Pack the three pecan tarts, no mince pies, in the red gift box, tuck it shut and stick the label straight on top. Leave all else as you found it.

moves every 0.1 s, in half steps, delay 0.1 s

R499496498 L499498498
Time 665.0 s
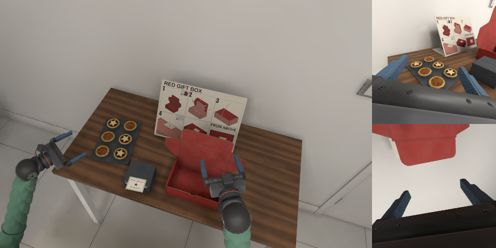C552 R540706376484507598402508483110e565822291 L396755421574507567564523427110e309852325

R499494498 L499496498
R497488497e498496499 L499490498e502492501
R497482497e496488499 L498480499e502484501
R497474497e496480499 L496472499e502476501
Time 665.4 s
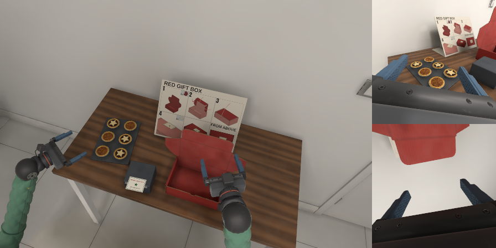C552 R540706376484507598402507483110e565821291 L396754421574507567564523427110e309851325

R499466498e496474499 L497468497e502470501
R499458498e498466499 L499460498e502462501
R497452497e498458499 L499452498e503456503
R497446497e501452502 L499446498e502452507
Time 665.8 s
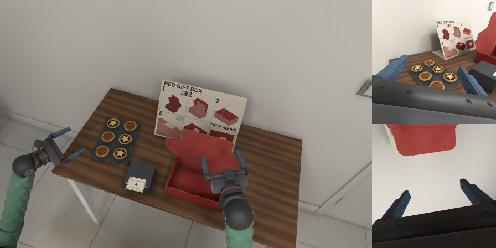C552 R540699376484507598402507483110e565815291 L396748421574507567564523427110e309845325

R497444497e505450504 L499446498e504452509
R499450498e501456502 L498450499e502456507
R499456498e498462499 L498456499e501458502
R496456499e496464499 L497458497e502460501
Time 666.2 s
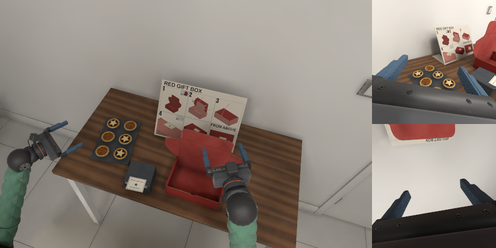C552 R540687376484507598402507483110e566804292 L396736421574507567564523427110e309834327

R497454497e498462499 L497456497e502460501
R497454497e498462501 L499454498e503458503
R499456498e496464499 L499458498e502460501
R499456498e498462499 L499456498e502460501
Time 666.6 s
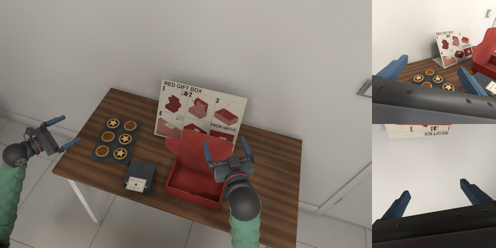C552 R540678376484507598402507483110e566795292 L396727421574507567564523427110e309825327

R497456497e496462499 L498456499e502458501
R497452497e498460501 L498454499e503456503
R497456497e498462501 L497458497e502460501
R499456498e498462499 L497456497e502460501
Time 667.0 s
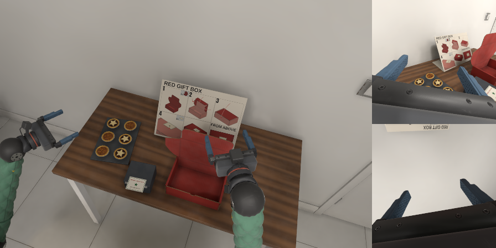C552 R540669376484507598402507483110e566786292 L396718421574507567564523427110e309816326

R499458498e496464499 L497458497e502460501
R497458497e496464499 L499458498e504460501
R497452497e498460501 L499454498e503458503
R497454497e498460501 L499454498e502456501
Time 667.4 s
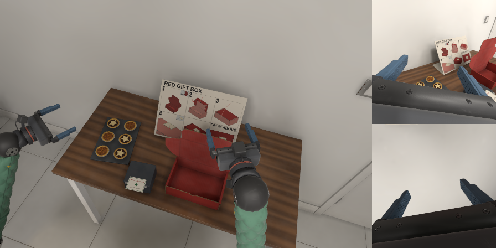C552 R540661376484507598402507483110e566777291 L396709421574507567564523427110e309808326

R497456497e498462499 L497456497e501458502
R497456497e498464499 L497458497e503460503
R499454498e499460502 L498454499e503458503
R499454498e498460499 L498454499e503458503
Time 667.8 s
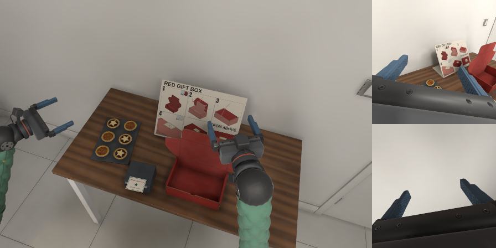C552 R540653376484507598402507483110e566768292 L396701421574507567564523427110e309799326

R497454497e498462499 L497456497e504458501
R497454497e496462501 L497456497e502458501
R497454497e496462501 L497456497e502458501
R497454497e498462499 L499456498e503458503
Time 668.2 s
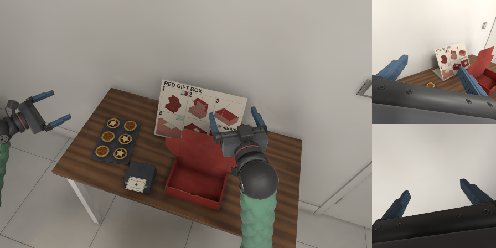C552 R540642376484507598402507483110e566759292 L396691421574507567564523427110e309790326

R497456497e498462499 L499456498e503458503
R497456497e496462499 L499456498e503458503
R497454497e496462499 L497456497e502458501
R497456497e496462499 L497456497e502458501
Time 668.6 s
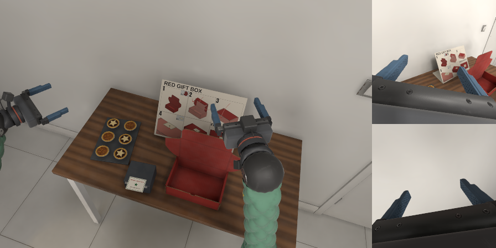C552 R540633376484507598402507483110e566750291 L396682421574507567564523427110e309780326

R499458498e494466498 L497458497e502458499
R499466498e488474497 L497466497e502462492
R497474497e490482497 L499476498e503472497
R497482495e496490501 L498484499e504484501
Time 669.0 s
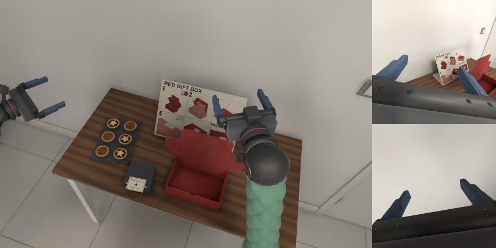C552 R540626376484507598402507483110e565742291 L396675421574507567564523427110e308772325

hold
hold
L497496497
R497494497
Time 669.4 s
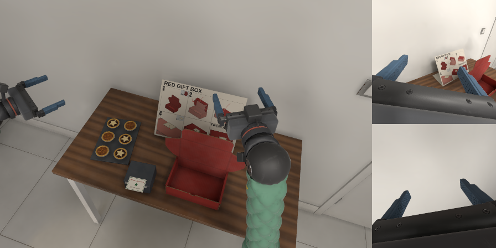C552 R540625376484507598402507483110e564740291 L396673421574507567564523427110e309770325

hold
hold
B499496497
B497488491
B494479483
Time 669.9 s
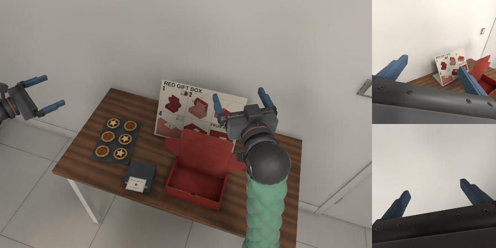C552 R540624375484507598402508484110e565740290 L396673421574507567564523427110e309770325

B491470475
B489463470
B488457465
B486452461
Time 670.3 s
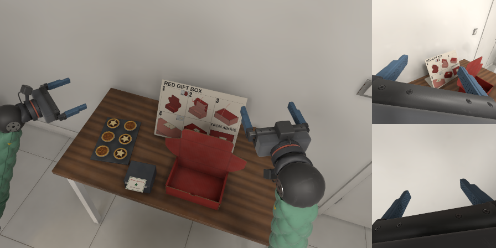C552 R561624362491507599401508490110e579741275 L420673417579507561559523422110e327770327

B486452461
B486452460
B486454462
B488460467
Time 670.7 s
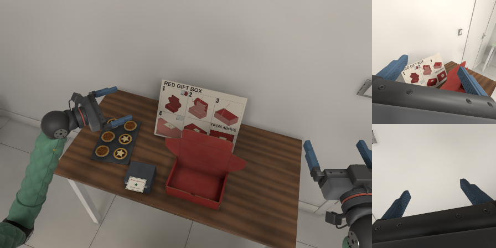C552 R595625335503507600400507502110e603740247 L462673407585507552549523416110e358770329

B490465471
B492473478
B495482486
B498493494
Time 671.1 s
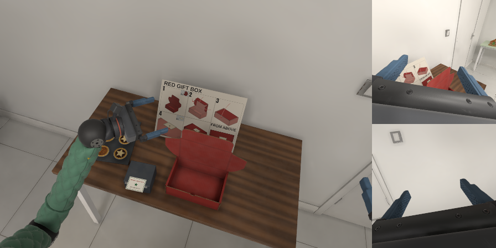C552 R617625313511507599401507511110e618740225 L490673396589507544542524412110e379770327

hold
hold
hold
hold
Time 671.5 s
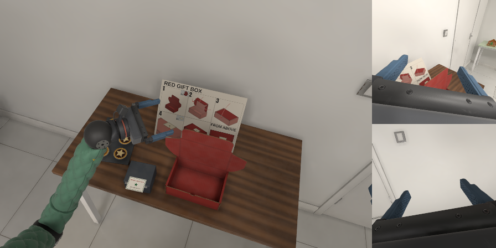C552 R618624311512507599401508512110e619740223 L493673395590507543541523412110e382770327

hold
hold
hold
hold
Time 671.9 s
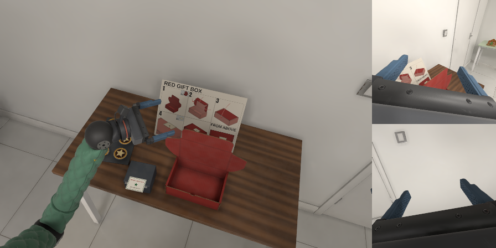C552 R620625310512507599401507512110e619740222 L494673394590507543541524412110e383770327

hold
R480520519503478482500 L478532525495498505500
R466548540507456467500 L461566551490494507500
R462562554512448464500 L451582563489492509500
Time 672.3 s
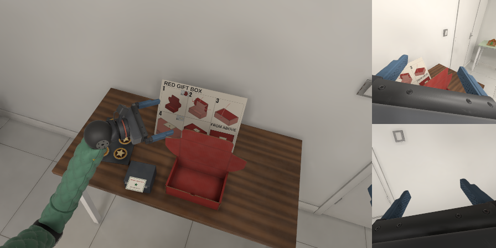C552 R618625311511507599401509510110e617742223 L493674395590508543541523412110e381770327

R465564557516448465500e433566533 L451582563489494509492
R469566558523450471500e428564548 L454580562487494509500
R471566558529448477500e424562562 L453580564487492511500
R477566558534446489500e415558580 L454580562489492511500
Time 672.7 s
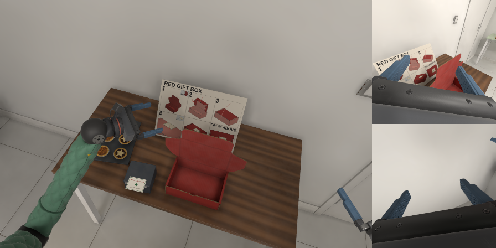C552 R610641325469497595412538472110e602757229 L482694410586519547544517412102e369770322

R482566557539446501460e404554598 L452580561489492511500
R487560553539448517460e399546607 L450580561487492511500
R495552546537450531460 L450582561487492511492
R506540539529456545460 L452580561489494509500
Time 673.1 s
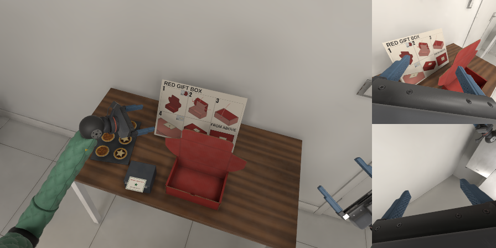C552 R607655337436472572426548453100e582768247 L472712424582531549548513413102e362769319

R512528532518462555460 L452578559489494509500e486494504
R516520525505466562460 L452578559489492511500
R521514521499468564500 L452580559487492511500
R522508519494470565500 L452578561489492511500
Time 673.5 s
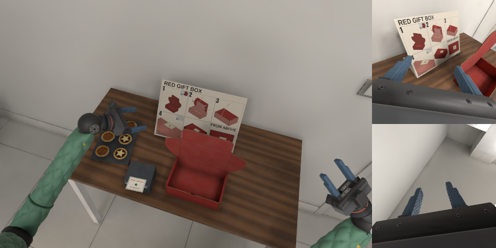C552 R610663345437437546427526436040e562774263 L462730438577541550551508414094e357768319

R520506518487472567500 L452578561489492511486
R517504519484476566500 L454578560487492509500e505490520
R518504518480478565500 L455580558487492509500e511490522
R515506519478480564500 L455578558489492511500e509488526
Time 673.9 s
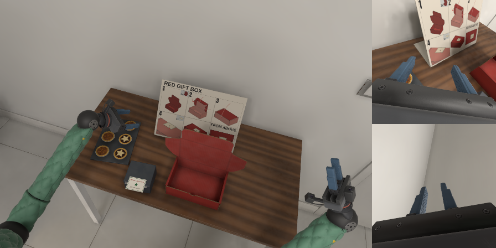C552 R614665350464417542439486422030e547778266 L452748451571551549555504417080e354766322

R513508520473482565500 L454578560489492511500e510484532
R509508521472484563500 L455576558489494511500e513484535
R505510520471486560500 L458572555489494509500
R503510518473490553500 L471548537492494506500
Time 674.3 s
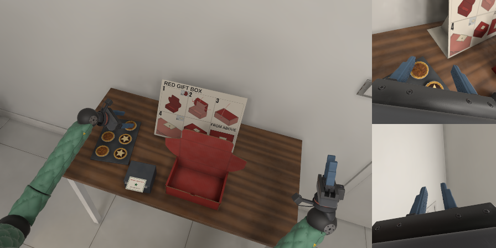C552 R616667354494416554463452421030e540783255 L443763463565559548559501419080e355763327

R500510515475494545500e595492390 L487522515
R499508512479496538500e621474388 L495504505
R498506508484498529500e636456395 L498496499501500502500
R498506508485498523500e635442411
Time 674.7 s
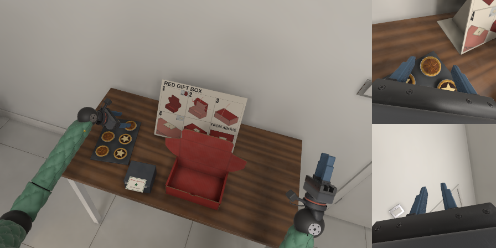C552 R616669359520432571493427432030e559782230 L437773470562564547561499421080e356762329

R495510511483498524500e631432427
R492512514480498528500e626424442 L500498500
R489512518475498530500e621418461
R483518522469500537500
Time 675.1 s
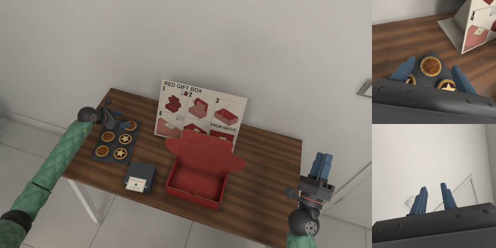C552 R615672362531447579509419442030e587768213 L437773470561564547561500421080e356761330

R476524525461500541500
R469530529455500543500
R466538532448502544500 L499498498
R461546535444500544500
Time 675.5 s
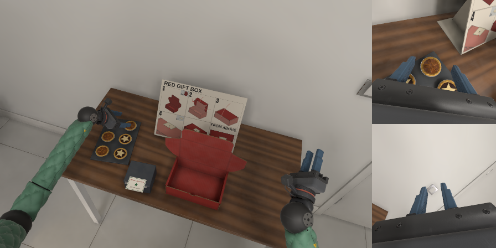C552 R610678368541481589534413465030e612747210 L438773470561564547561500421080e356761330

R455550535439498541500
R451556534437492538500
R451560534438486535500
R451566534436478534500e509472600
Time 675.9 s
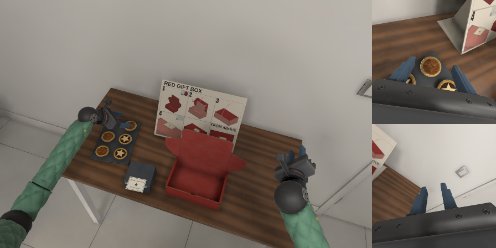C552 R602689376539532586560420503030e625732227 L438773470561564547561500421080e356761330

R453568533439472533500e499484591
R458574532445464532500
R463574529453458535500e498484558
R472578527460450539500e495492548
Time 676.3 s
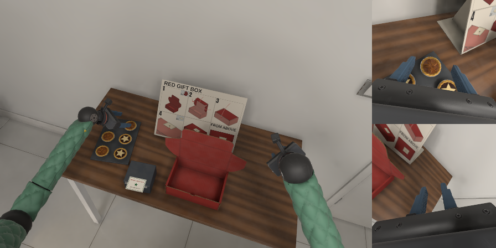C552 R593705383511573567570447547030e626726244 L438773470561564547561500421080e356761329

R480576526468448539500
R485576523478446542500
R490574522483446547500
R496574522488448549500
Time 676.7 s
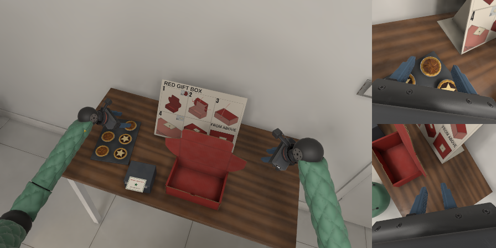C552 R588722389466584542555481582030e624727252 L438773470561564547561500421080e355761329

R497564518493456546500
R498532508499476527500
hold
R497496495
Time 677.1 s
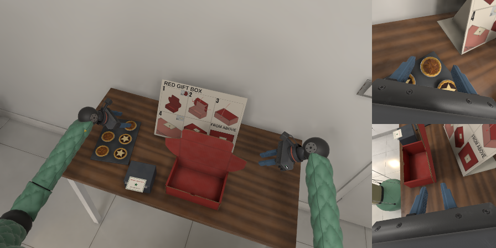C552 R588735394432570521530500595030e617733260 L438773470561564547561500421080e355761329

hold
hold
hold
R498496501
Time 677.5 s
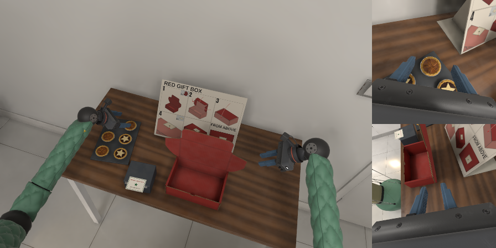C552 R588735393432570522530500595030e617733260 L437773470561564547561500421080e355761329

hold
hold
L507520506
L515544513500500500497
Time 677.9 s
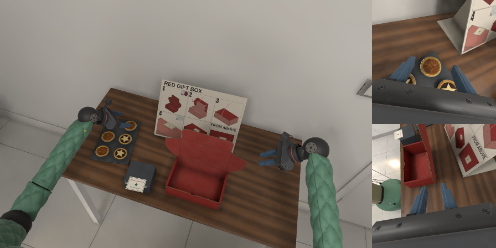C552 R588735393432571522530500595030e617733260 L438773470561564547561500421080e355761329

L519554514
L515548513
R499496498 L512540510500500500497e537504510
L509532507
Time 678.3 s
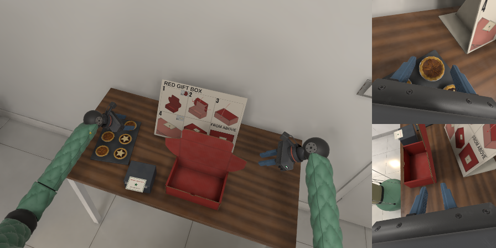C552 R588735393432571522530500595030e617733260 L441783473561564546561500420077e360762331

L507522504500498500497
L506514502
L502506501500500500497
hold
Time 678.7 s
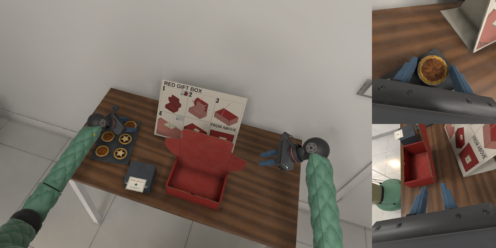C552 R588735393432571522530500595030e617733260 L443789474561564547561500421071e364763331

L498498499500500500497
hold
L498496499500500500497
hold
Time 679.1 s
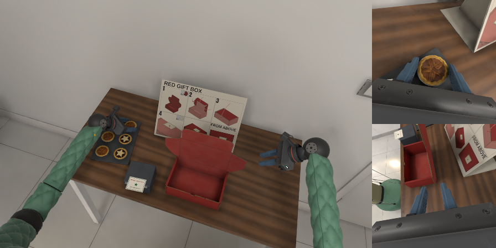C552 R588735393432571522530500595030e617733260 L444790475561564547561500421065e364763331

hold
hold
L497496497500500500497
L497496497500500500496
L498498499
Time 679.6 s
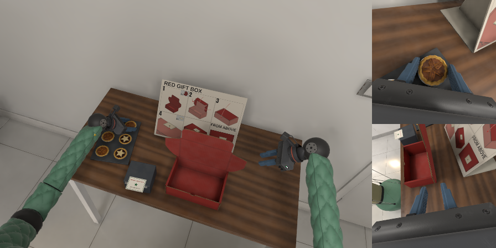C552 R588735393432571522530500595030e617733260 L443790475561565546561500421061e364763331

hold
hold
L499496498
L499496498501500498497
L499496498501500498496
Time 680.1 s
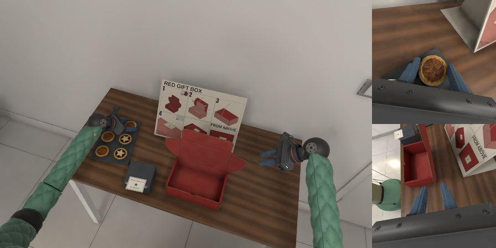C552 R588735393432571522530500595030e617733260 L444790475561565546561500421059e364763331

L498498499500500500509
L496498499500500500497
L496496499500500500496
L499496498500500500509
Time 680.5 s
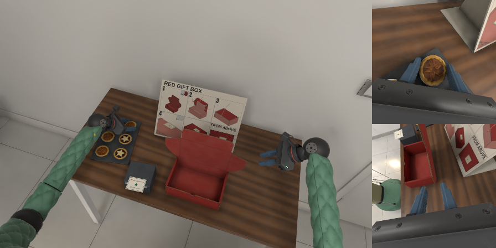C552 R588735393432571522530500595030e617733260 L443790475561564546561500421056e364763331

L499496498500500500497
hold
hold
L498498499500500500496
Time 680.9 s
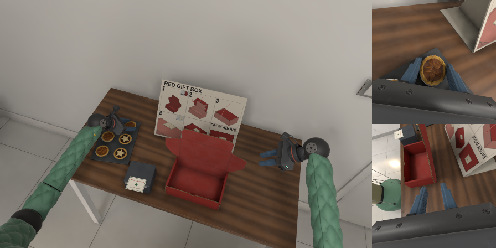C552 R588735393432571522530500595030e617733260 L443790475561564546561500421055e364763331

L498498499500500500509
L498498499500500500497
L499498498500500500496
L499496498500500500509
L499496498500500500497
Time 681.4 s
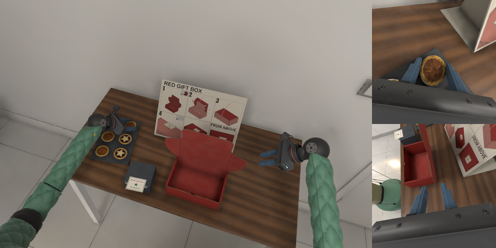C552 R588735393432571522530500595030e617733260 L443790475561565546561500421053e364763331

hold
L498498499501500498509
hold
L498498499500500500497
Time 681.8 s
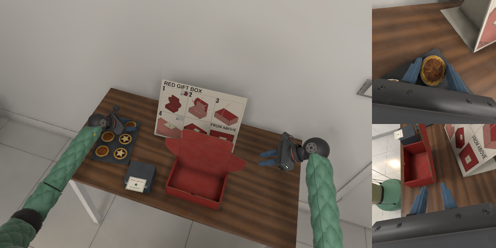C552 R588735393432571522530500595030e617733260 L443790475561564546561500421052e364763331

L498498499500500500496
L498498499500500500509
hold
L499498498500500500497
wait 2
L498496499502500501496
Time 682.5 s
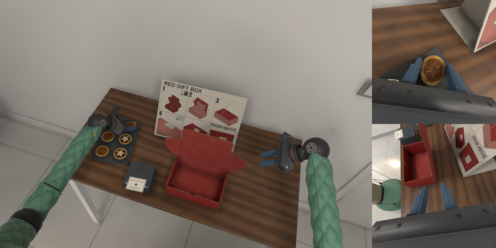C552 R588735393432571522530500595030e617733260 L443790475561564546561500420052e364763331

L498496499502500501509
L498496499500500500509
L499498498500500500509
hold
hold
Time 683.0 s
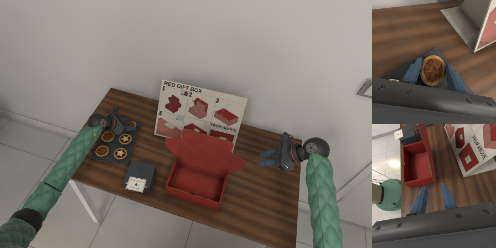C552 R588735393432571522530500595030e617733260 L444790475561564547561500420051e364763331

hold
hold
hold
hold
L497496497
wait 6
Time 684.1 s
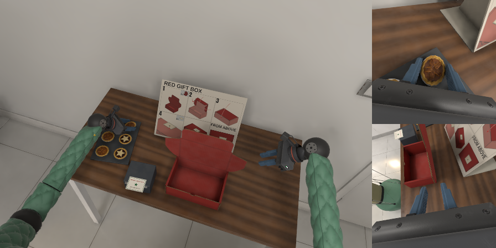C552 R588735393432571522530500595030e617733260 L443790474561564547561500420051e363763331

L498474499
L499450498
L499430496e503488518
L504418487501502498500e501488517
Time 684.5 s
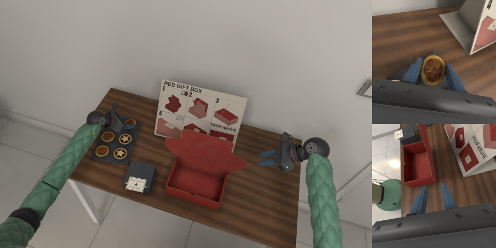C552 R588735393432571522530500595030e617733260 L443783474561565547561501421051e362762332

L515430461499506498500e495496505
L525450434500512500500e491504489
L535468414500516500500
L540476401500518500500
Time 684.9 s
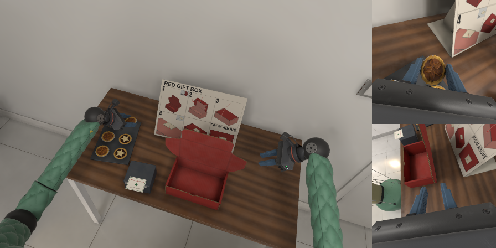C552 R588735393432570522530500595030e617733260 L448770464563564543556501417051e359762330

L543482398501520498500
L543482398499520498500e493516473
L543482400498520499500e497514474
L543482400500520500500e496512476
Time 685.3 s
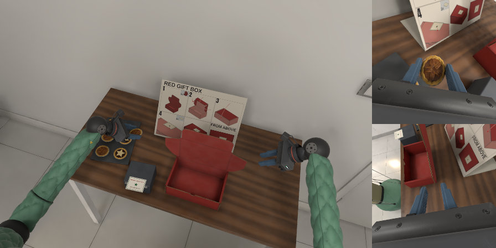C552 R588735393432571522530500595030e617733260 L457766443569564534544500410051e354765322

L543482398500520500500e496510478
L541482397500520500500e497510481
L541480399498518499500
L543480398498520499500
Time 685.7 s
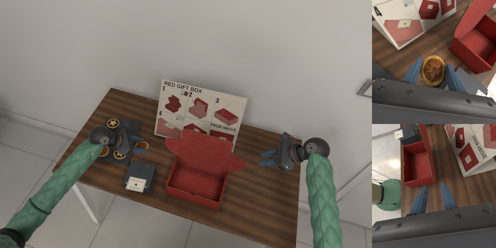C552 R588735393432570522530500595030e617733260 L467763421572565524531501405051e352768316

L546482403501520498500
L550486410501518498500e517512492
L556490418498518499500e529512500
L561490430498520499500e537510508
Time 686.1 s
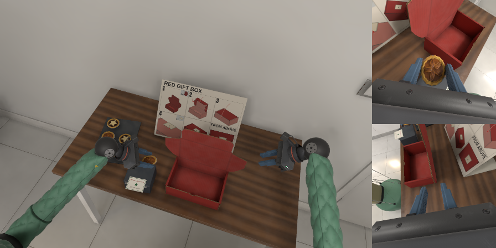C552 R588735393432571522530500595030e617733260 L478759401575564514518500402051e352770312

L567492438500520500500e546508515
L573496446500518500500
L579500456500518500500
L582504467500518500500
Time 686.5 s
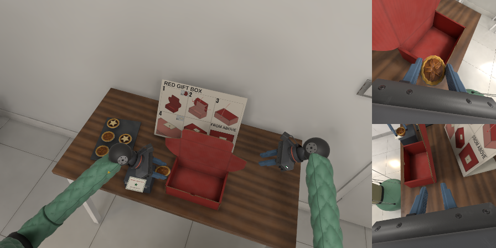C552 R588735393432570522530500595030e617733260 L494759389576565503504500400051e360772313

L591506474500520500500e580504533
L599508482501520498500e590502534
L601510487501518498500e593498539
L602510493500518500500e594492541
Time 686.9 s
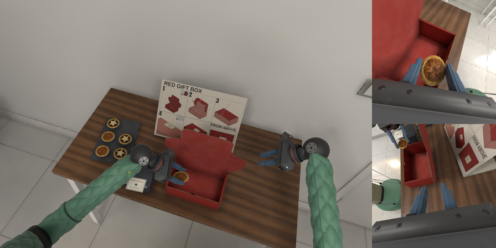C552 R588735393432571522530500595030e617733260 L514761384576564492490500401051e374773320

L602510493500518500500e597488540
L602510493500518500500e598484536
L604512494500518500500e600480534
L595510495500516500500e593478530
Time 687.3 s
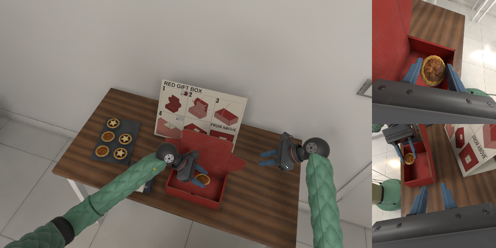C552 R588735393432571522530500595030e617733260 L537764383574564481476500403051e394771327

L557504497501510498500
L519498497
hold
hold
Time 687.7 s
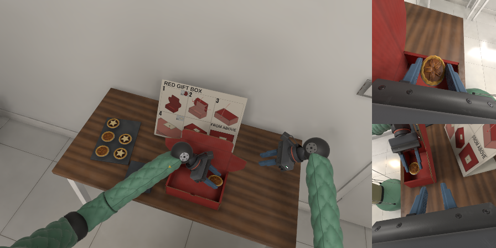C552 R588735393432570522530500595030e617733260 L548766383573564477470500405051e405768331

hold
hold
L496530499
L492560498
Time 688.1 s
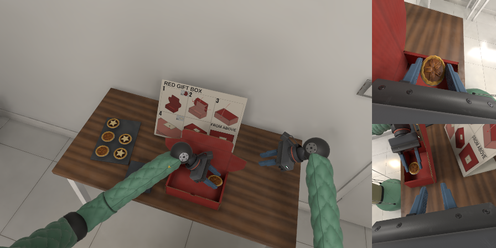C552 R588735393432571522530500595030e617733260 L548766383573564477470500405051e405768331

L492574498e500514479
L496572499e507512481
L496568499e509510484
L498552499e509504490
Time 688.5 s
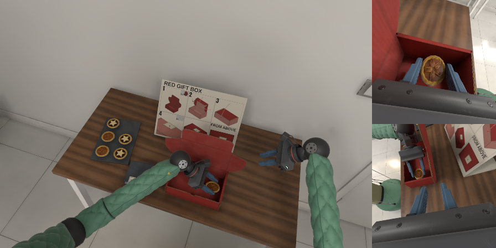C552 R588735393432571522530500595030e617733260 L547783383573564476470500405051e404771327

L498536499e510502494
L498526499502500501525
L496512499
hold
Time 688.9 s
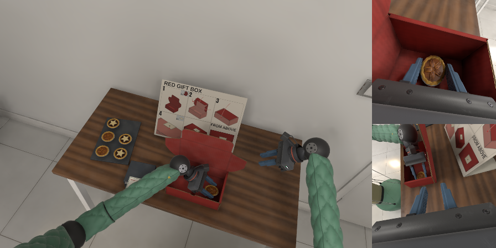C552 R588735393432570522530500595030e617733260 L547791383573564477470500405059e404772324

hold
L499496498
hold
hold
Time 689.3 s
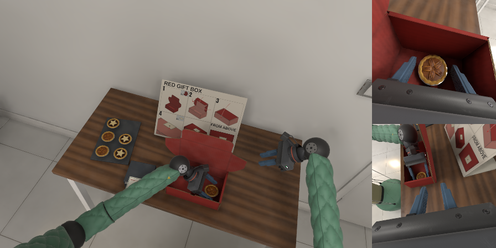C552 R588735393432571522530500595030e617733260 L547791383573564477470500405076e403773324

hold
L498470499
L498442499
L496416499e512484524
L492406500500498500504e511484526
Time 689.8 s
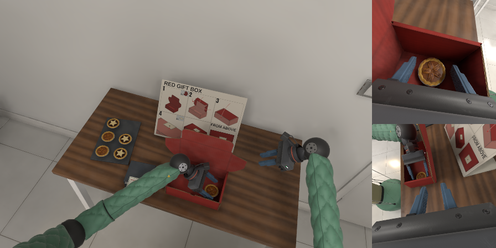C552 R588735393432570522530500595030e617733260 L547786383573564477470500405076e403772326

L475414508499494502500e497486524
L452440516499490502500e477490516
L424464526499486504500e455496506
L403486533499484504500e438502497
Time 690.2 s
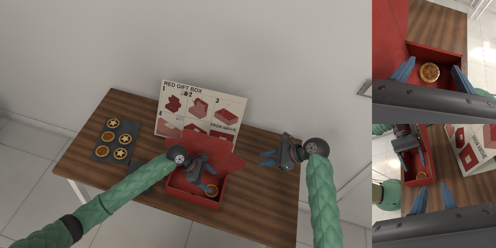C552 R588735393432570522530500595030e617733260 L542769385573565480474500403080e400769329

L392498536498482506500e429504493
L395500535498480506500e430500491
L396498537498480506500e430498489
L394498539498480506500e432496489
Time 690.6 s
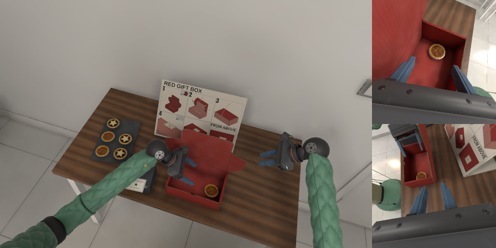C552 R588735393432571522530500595030e617733260 L521768392573568490487498401080e384770327

L395500539498480506500e434494490
L399500540501480504500e438492491
L396500546500480506500e440490491
L398500546498480506500e446488493
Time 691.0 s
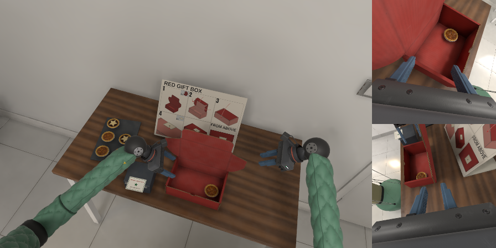C552 R588735393432570522530500595030e617733260 L501768400571570499501497400080e368769323

L401502549498480506500e450486494
L402504552498480506500e453484497
L401502555500480506500e454484500
L401502555500480506500e458484501
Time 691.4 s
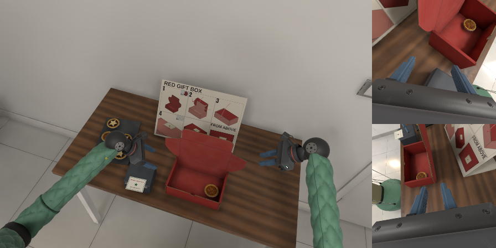C552 R588735393432570522530500595030e617733260 L477769411567574510518497402080e355766321

L403502556498480506500e464482502
L402502562498478506500e467480505
L406502561500480506500e471482506
L406502561500480506500e473482507
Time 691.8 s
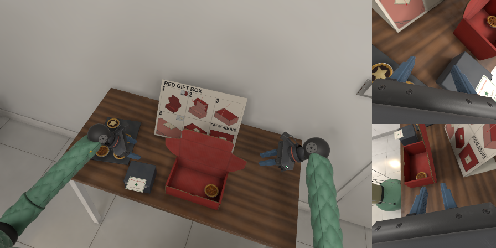C552 R588735393432571522530500595030e617733260 L456770424561577519533497406080e345762320

L404502562500480506500e474482509
L404504560498480506500e478482511
L404504560498478506500e480482511
L404502560500478506500e482480514
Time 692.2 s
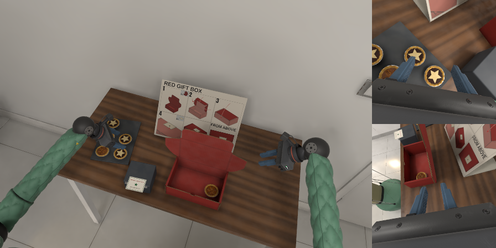C552 R588735393432571522530500595030e617733260 L435771437555579527547498412080e337758320

L402502560500480506500e484482514
L412502554501482504500e489484516
L445500534501488504500e498488514
L481498509
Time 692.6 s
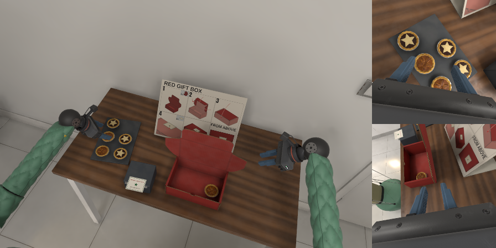C552 R588735393433571522530500595030e617733260 L415772450547581534559500419080e332754321

L499496498
L501496498500500500500
L502500499
L505520504
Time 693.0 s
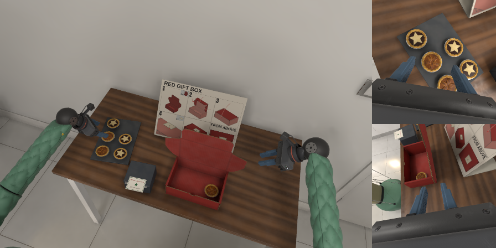C552 R588735393433571522530500595030e617733260 L412772452545582535561500421080e331753322

L510542507500500500497
L514550508
L514546508
L510538507
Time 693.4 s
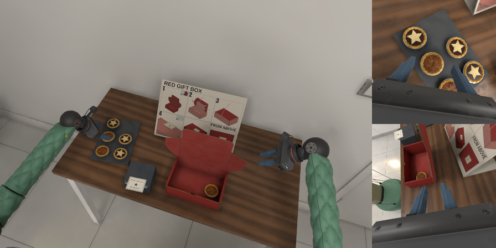C552 R588735393433571522530500595030e617733260 L414780453545582535561500421079e334755322

L507532504500500500497e529514506
L506528502
L506524502500500500497
L501512502
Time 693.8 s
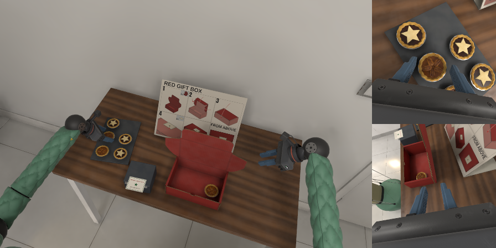C552 R588735393433571522530500595030e617733260 L417788455546582534561500421074e338758322

L500502500502500501497
hold
L499498498500498500497
hold
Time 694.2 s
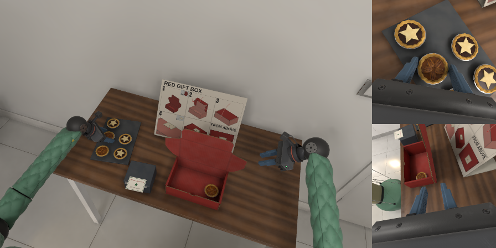C552 R588735393433571522530500595030e617733260 L417790455545582535561500420068e339758322

L501496498500500500497
hold
hold
L499498498500500500497
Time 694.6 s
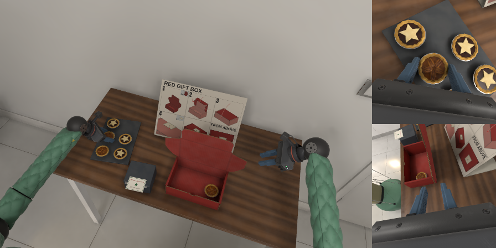C552 R588735393433571522530500595030e617733260 L417790455545582535561500421063e339758322

hold
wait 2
L498496499500500500497
L498496499500500500496
L499498498501500498509
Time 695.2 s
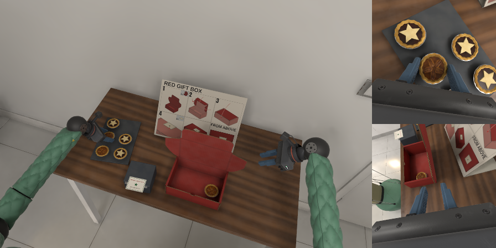C552 R588735393433571522530500595030e617733260 L417790455545582535561500421059e339758322

L499498498501500498497
L499496498500500500500
hold
hold
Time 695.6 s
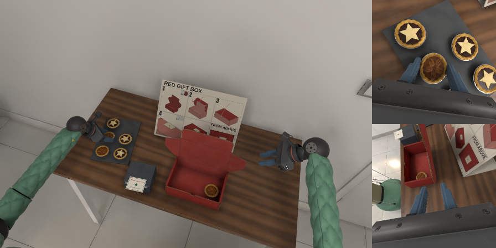C552 R588735393433571522530500595030e617733260 L417790455545582535561500421056e339758321

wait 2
L501498498500500500497
L501498498500500500496
L499496498500500500509
L498496499500500500497
hold
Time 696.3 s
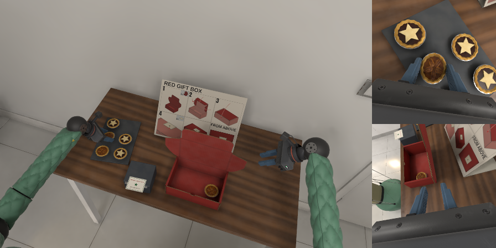C552 R588735393433571522530500595030e617733260 L417790455545582535561500421054e339758322

hold
hold
hold
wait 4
L499476498
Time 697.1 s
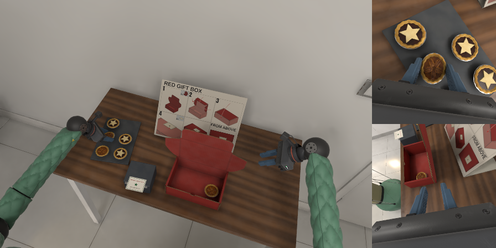C552 R588735393433571522530500595030e617733260 L417790455545582535561500421053e339758322

L499454498
L501428496
L507416490500502500500e502486523
L527428470500508500500e506494514
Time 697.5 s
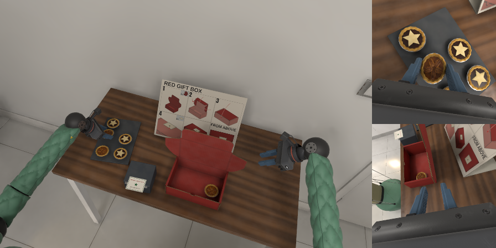C552 R588735393433571522530500595030e617733260 L417781455545582535561500421053e337756323

L548446449500514500500e509500507
L563462432500518500500e510506501
L571470424501522498500e513508499
L574476421501522498500e515510500
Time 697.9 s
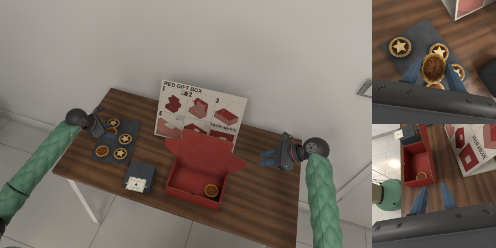C552 R588735393433571522530500595030e617733260 L426769446548582531554500416053e336755324

L572476421500522500500e518510503
L575476419500522500500e524510505
L574474421498522499500e527510508
L574476423498522499500e530510511
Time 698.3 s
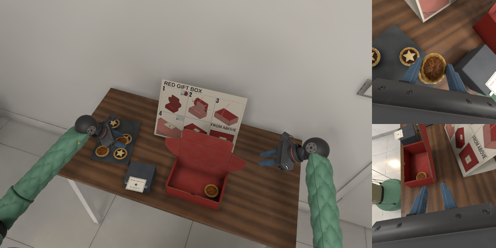C552 R588735393432571522530500595030e617733260 L443765429552582523539501408053e338757322

L577480426500524500500e534510514
L580482431500522500500e541510518
L580486437499522498500e548512520
L583488442499522498500e554512521
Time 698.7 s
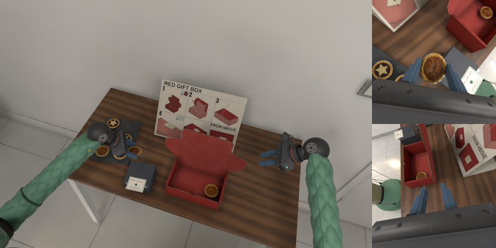C552 R588735393432571522530500595030e617733260 L460761413555582514524501403053e344759324

L586494445500522500500e562512524
L588496452500522500500e567510527
L591500457500522500500e571510528
L593504464500522500500e577508530
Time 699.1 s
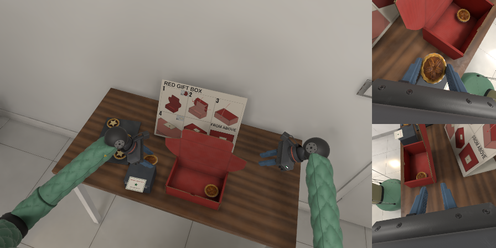C552 R588735393432571522530500595030e617733260 L479760402557582504507500400053e355762328

L597506465501522498500e583506530
L600508470501522498500e586504528
L599512472500520500500e588500527
L599512474500520500500e592498528
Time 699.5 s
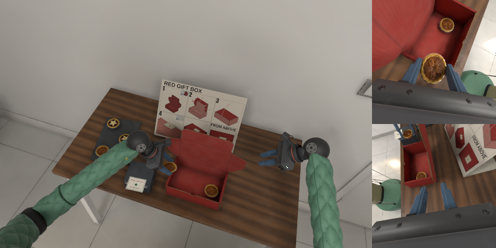C552 R588735393432571522530500595030e617733260 L500762395557582495491500400053e371763334

L597512473500522500500e590496525
L597510473500522500500e591492524
L592508476501520498500e588490521
L558506485501512498500
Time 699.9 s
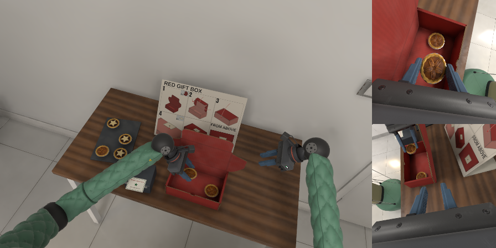C552 R588735393432571522530500595030e617733260 L520765391555582487477500403053e389763339

L516500494
hold
hold
hold
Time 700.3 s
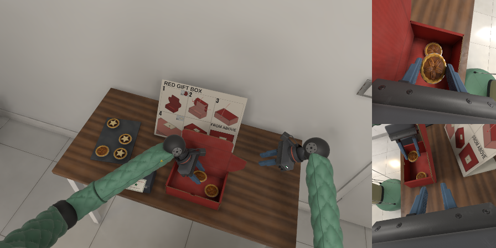C552 R588735393432571522530500595030e617733260 L530766388555582483470500405053e395762340

hold
L500528500
L498560499
L496576499e502516478
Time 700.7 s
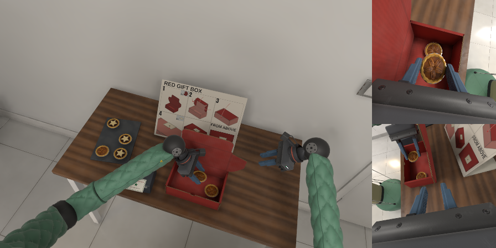C552 R588735393432570522530500595030e617733260 L531768388555582483470500405053e395763340

L496574499e506514479
L498564499e509512484
L498552499500500500500e510508488
L498538499
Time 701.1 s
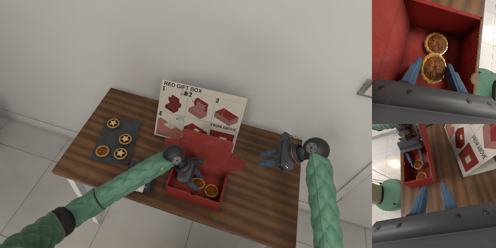C552 R588735393432571522530500595030e617733260 L530785388555582483470500405053e394766334

L496526499500500500523
L496512499
hold
hold
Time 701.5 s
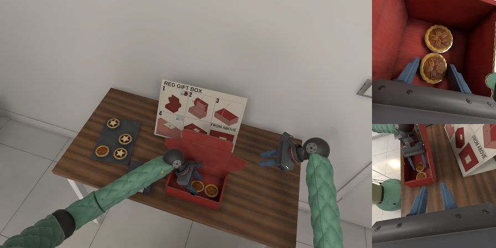C552 R588735393432570522530500595030e617733260 L530791389555582483470500405074e393767333

hold
hold
hold
L498470499
L498442499
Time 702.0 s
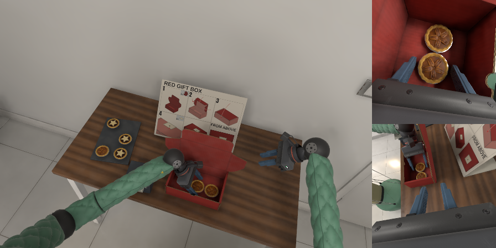C552 R588735393432570522530500595030e617733260 L530791388555582483470500405076e393767333

L496418499e514484525
L492408500500500500504e513482527
L477414508499496502500e503480528
L454438516500492506500e485482525
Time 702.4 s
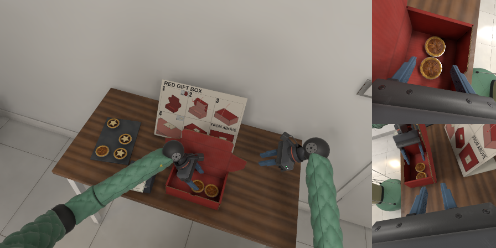C552 R588735393432570522530500595030e617733260 L529774389555582483471500404076e394764337

L428468526499486510500e465486515
L407486534499482512500e448488508
L396498537499482512500e440488506
L396502537498482514500e441488504
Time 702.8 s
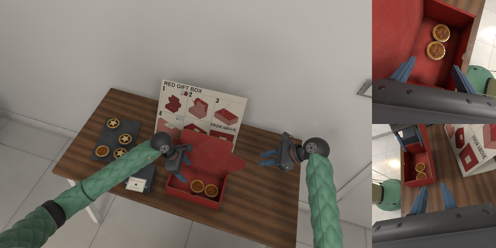C552 R588735393432571522530500595030e617733260 L513768395550586489481498402080e384761340

L396502537498480514500e443486505
L396502537498480514500e443486503
L394502539500482515500e443484503
L394502537500482515500e445480503
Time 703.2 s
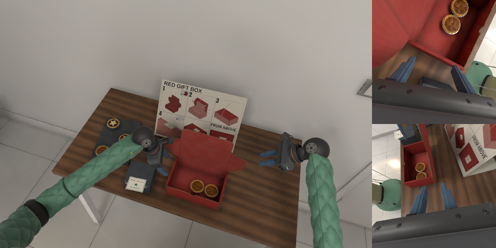C552 R588735393432570522530500595030e617733260 L491769403542591494496495400080e370759339

L394502537498480514500e446480501
L394502539498480514500e448478502
L394502539500482515500e449478502
L394500537500482515500e452478501
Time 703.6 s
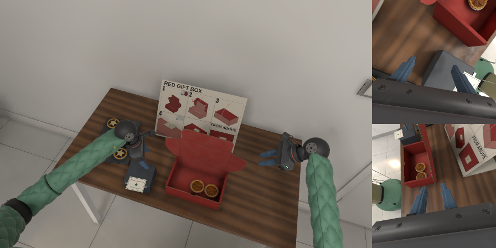C552 R588735393432571522530500595030e617733260 L468770412533595499511495401080e356755338

L394500537498480514500e454476502
L396500537498480514500e456474502
L394502537498480514500e458474501
L392502536500480515500e458474501
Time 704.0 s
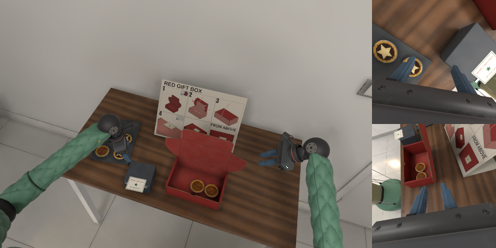C552 R588735393432570522530500595030e617733260 L445771420522597501526495404080e343750337

L392502536500482515500e462474502
L394500537500482515500e466474503
L394498537500480515500e468474503
L402500533498482514500e472476505
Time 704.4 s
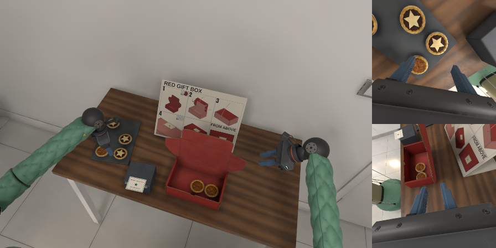C552 R588735393433571522530500595030e617733260 L422771428512599503540498408080e332744335

L441500519500488508500
L477496508
hold
hold
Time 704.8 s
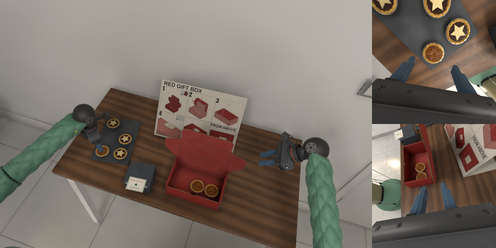C552 R588735393433571522530500595030e617733260 L411772431507600504547500412080e327740335

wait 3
L501496498
hold
hold
L501498498
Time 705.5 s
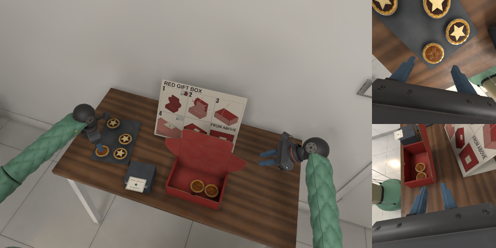C552 R588735393433571522530500595030e617733260 L412771431506600504546500411080e327740335

hold
L501510498
L500534500
L500552500500500500497
L500556500500500500496
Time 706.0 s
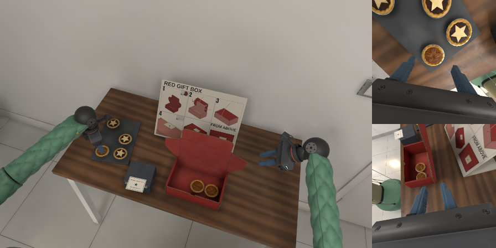C552 R588735393433571522530500595030e617733260 L412776432506600504546500411080e327741334

L501550498e522520496
L501538498500500500497
L501534498
L500530500500500500497
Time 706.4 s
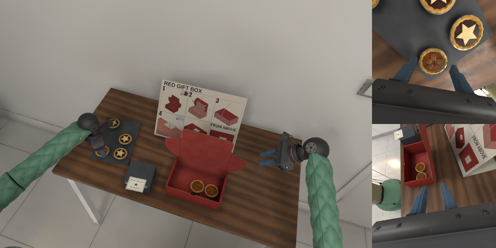C552 R588735393433571522530500595030e617733260 L413787432506600503546500411073e329744332

L498524499
L498510499500500500497
L499500498
L501496498500500500497
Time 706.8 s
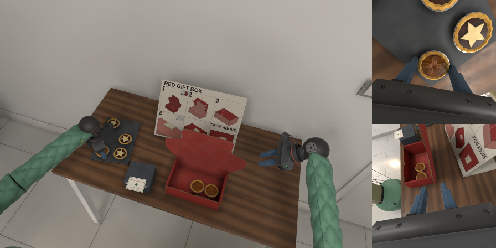C552 R588735393433571522530500595030e617733260 L412791432506600503546500411067e330745331

hold
L499496498500500500497
hold
hold
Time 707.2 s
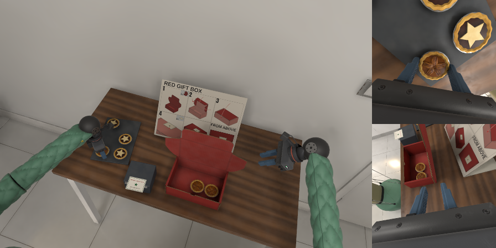C552 R588735393433571522530500595030e617733260 L412791432506600503546500411063e330745331

hold
L501498498502500501497
L501498498502500501496
hold
hold
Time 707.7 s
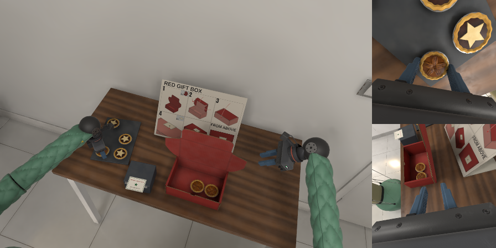C552 R588735393433571522530500595030e617733260 L413791432506600504546500411060e330745331

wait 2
L498496499500500500497
L498496499500500500496
L499496498500500500509
L499498498500500500497
L499498498500500500496
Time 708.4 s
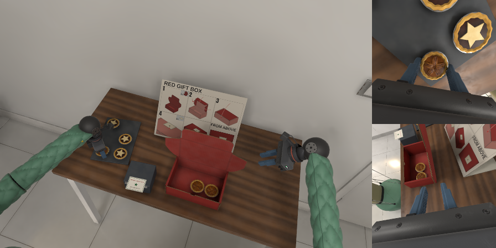C552 R588735393433571522530500595030e617733260 L412791432506600503546500411056e330745331

L501498498500500500509
hold
L499498498500500500497
hold
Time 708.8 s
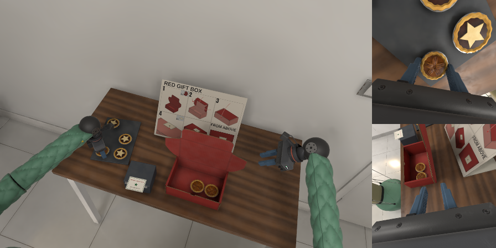C552 R588735393433571522530500595030e617733260 L413791432506600503546500411056e330745331

L498496499
L500496500501500498509
L501496498501500498497
L499498498500500500500
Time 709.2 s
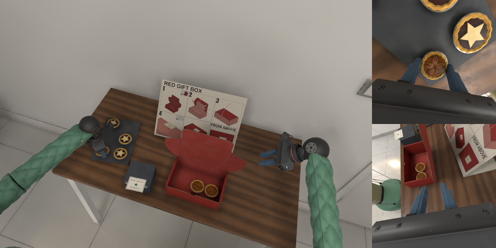C552 R588735393433571522530500595030e617733260 L413791432506600503546500411055e330745331

hold
L499498498500500500496
L499498498500500500509
L499498498500500500497
L498498499500500500496
L498498499500500500509
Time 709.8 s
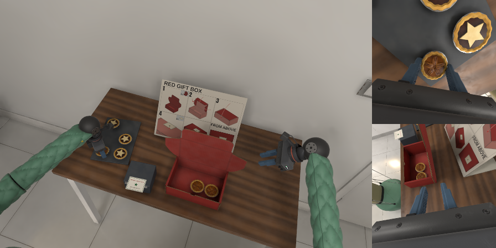C552 R588735393433571522530500595030e617733260 L412791432506600503546500411053e329745331

L499498498500500500509
L499498498500500500497
hold
hold
L499498498500500500509
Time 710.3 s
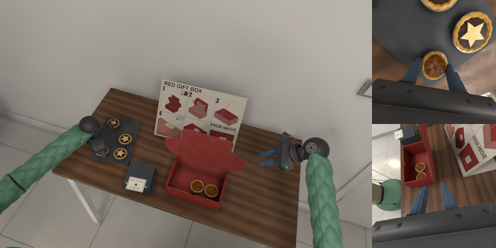C552 R588735393433571522530500595030e617733260 L412791432506600503546500411051e329745331

L499498498500500500509
L499498498500500500509
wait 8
L498476499
L498450499e508494515
L500422500e507488521
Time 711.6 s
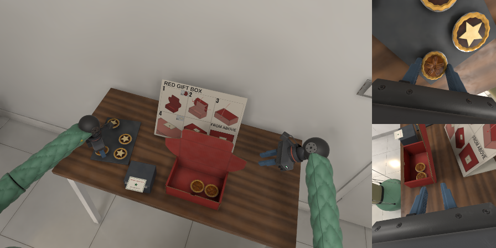C552 R588735393433571522530500595030e617733260 L412788432506600503546500411052e329745332

L505412495e508484525
L538430482500508500500e522492527
L574462465500518500500e542508526
L595482458500522500500e555516528
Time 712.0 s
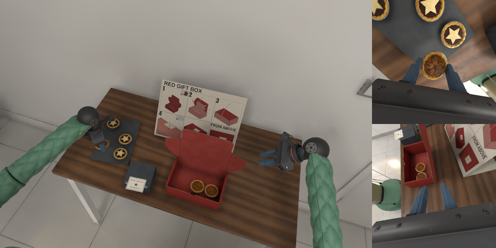C552 R588735393433571522530500595030e617733260 L418774429506600503542500409052e329742335

L599484457500522500500e546500536
L602486454500524500500e544488543
L598484455500524500500e551494539
L598486455499524498500e561504536
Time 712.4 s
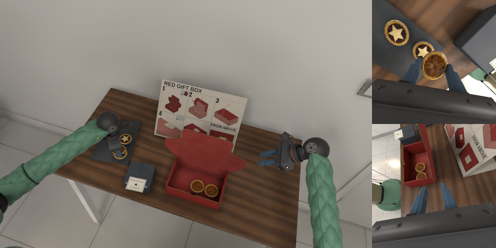C552 R588735393432571522530500595030e617733260 L439771420506600502526501403052e337742342

L602486456499524498500e556490545
L600488455500522500500e560488546
L599488457500522500500
L599492457501524498500
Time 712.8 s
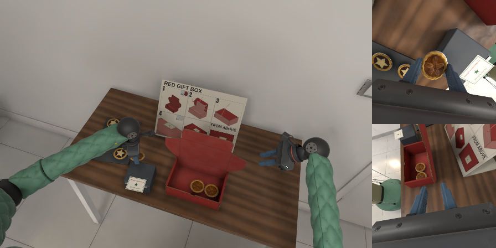C552 R588735393432571522530500595030e617733260 L462769411506600501509500400052e348740350

L601492460501524498500e577494538
L603494460500524500500e577480544
L600494464500522500500
L600494464499522498500
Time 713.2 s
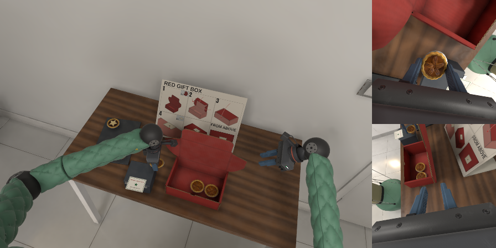C552 R588735393432571522530500595030e617733260 L484768403506600500491500400052e363739358

L602496462499524498500
L601496464500524500500
L595496466500522500500e596502512
L560496477501514498500
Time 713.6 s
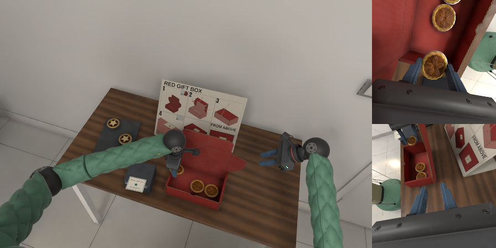C552 R588735393432571522530500595030e617733260 L507768396506600498473500404052e381738363

hold
hold
hold
hold
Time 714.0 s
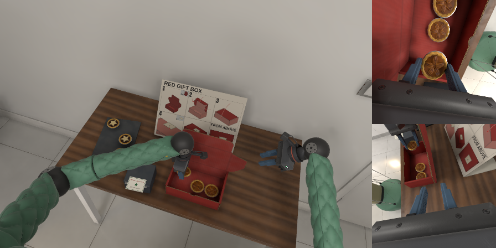C552 R588735393432571522530500595030e617733260 L512768394507600498470500405052e388739363

hold
L500528500
L498560499
L496576499
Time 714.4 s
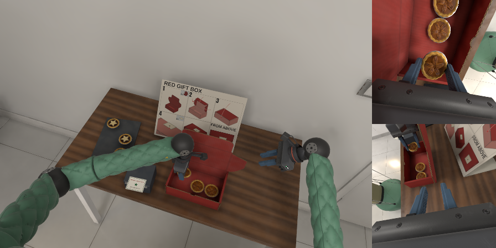C552 R588735393432570522530500595030e617733260 L512772394507600498470500405052e388739363

L496574499
L496564499e509522482
L496552499e511520484
L498538499e513514489
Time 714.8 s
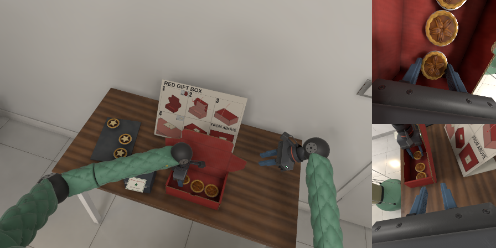C552 R588735393432571522530500595030e617733260 L512788394507600498470500405052e387744359

L499524498500500500524
L499510498
hold
hold
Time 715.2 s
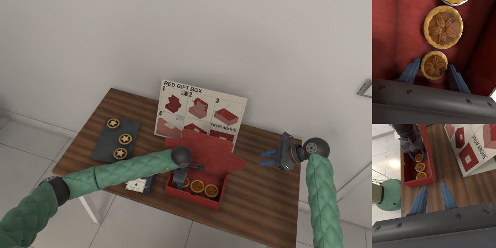C552 R588735393432570522530500595030e617733260 L512793394507600498470500405071e387746357

hold
L498498499
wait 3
R474460505499500496500 L496470499
R449422513498500493500 L496440499
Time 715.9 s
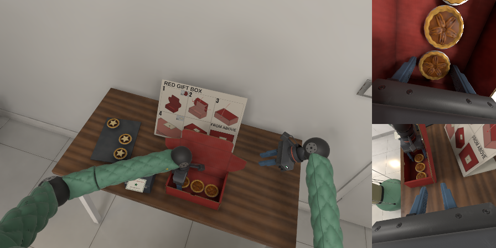C552 R588735393432570522530500595030e617733260 L512793394507600498470500405076e387746357

R435408517496500491500 L498412499
R432416518496500491500 L497402497502500499500e511476522
R425436523498500493500 L490406491511498489500e485488508
R414458524498500493500 L482424482520496474500
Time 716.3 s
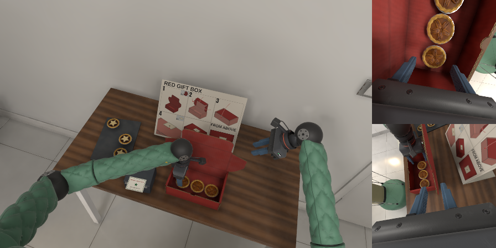C552 R576719397437575520530500595030e617728270 L511776395507600499470501405076e387741361

R405478527498500493500 L467442476528500458500
R407490528498500493500 L450452471532504445462
R437496518 L434456469518512436500
R478496504501500498500 L427454471500520434460
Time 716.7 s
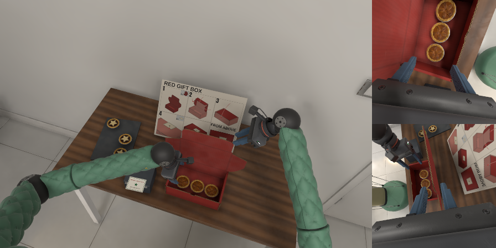C552 R557714403441578518530500595030e611727282 L505763390535592517474527407076e366744354

L429460480485522436466
L433464487473520441500
L439468495468514445500e412496438
R500498500 L446472501467510449500e440508440
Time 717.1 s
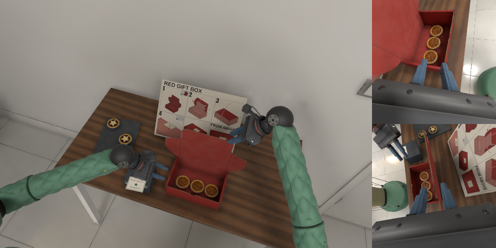C552 R554713403442579519530500595030e610727283 L490754385574568503475532408030e335743338

L449472504462506450500e463522438
L452470507460502449500e484538433
L453470512456496448500e501556423
L454470516453490447500e517568416
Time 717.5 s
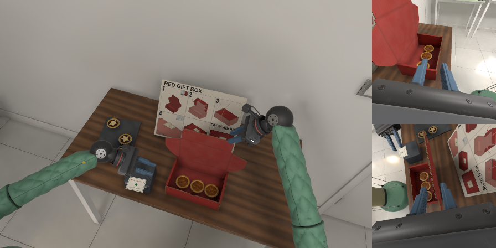C552 R554713404441579519530500595030e610727283 L479748386593535486480515403030e324746324

L455470521448482448500e530574409
L460472524447478454500e536572408
L465474528445472458500e538562415
R501498498 L469476531444468463500e535554419
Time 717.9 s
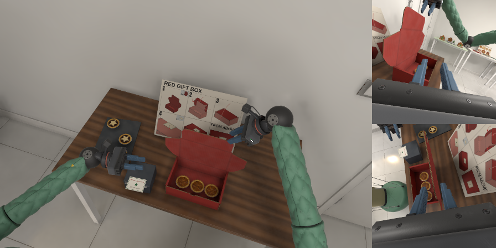C552 R554713403442579519530500595030e610727283 L471743389599499490489489401030e327760305

L474480532444466470500e525540432
L480484534442462476500
L484488535441460481500
L490488535439462487500
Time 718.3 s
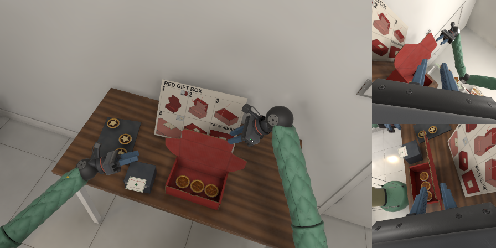C552 R554714403441579519530500595030e610727283 L464737397594475524507446416030e330767289

L497490534440462491500
L500492531445464495500
L500496529444466499500e433388627
L503500528445468503500e464404621
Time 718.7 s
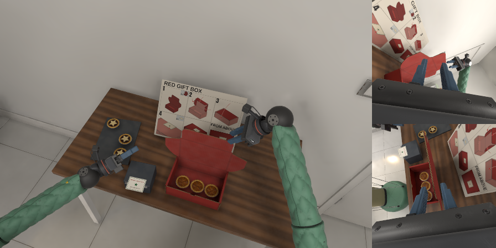C552 R554714403442579519530500595030e610727283 L463735405581486557520415451030e317754299

L509502527442468507500e499434608
L514504525440468508500e527460597
L519504522437470511500e545470598
L523506523435472511500
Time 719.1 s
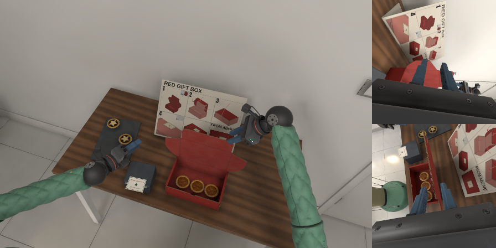C552 R554714404442579519530500595030e610727283 L465736411565516575528404496030e314740321

L529506523431476510500
L531506521429478509500
L534508518428484507500
L536510514429490501500
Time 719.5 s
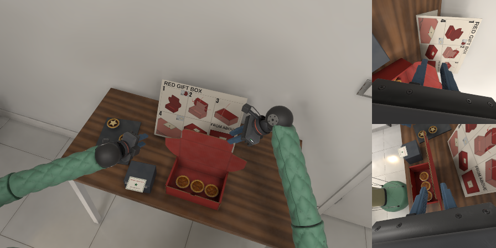C552 R554714404442579519530500595030e610727283 L470738417549557567530418548030e327736340

L536508514427496494500
L536508514428502490500
L534506514430506484500e572508533
L532504513431510479500
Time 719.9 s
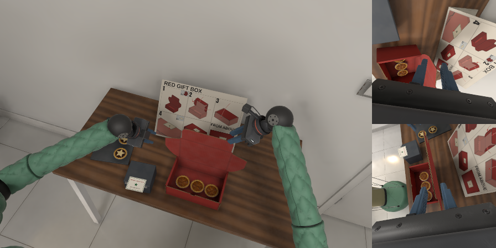C552 R554714404441579519530500595030e610727283 L477741420548580536526448582030e342733353

L530504513433512473500
L529500514436512470500
L519498507458508478500
L506498500484504491500
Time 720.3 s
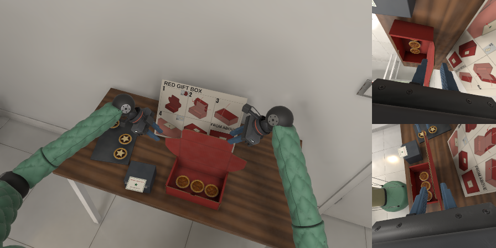C552 R554714404442579519530500595030e610727283 L485742424565575485529494596030e355737356

L499496498
hold
hold
hold
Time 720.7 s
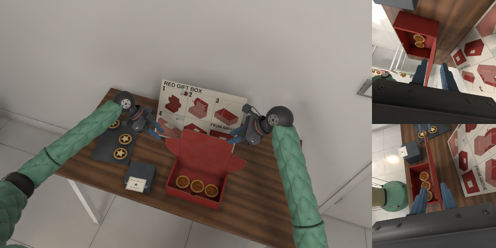C552 R554713403441579519530500595030e610727283 L486742425567571478530500595030e357738356

R487518503500500500496 L515514492500498500496
R474536505 L531530486
R467542505 L536536483
R467540505500500500496 L533532486502498501496
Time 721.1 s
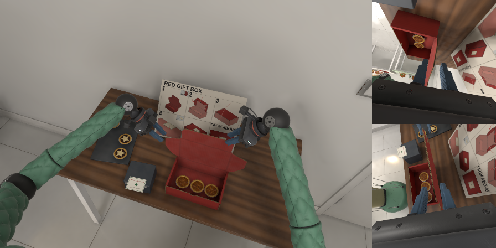C552 R552718404441579519530500595026e609729283 L489746423568571479529500596026e359740356

R467540507 L529528487
R471534506500500500496 L522522489500500500496
R482518503 L510510494
R492506500500500500496 L503500497500500500496
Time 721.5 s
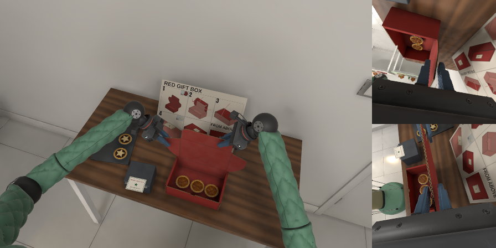C552 R545727406441579518530500595018e605733283 L496752421567571480529500596018e363743354

hold
R497496497500500500496 L499496498501500498496
hold
R498496499500500500497 L498496499500500500497
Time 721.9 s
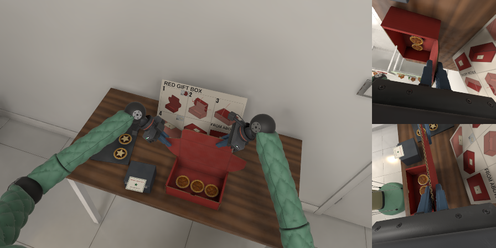C552 R544728406441579518530501595010e605734283 L497753421568571479529500596009e364743354

hold
R499498498500500500497 L499496498500500500497
R498498493516500494500
R496500486539500486500e504528457
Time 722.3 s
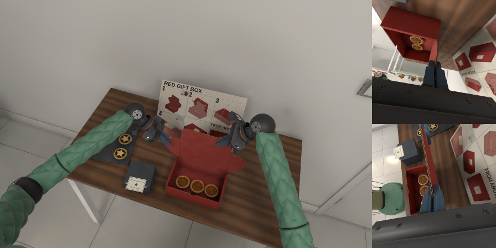C552 R544728406441579518530501595002e605734283 L496753421568571479529500596002e364743354

R495502482555502482500 L499496498500500500506
R495504480557502481500 L499496498500500500500
R495506482557500481506
R494508486560500479500
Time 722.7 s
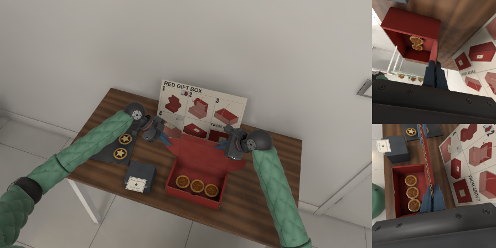C552 R543728403449574545529465589002e607740270 L496753421568571480529499596002e363743354

R495510488560500479500
R495512488560500479500 L501498498
R495514488560502479500e473552420
R495514488560502479500e463552423
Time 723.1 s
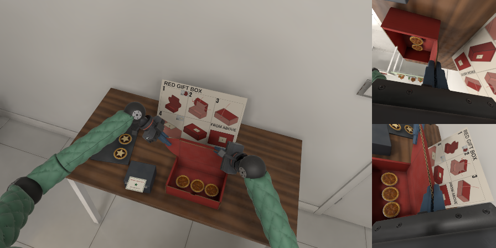C552 R542730400458554573521427566002e607748251 L496753421568571480529499596003e364743354

R496516491558500479500e463546433
R496516493558500479500e467538441
R497518497560502479500
R496518499560502479500
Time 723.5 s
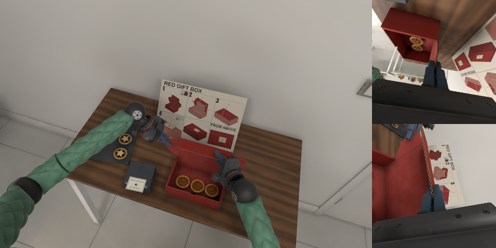C552 R542733398464523590509404528003e601758234 L496753421567571480529499596003e364743354

R498518499560500479500
R498516501558500479500
R499516504558502479500
R499516504557502481500
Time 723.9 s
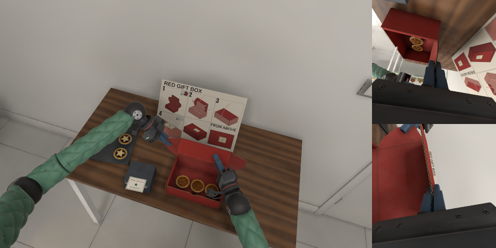C552 R542737398464486592495401484003e600759228 L496753421567572480529499596003e364743355

R497512503544502485500
R498504501519502493500
hold
R498498499501500498500
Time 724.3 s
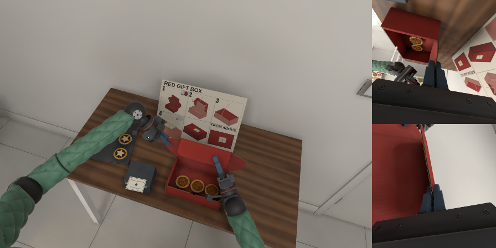C552 R542740399463463585486412455002e599759231 L497753421567571480529500596002e364743354

hold
R498496501500500500514
R496494499493500502500
R496492499482500503532
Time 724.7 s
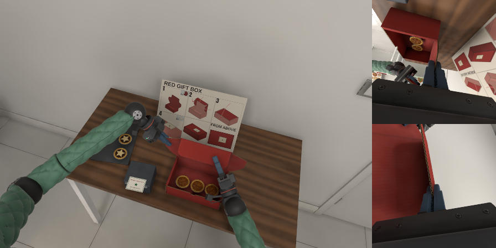C552 R542740399462463585486412455002e599759231 L496753421567571480529499596002e364743354

R498490493475502508500
R501488488473502509500
R505486476470500510500
R512482464466500511500
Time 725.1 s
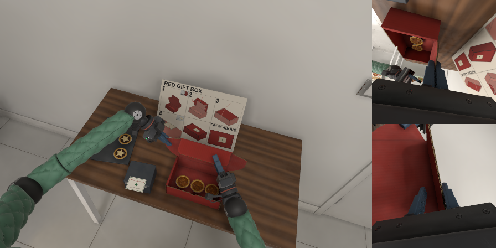C552 R542739398464476590490405470035e599759228 L497753421567571480529499596002e364743354

R516480450461500512500
R519478441459500513495e516486459
R520478435458500515500
R519484431456498517500
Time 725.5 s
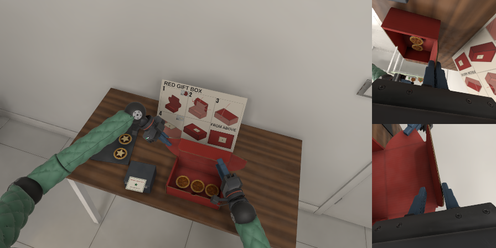C552 R546735388466499594499400499035e602757218 L497753421568571480529500596002e364743354

R527490447451498518500
R543498473447498520500e573428514
R555504503446496522500e575422544
R564508524446496522500e568424567
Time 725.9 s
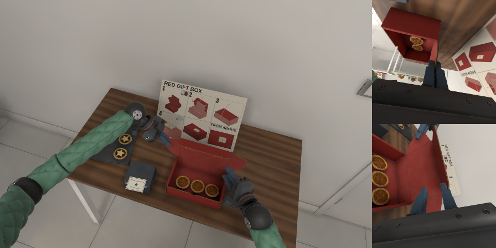C552 R552734377463527589512407534030e613746212 L497753421567571480529500596002e364743354

R567506535444496522500e554434580
R567504535444496522500e536450587
R564502532446496522500e521464589
R566500533444496522500e510472596
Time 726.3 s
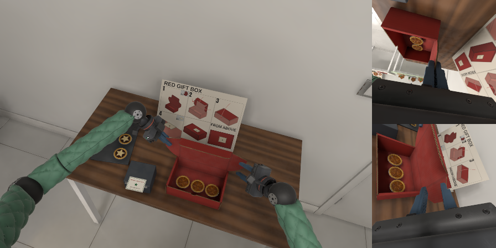C552 R567736384454554571525431568030e625732226 L497753421567571479529500596002e364743354

R564500532444496522500
R562500532446496522500
R536514527444496522500
R495530517446496522500
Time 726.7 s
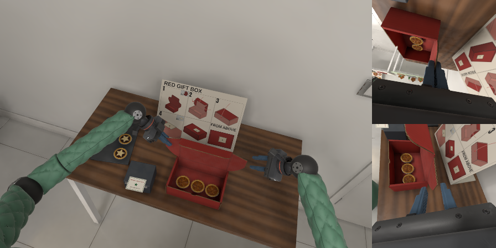C552 R582737392441568543531470590030e627725245 L497753421568571480529500596002e364743354

R477528508460498516500
R485510502
R494498498496500499500
hold
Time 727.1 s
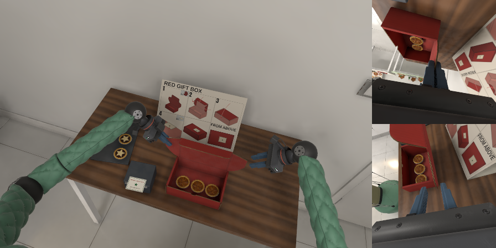C552 R580742395432570522530500595030e623725257 L497753421567571479529500596002e364743354

R499498498500500500496
R491508504500502500500
R480520511
R471528513500502500500
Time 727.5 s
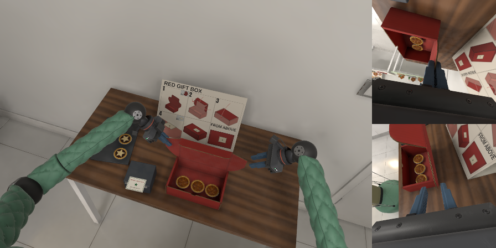C552 R580743395433571522531500595028e623726258 L497753421568571480529500596002e364743354

R468530512500502500496
R468528510
R469528508500500500496
R476520506
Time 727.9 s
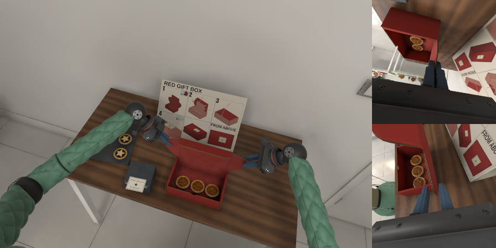C552 R574750398433571522532501595022e620729260 L497753421568571479529500596002e364743354

R487508503500500500496
hold
R499496498501500498496
hold
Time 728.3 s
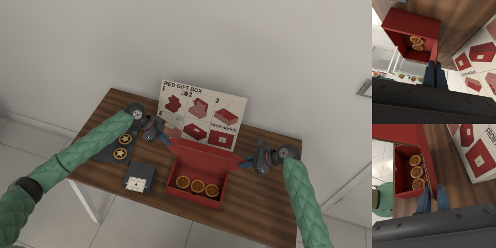C552 R571753399433571522532501595014e618731261 L497753421568571479529500596002e364743354

R497496497500500500497
hold
R498496499500500500497
hold
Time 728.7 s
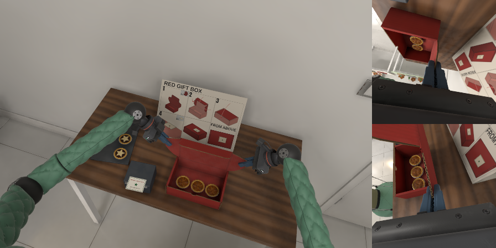C552 R571753398433571522532501595003e618731261 L497753421568571480529500596002e364743354

hold
R499496498500502500506
hold
R497496497500504500500 L497496497500496500500
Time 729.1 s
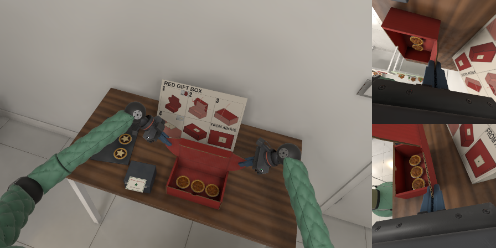C552 R571753399433571522532501595002e618731261 L497753421568571479529500596002e364743354

R493496494500516500500 L498496491500482500500
R491496489500530500500 L497496487500468500500
R487496486501536498500 L499498481501462498500
R488498484501536498500 L501498482501460498500
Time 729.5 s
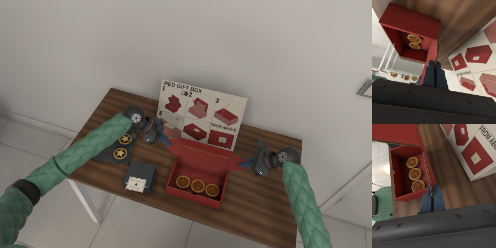C552 R571753398436571530543500590002e620732256 L497753420569571488517500599002e361745351

R487498486500538500500 L503498482500460500500
R486500490500536500500 L504498485500462500500
R486500492500536500500e502506480 L504500485500462500500
R484500491500536500500 L504500485500462500500
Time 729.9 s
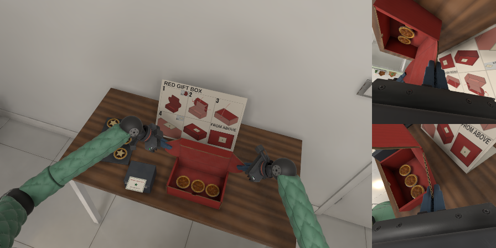C552 R569752395446571545564500577002e621733246 L497752417570571507491500600002e357750345

R484498491500536500500 L507500483500464500500
R484498491500536500500 L507500483500466500500
R481498493500536500500 L507498483500464500500
R481498493500536500500 L506500485501464498500
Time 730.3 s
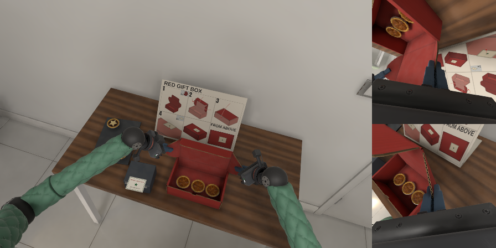C552 R567753393462571560584500554002e622735240 L498753414565571528460500592002e359756339

R481498493502536501500 L508500486502464499500
R481500493504534499500 L508500486503466497500
R481500495506536500500 L509500484503464497500
R481500495506534500500 L509500484505464497500
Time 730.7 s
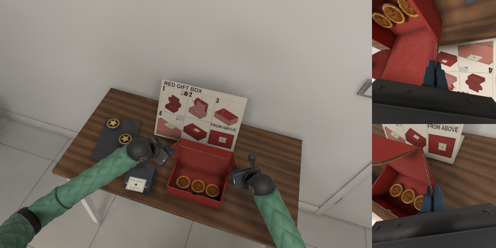C552 R565753392478570568595499532002e617741238 L499753411556570544439499580003e365763332

R479500494506534500500 L509500484505464495500
R479500492508536500500 L509502484505464495500
R479502492510534501500 L509502484508466494500
R479502492513534499500 L509504484510466493500
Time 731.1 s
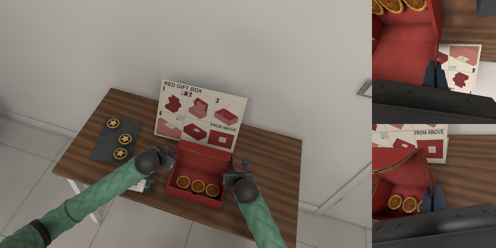C552 R561753390499567575600498503002e607752237 L501753408542567562418498557003e376771323

R481504493513532499500 L509504484510468493500
R481504493515532500500 L507506483513470491500
R482508489521526500500 L505508481517474490500
R483512485526520497500 L502512480522480488500
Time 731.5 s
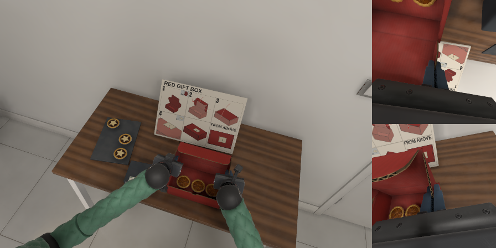C552 R558755388519559578597499477003e592764236 L503755405528559576406499535003e386778313

R486514482531512492500 L498516479529488487500
R487518480534508491500 L494520477532494488500
R489520480534504489500 L494522477534496489500
R491522481534502489500e443528436 L493524479534498489500
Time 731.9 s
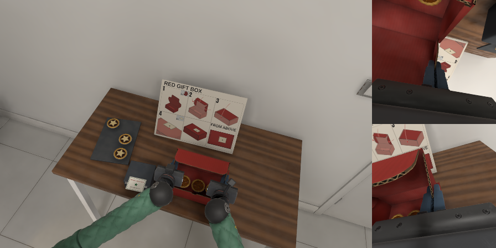C552 R555758385529540587594502467002e580773224 L503758401524540588403501525002e385783300

R493524481537502487500e430530437 L493526481537500487500
R492522483532500488500e423530447 L495524482532500488500
R493514490519500493500e445520472 L496516486519500493500
L498504493507500498500
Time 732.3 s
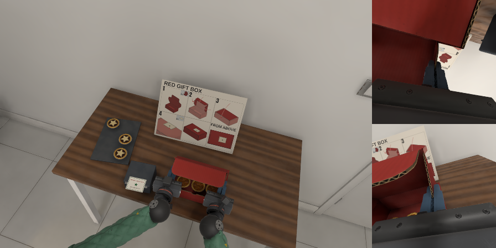C552 R554763381532515594594503467002e566779210 L502763397525515596403503525002e379785289

hold
hold
hold
hold
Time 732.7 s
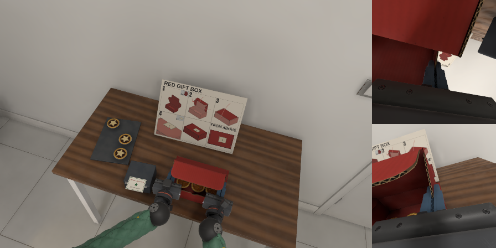C552 R554764381532512594594503467002e564780209 L502764397525512596403503525002e379785287

R497494497
R495494496
hold
hold
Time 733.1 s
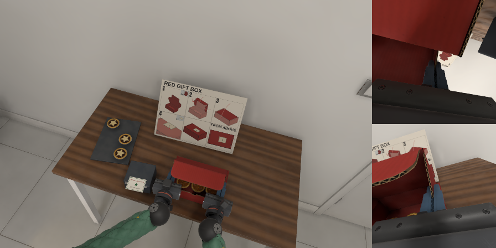C552 R554764381532512594594503467002e563780208 L502764397525512596403503525002e379785287

L499498498500500500533
hold
hold
hold
hold
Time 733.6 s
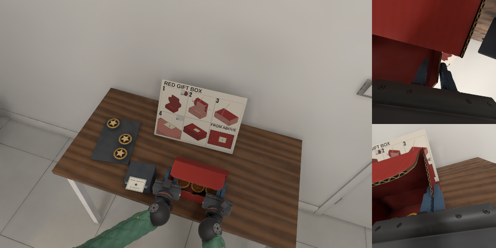C552 R554764381532513594594503467002e564780209 L502764396525513596403503525026e379785287

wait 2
L496498501
L492498500
L488494484
L483490458e481502480
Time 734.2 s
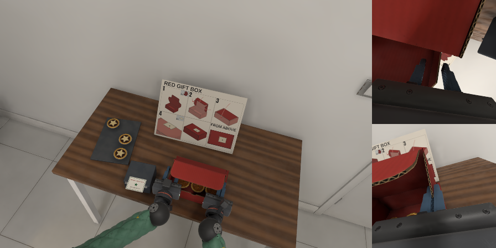C552 R554764381532513594594503467002e564780209 L501764397525512596403503525035e378785287

L483486435500502500500e477502471
L489480422498504501496e476502468
L502472418493510504500e483500479
L514464415487514509500e490500493
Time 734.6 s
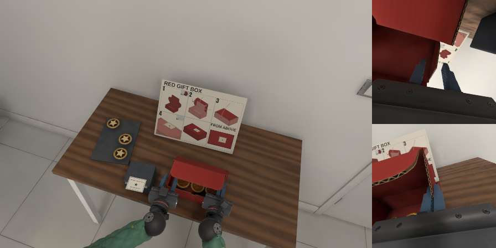C552 R554764381532513594594503467002e564780209 L499762384527514595404503527034e373786281

L525454420485518510496e502500509
L535452429485520510500e514498523
L543450450483522510496e529498544
L551450475483522510500e546494565
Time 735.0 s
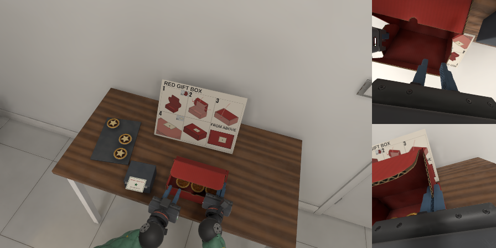C552 R554764381532513594594503467002e564780209 L504753367537526589408500539027e373785281

L562450503483522510496
L569448528483522510500
L564458539485520510496
L552472535488516507500
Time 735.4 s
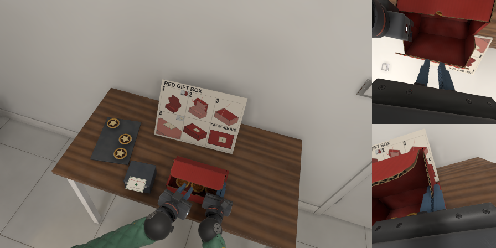C552 R554764381532513594594503467002e564780209 L515744366547538580414499551019e385784297

L533494524491510504496
L513514512495506503500
L503528505499502502497e490498507
L499534504
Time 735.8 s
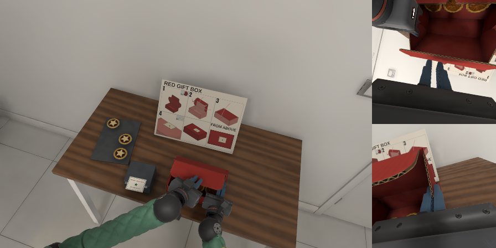C552 R554764381532513594595503467002e564780209 L526742373553547571420500560011e392781307

L499526504
hold
hold
hold
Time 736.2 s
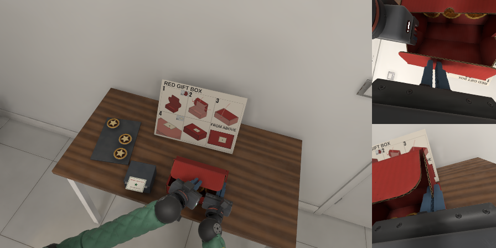C552 R554764381532513594594503467002e564780209 L526747374553547571420499560007e390781306

R498496499502500501533 L499498498499500498503
L497498497499500498503
L497498497500500500503
L498498499500500500497
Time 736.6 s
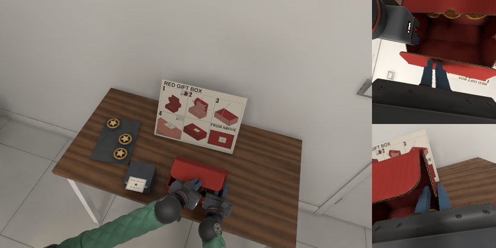C552 R554764381532512594595503468028e564780209 L526747373553547571420500560010e390781305

L498498499500500500497
hold
R499496498
R503496497
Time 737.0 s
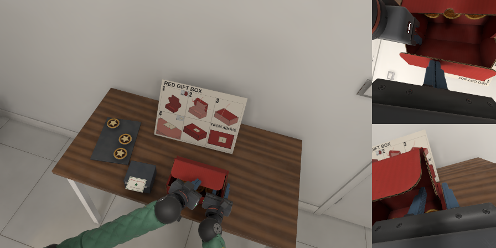C552 R554764381532512594594504467035e563780209 L526747374553547571420500560000e390781306

R503496488
R490492462
R480490436496500499500e508490450
R491494427484496498500e556466449
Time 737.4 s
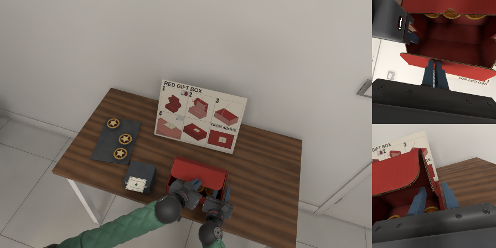C552 R554763377532512594594504467035e563780205 L526747374553547571420500560004e390781306

R514502429472492496500e601444460
R541510437457486496500e620432471
R557518443445482497500e616428485
R565518448438480497500e606430499
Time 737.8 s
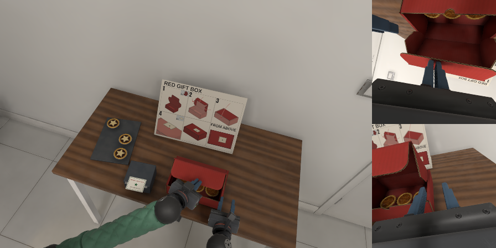C552 R558765361525534590597494475035e581769195 L526747373553547571420500560004e390781306

R567516448434480500500e594434512
R570514459432478504500e606422536
R569510478435478509500e614410561 L496496499
R566504516443478517500
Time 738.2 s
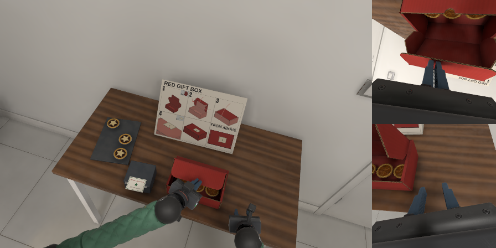C552 R573769352512572568599487495035e602754196 L526747374553547571420500560004e390781306

R554496553456476525500
R533484584471476529500
R512476599488478528500
R496472605498476529500
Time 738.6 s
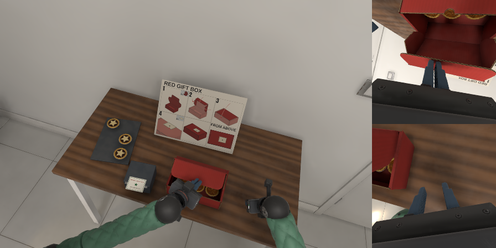C552 R583768365488589545599506514035e617742216 L526747374553547571420500560004e390781306

R485468604503474528520e476518614
R475462603501472527500e469516624
R464460598499468527540
R449460585489464530500
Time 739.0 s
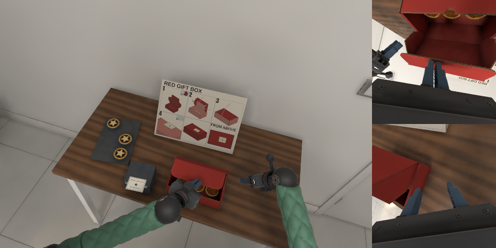C552 R579762387461583539590526533065e613745240 L526747374553547571420500560004e390781305

R432462570478460533521
R417476551469458537500
R406490538466458540500
R400504536469460543500
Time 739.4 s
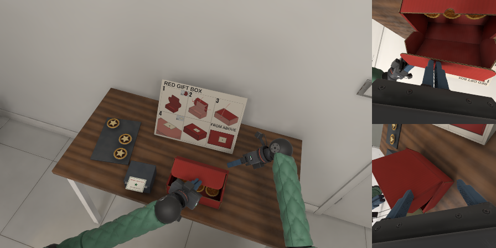C552 R564756401432573508566556550096e604743270 L526747374553547571420500560004e390781305

R400514538475464545500e429484619
R403522541479468544500e443464613
R411526542482470541496e439458612
R429526522487478530500e450468583
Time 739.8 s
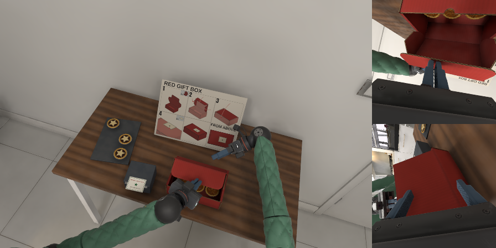C552 R543760410414546476529581550096e590740294 L526747374553547571420500560004e390781305

R452526495491488518500e475484539
R475524470493496509500e496502501
R483524458495498503500
R489516466
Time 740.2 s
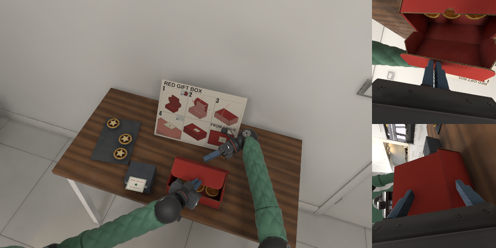C552 R534767408412532466514588546092e585737302 L526747374553547571420500560004e390781305

hold
hold
hold
R497498497500500500496
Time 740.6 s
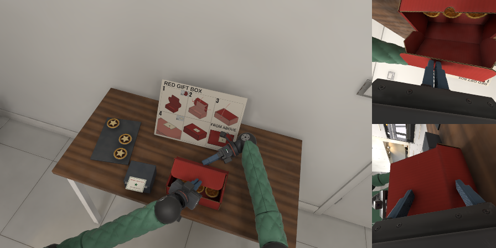C552 R533768406412532465514588546092e586739299 L526747373553547571420500560004e390781305

R497498495504500499500 L496506499
R496500493509500496500 L497514497
R496500491512500495500 L497518495
R494500490512500495500 L499516498
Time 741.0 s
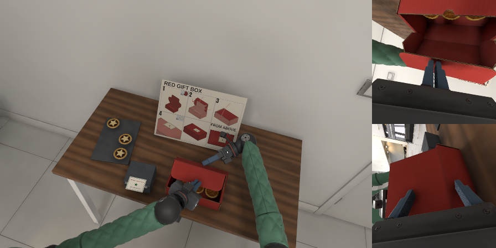C552 R533768405412534466515586549088e587740297 L526750373553547571420500560004e389781304

R494500492511500497500 L498518499
R495502495509500496500 L499520502
R495502496509500496500 L499522504
R495500495509500496500 L500520506
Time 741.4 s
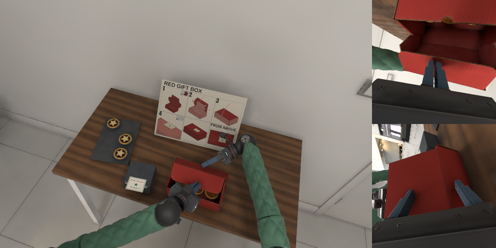C552 R533769404413538469517582555088e588741295 L526754373553547571420500560004e388782302

R497500495507500498500 L500518506
R497500495507500498500 L499516504
R495500495509500496500 L499514504e497496510
R497500495509500496500 L500514506
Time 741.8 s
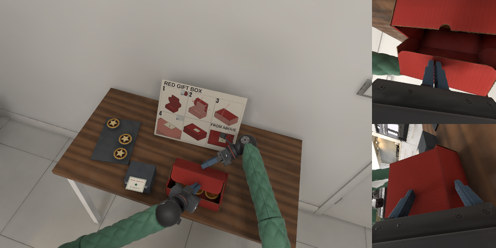C552 R533769404413540471518579558088e589741293 L526758374553547571420500560004e387782301

R497502495509498496500 L500514506
R495502496509498496500 L499516504
R495500496509500496500 L498514501
R495500495511500497500 L498514499
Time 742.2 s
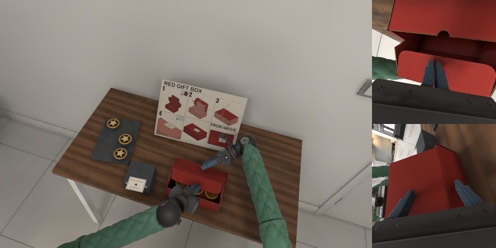C552 R533770403414545473519575564088e590741292 L526762375553547571420500560004e386782301

hold
hold
hold
R495500495505502497500 L497504497500502500500
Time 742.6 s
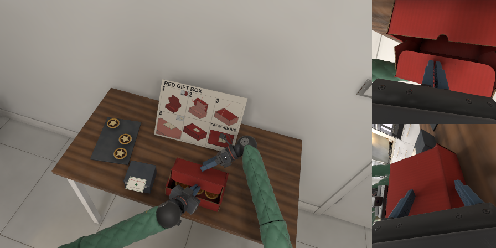C552 R533770403415546475520572566088e591742290 L526763375553547571420500560004e385783300

R495500488509502496500 L494510490
R496502484509502496500 L494512486500502500500
R496502484510502494500 L494510486500502500500
R495504488512502495500 L494508490
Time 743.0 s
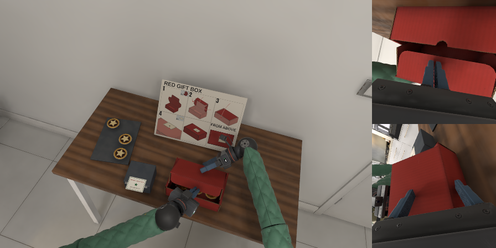C552 R533770401415548479522569569088e593743287 L526766373554547570421500561004e383783299

R494506492512500495500 L496508493
R495506495509500496500 L495506495
R495506495509500496500 L495506495
R495506495512500495500 L497506495
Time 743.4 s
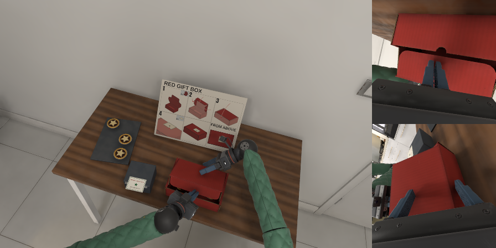C552 R532771400416551483524563573088e594744284 L525768371554547570421500561004e382783297

R495506495512498495500 L497504497
R496506493510498494500 L497504497
R496506493510500494500 L497504497
R495506495512500495500 L497502497
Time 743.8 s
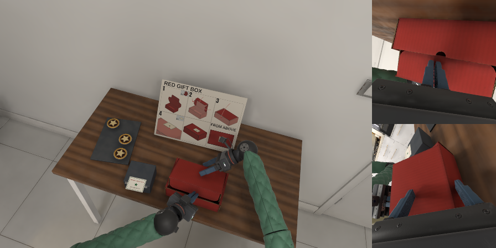C552 R532771400417554486525559577088e595744282 L525770370554547570421500561004e381784295

R495506495512498495490 L497500497
R495506496510498494500 L497500495
R495506496510500494500e502498499 L496498493
R495506495 L494490486
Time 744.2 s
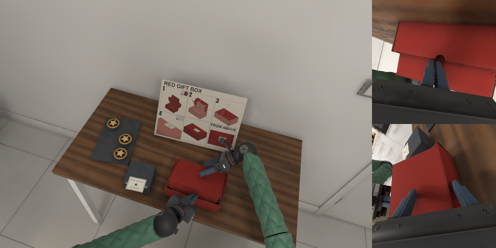C552 R532772400418557490526553581079e596745281 L524772369554547570421500561004e380784294

R495506495507500498500 L491482474e493498502
R495504495507498498500 L487474465e492500498
R497502497507498496500 L484470462
R497504497510500494500 L486476467
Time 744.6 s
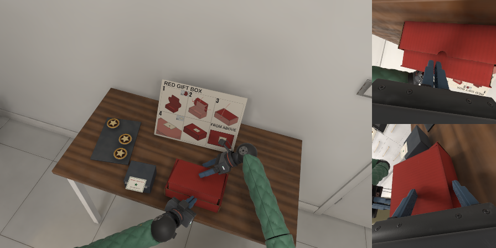C552 R532772399419558492527549583079e597745279 L522768363554547570421500561004e379784292

R497504495514500494500 L491484479
R497506495516500494500
R497506497516500494500
R496506499516500494500
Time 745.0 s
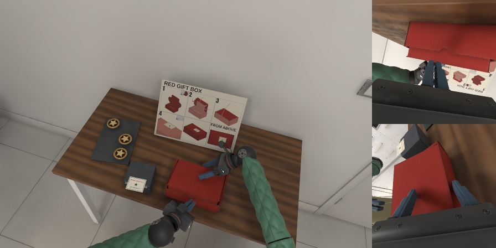C552 R532774399421561498528540587079e598745276 L521765360554547570421500561004e378785290

R496504499516500494500
R497504497516500494500
R499504498514500494500
R499504498514500494500
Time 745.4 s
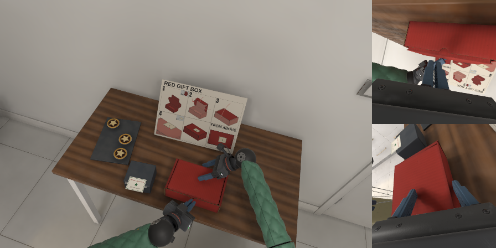C552 R532775398423564504529529591079e599746273 L521765360554547570421500561004e378785290

R498504499512500495500
R498502499509500496500
hold
hold
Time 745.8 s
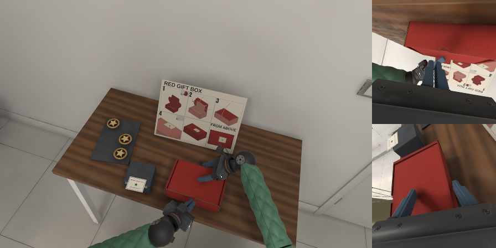C552 R532775398425565509530522593079e600747270 L521765360554547570421500561004e378785290

hold
R498472506498500499503 L455498504488498484500
R501444511498502499496 L412498511474494466506
R503434505501504498500 L392498513470494460500e387482464
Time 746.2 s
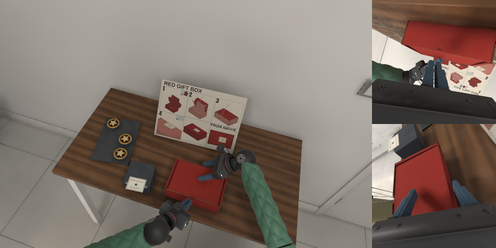C552 R532772399425565508530523593082e600747271 L515766361557547568421510560004e374784288

R507442490505508495465 L390496513470494458500e386474468
R513458468511516491500 L394496514472492459500e391470465
R519470453516522488460 L399498513472492461508
R523476446518524486470 L401498514472492461500
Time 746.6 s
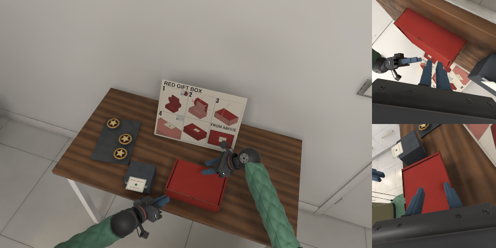C552 R534762395429568519540516590033e605744267 L492765364567542561427546550018e349779278

R521480446518524486484 L396498516472492461500
R514486456516518488500 L393498518470492460500
R506488473510510493500 L393498518470492460512
R501494490 L393498518470492458500e397428483
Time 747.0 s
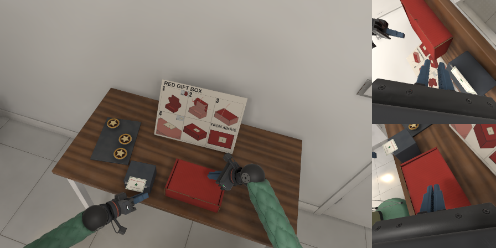C552 R539758386440571537553501585002e613742250 L470765367575534556442575532028e327769270

L393498518470492458500e396418492
R498498499500500500500 L396496516472494461500e401414497
L400496516473494463500e410412504
L437496509484494477500e446444508
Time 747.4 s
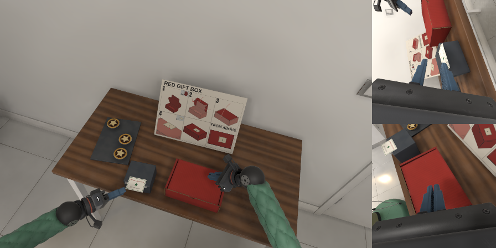C552 R539758385441571539554500584002e614742248 L448765370581522554467594511030e304752266

Le486482506
L501498498
hold
hold
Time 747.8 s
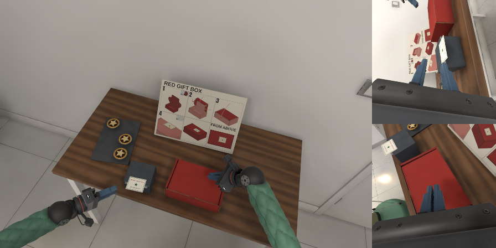C552 R539758385441571539554500584002e614742247 L442764371581519555473596506030e297744266

L501498498500500500500
R501498498
R503498497
hold
hold
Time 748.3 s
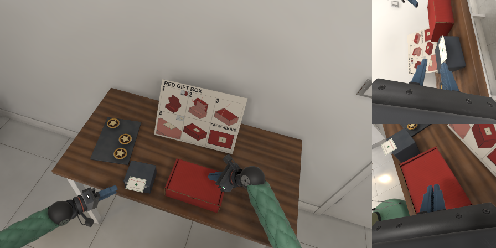C552 R539758385441571539554500584002e614742247 L442765371581519555473596506030e297744266

hold
L510516503
L518534509
L523536513500498500500
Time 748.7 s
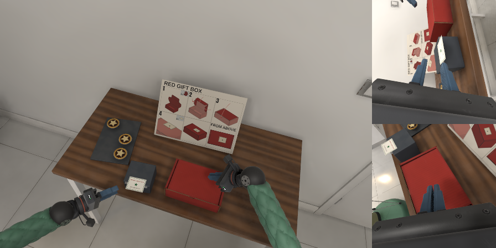C552 R539758385441571539554500584002e614742247 L444767372581519555473596506030e298745266

L525528515
L527520514
L527512516
L529506516
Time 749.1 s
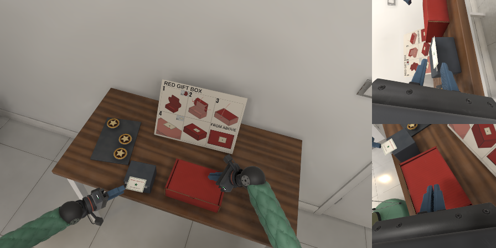C552 R539758385441571539554500584002e614742247 L449773376581519556473596506030e304751268

L526504518
L516502511
L506498502
hold
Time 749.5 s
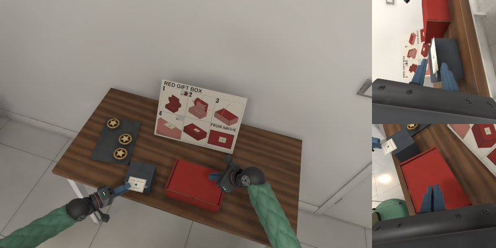C552 R539758385441571538554500584002e614742247 L454775379581519556473596506030e309756272

L499496498500500500470
hold
hold
hold
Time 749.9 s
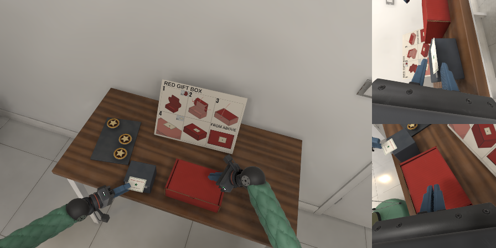C552 R539758385441571539554500584002e614742247 L454774379581520555473596506020e309756272

hold
hold
hold
hold
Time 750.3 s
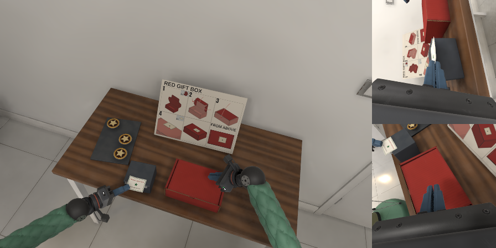C552 R539758385441571539554500584002e614742247 L453774379581520556473596505000e309756272

L501482498
L501466498
L501460498
L503460497
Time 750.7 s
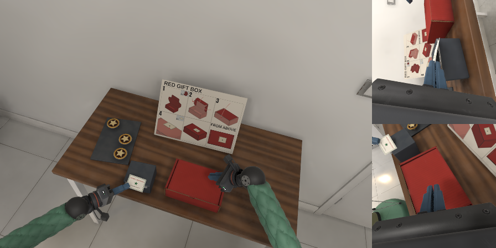C552 R539758385441571539554500584002e614742247 L454770379581520556473596505000e309756272

L513460497501500502500
L525460501
L543460502503502505500
L560462502502504507500
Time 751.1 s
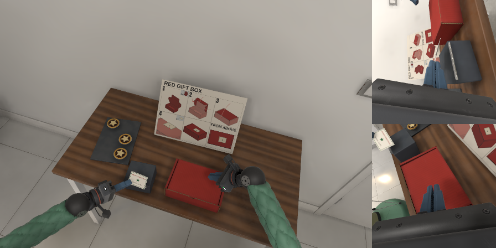C552 R539758385441571539554500584002e614742247 L458762379581520556471596506000e312758272

L576462503502504509500
L589464502503504511500
L593468501505504512500
L595474502505504512500
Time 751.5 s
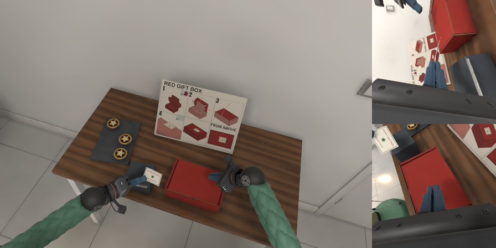C552 R539758385441571538554500584002e614742247 L475755380580525554465593509000e328768279

L597482502503504513500
L595492502503504513500
L593502503503504511500e594524551
L593512503503504511500
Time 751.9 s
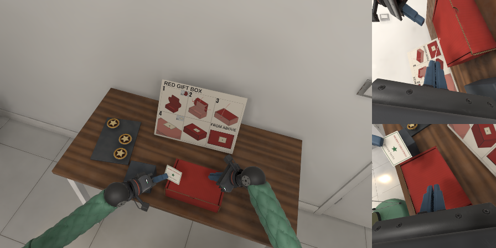C552 R539758385441571539554500584002e614742247 L496753382579532552456589513000e350777288

L593520503503504511500
L595526502503506513500
L595528504503506513500
L589526502503504511500
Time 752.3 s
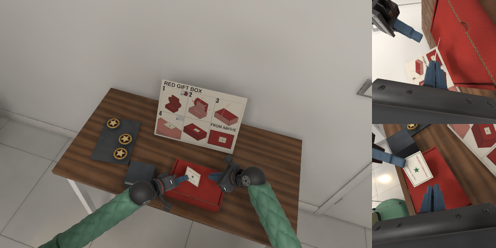C552 R539758385441571539554500584002e614742247 L517758383578538550449584516000e370781296

L554516499502502507500
hold
hold
hold
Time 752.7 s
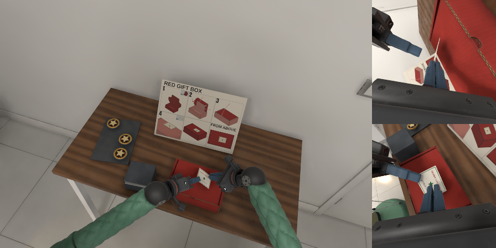C552 R539758385441571539554500584002e614742247 L527761383577541549445582518000e381782299

hold
hold
R498504499 L498510499
R496512499 L496522499e492498506
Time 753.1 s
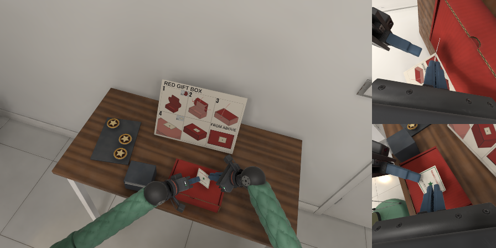C552 R539758385441571539554500584002e614742247 L527761383577541549445582518000e381782299

R493528496 L492526498e488498505
R491544495500502500500 L492526498500502500500e491498502
R491548495 L494520498e496498499
R493544496 L496514499e499498502
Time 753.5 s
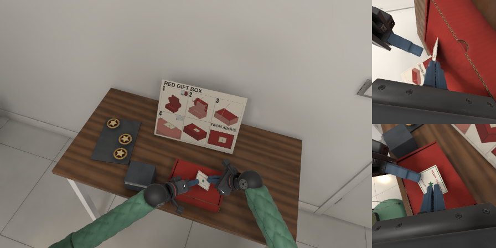C552 R538766384441571539555500584002e613744246 L526767383577541549445582518000e379782298

R497532497 Le501500504
R497524497
R498516499
R498510499
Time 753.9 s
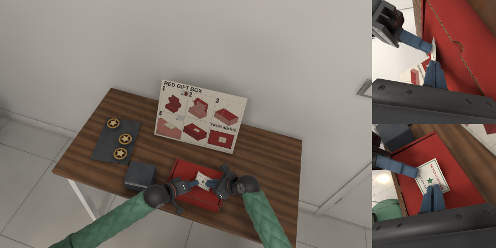C552 R538773384441570539555500584003e611746244 L526769383577541549445582518000e378782298

L496496499
hold
hold
hold
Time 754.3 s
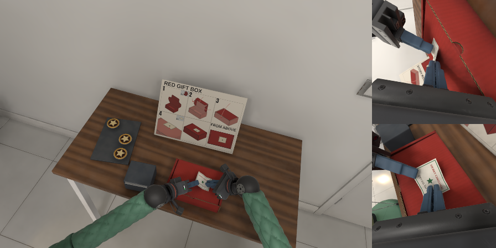C552 R538773384440570539555500584002e610747244 L527769383577541549445582518000e378782298

hold
hold
hold
L498498499
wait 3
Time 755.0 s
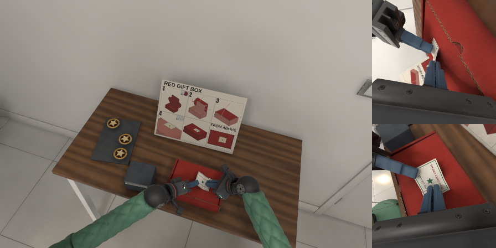C552 R538773384440570539555500584002e610747244 L527769383577541548445582518000e378782298

L498496499500500500512
hold
hold
hold
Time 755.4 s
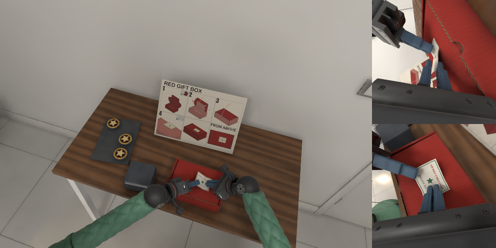C552 R538773384440570539555500584002e610747244 L527769383577541548445582518012e378782298

hold
L491496495
L482494491
L469488483
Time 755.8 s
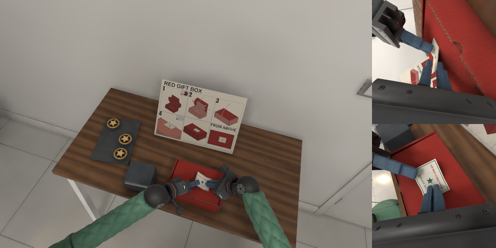C552 R538773384440570539555500584002e610747244 L526769383577541548445582518012e378782298

L463486477501500498508
L458474474
L450458469500500500521
R491496502 L445438466
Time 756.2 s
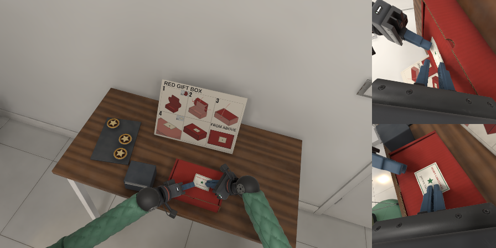C552 R538773384440570539555500584002e610747244 L519766379578540549446582518020e371782294

R482486505 L438426462500500500522e454488500
R468482510 L433422458e448486500
R462488510 L428428455500500500516e445484495
R469502506 L431438458e448486494
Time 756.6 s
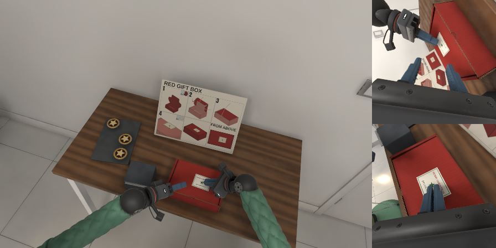C552 R535771385441570539555500583002e609747246 L507752371577541549445582518055e361780292

R485512502 L442450463e455486496
R496514499 L465468476e473490501
R500510500 L486484490e489494503
Le498500506
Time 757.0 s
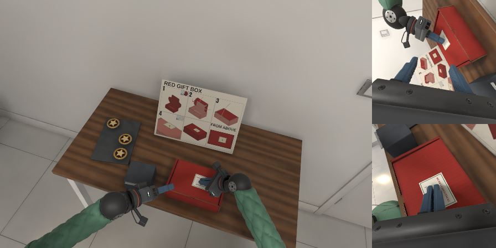C552 R531773386441570539555500584002e607749248 L495741363577541549445582518070e351777290

hold
hold
hold
R498502499
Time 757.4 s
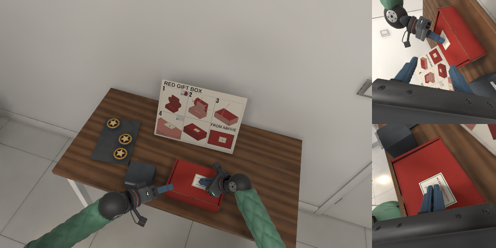C552 R531773386440570539555500584002e607749248 L495741363577541549445582518070e351777290

R494496500
R482488503
R469480508
R469486508
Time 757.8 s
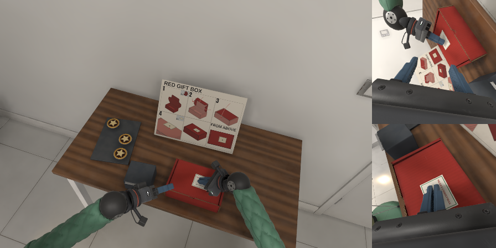C552 R528772387441570539555500584002e607749249 L495741363577541549445582518070e351777290

R477502506
R487512503 L497498497
R496514499
R499510498
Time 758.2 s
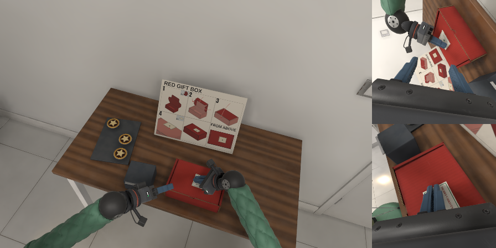C552 R525773389441571539555500584002e604751252 L495741363577541549445582518070e351777290

hold
hold
hold
hold
hold
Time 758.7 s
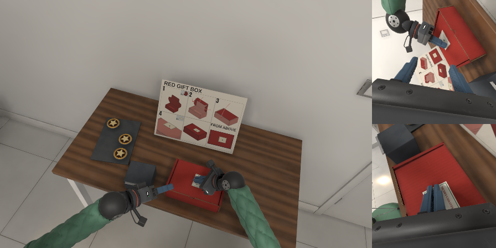C552 R525773389440570539555500584003e604751251 L495741363577541549445582518070e351777290

hold
R504482495
R511454491499500498514
R521428485
R527420477500500500532
R535412470
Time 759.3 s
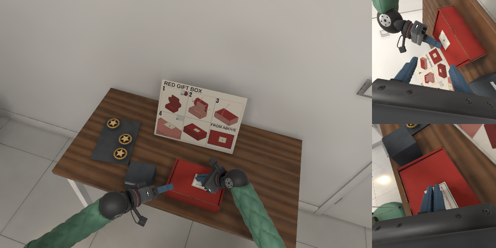C552 R527765387441571539555500583008e608748251 L495741363577541548445582518070e351777290

R540408470500500500522
R540408470
R542408470500500500518
R542408470
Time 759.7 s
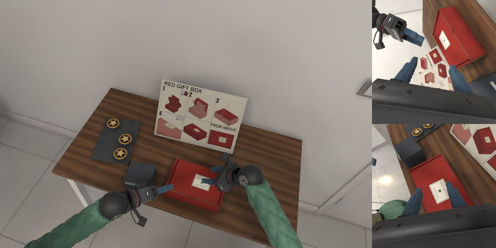C552 R536746381441571539555500583052e616739248 L495741363577541549445582518070e351777290

R535416472
R521444483
hold
R496498499
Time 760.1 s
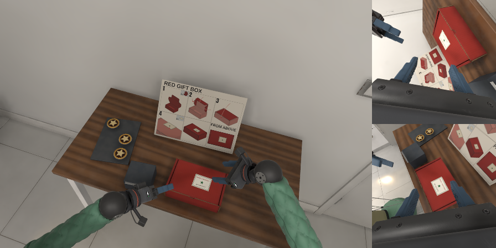C552 R544730376441571539556500583070e624730245 L495741363577541549445582518070e351777290

hold
hold
hold
hold
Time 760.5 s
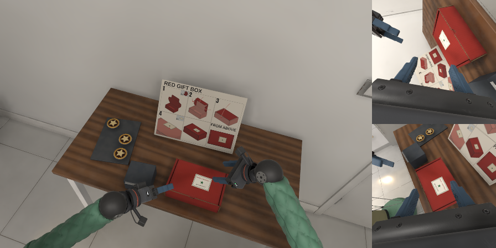C552 R544730376441571539555500583070e624730245 L495741363577541549445582518070e351777290

R496496499
hold
hold
R496498499
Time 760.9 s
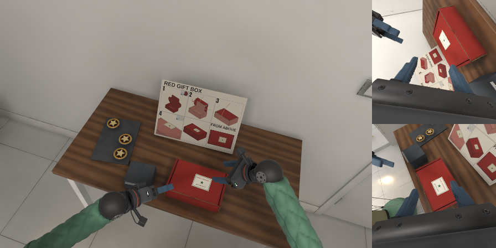C552 R544730376441571539555500583070e623730245 L495741363577541549445582518070e351777290

hold
hold
hold
hold
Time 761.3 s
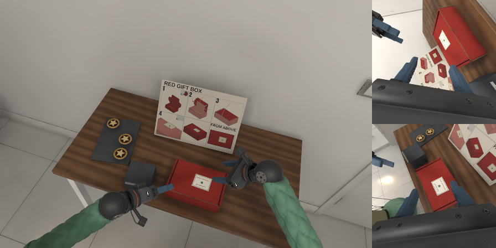C552 R544730376441571539555500583070e624730245 L495741363577541549445582518070e351777290

done
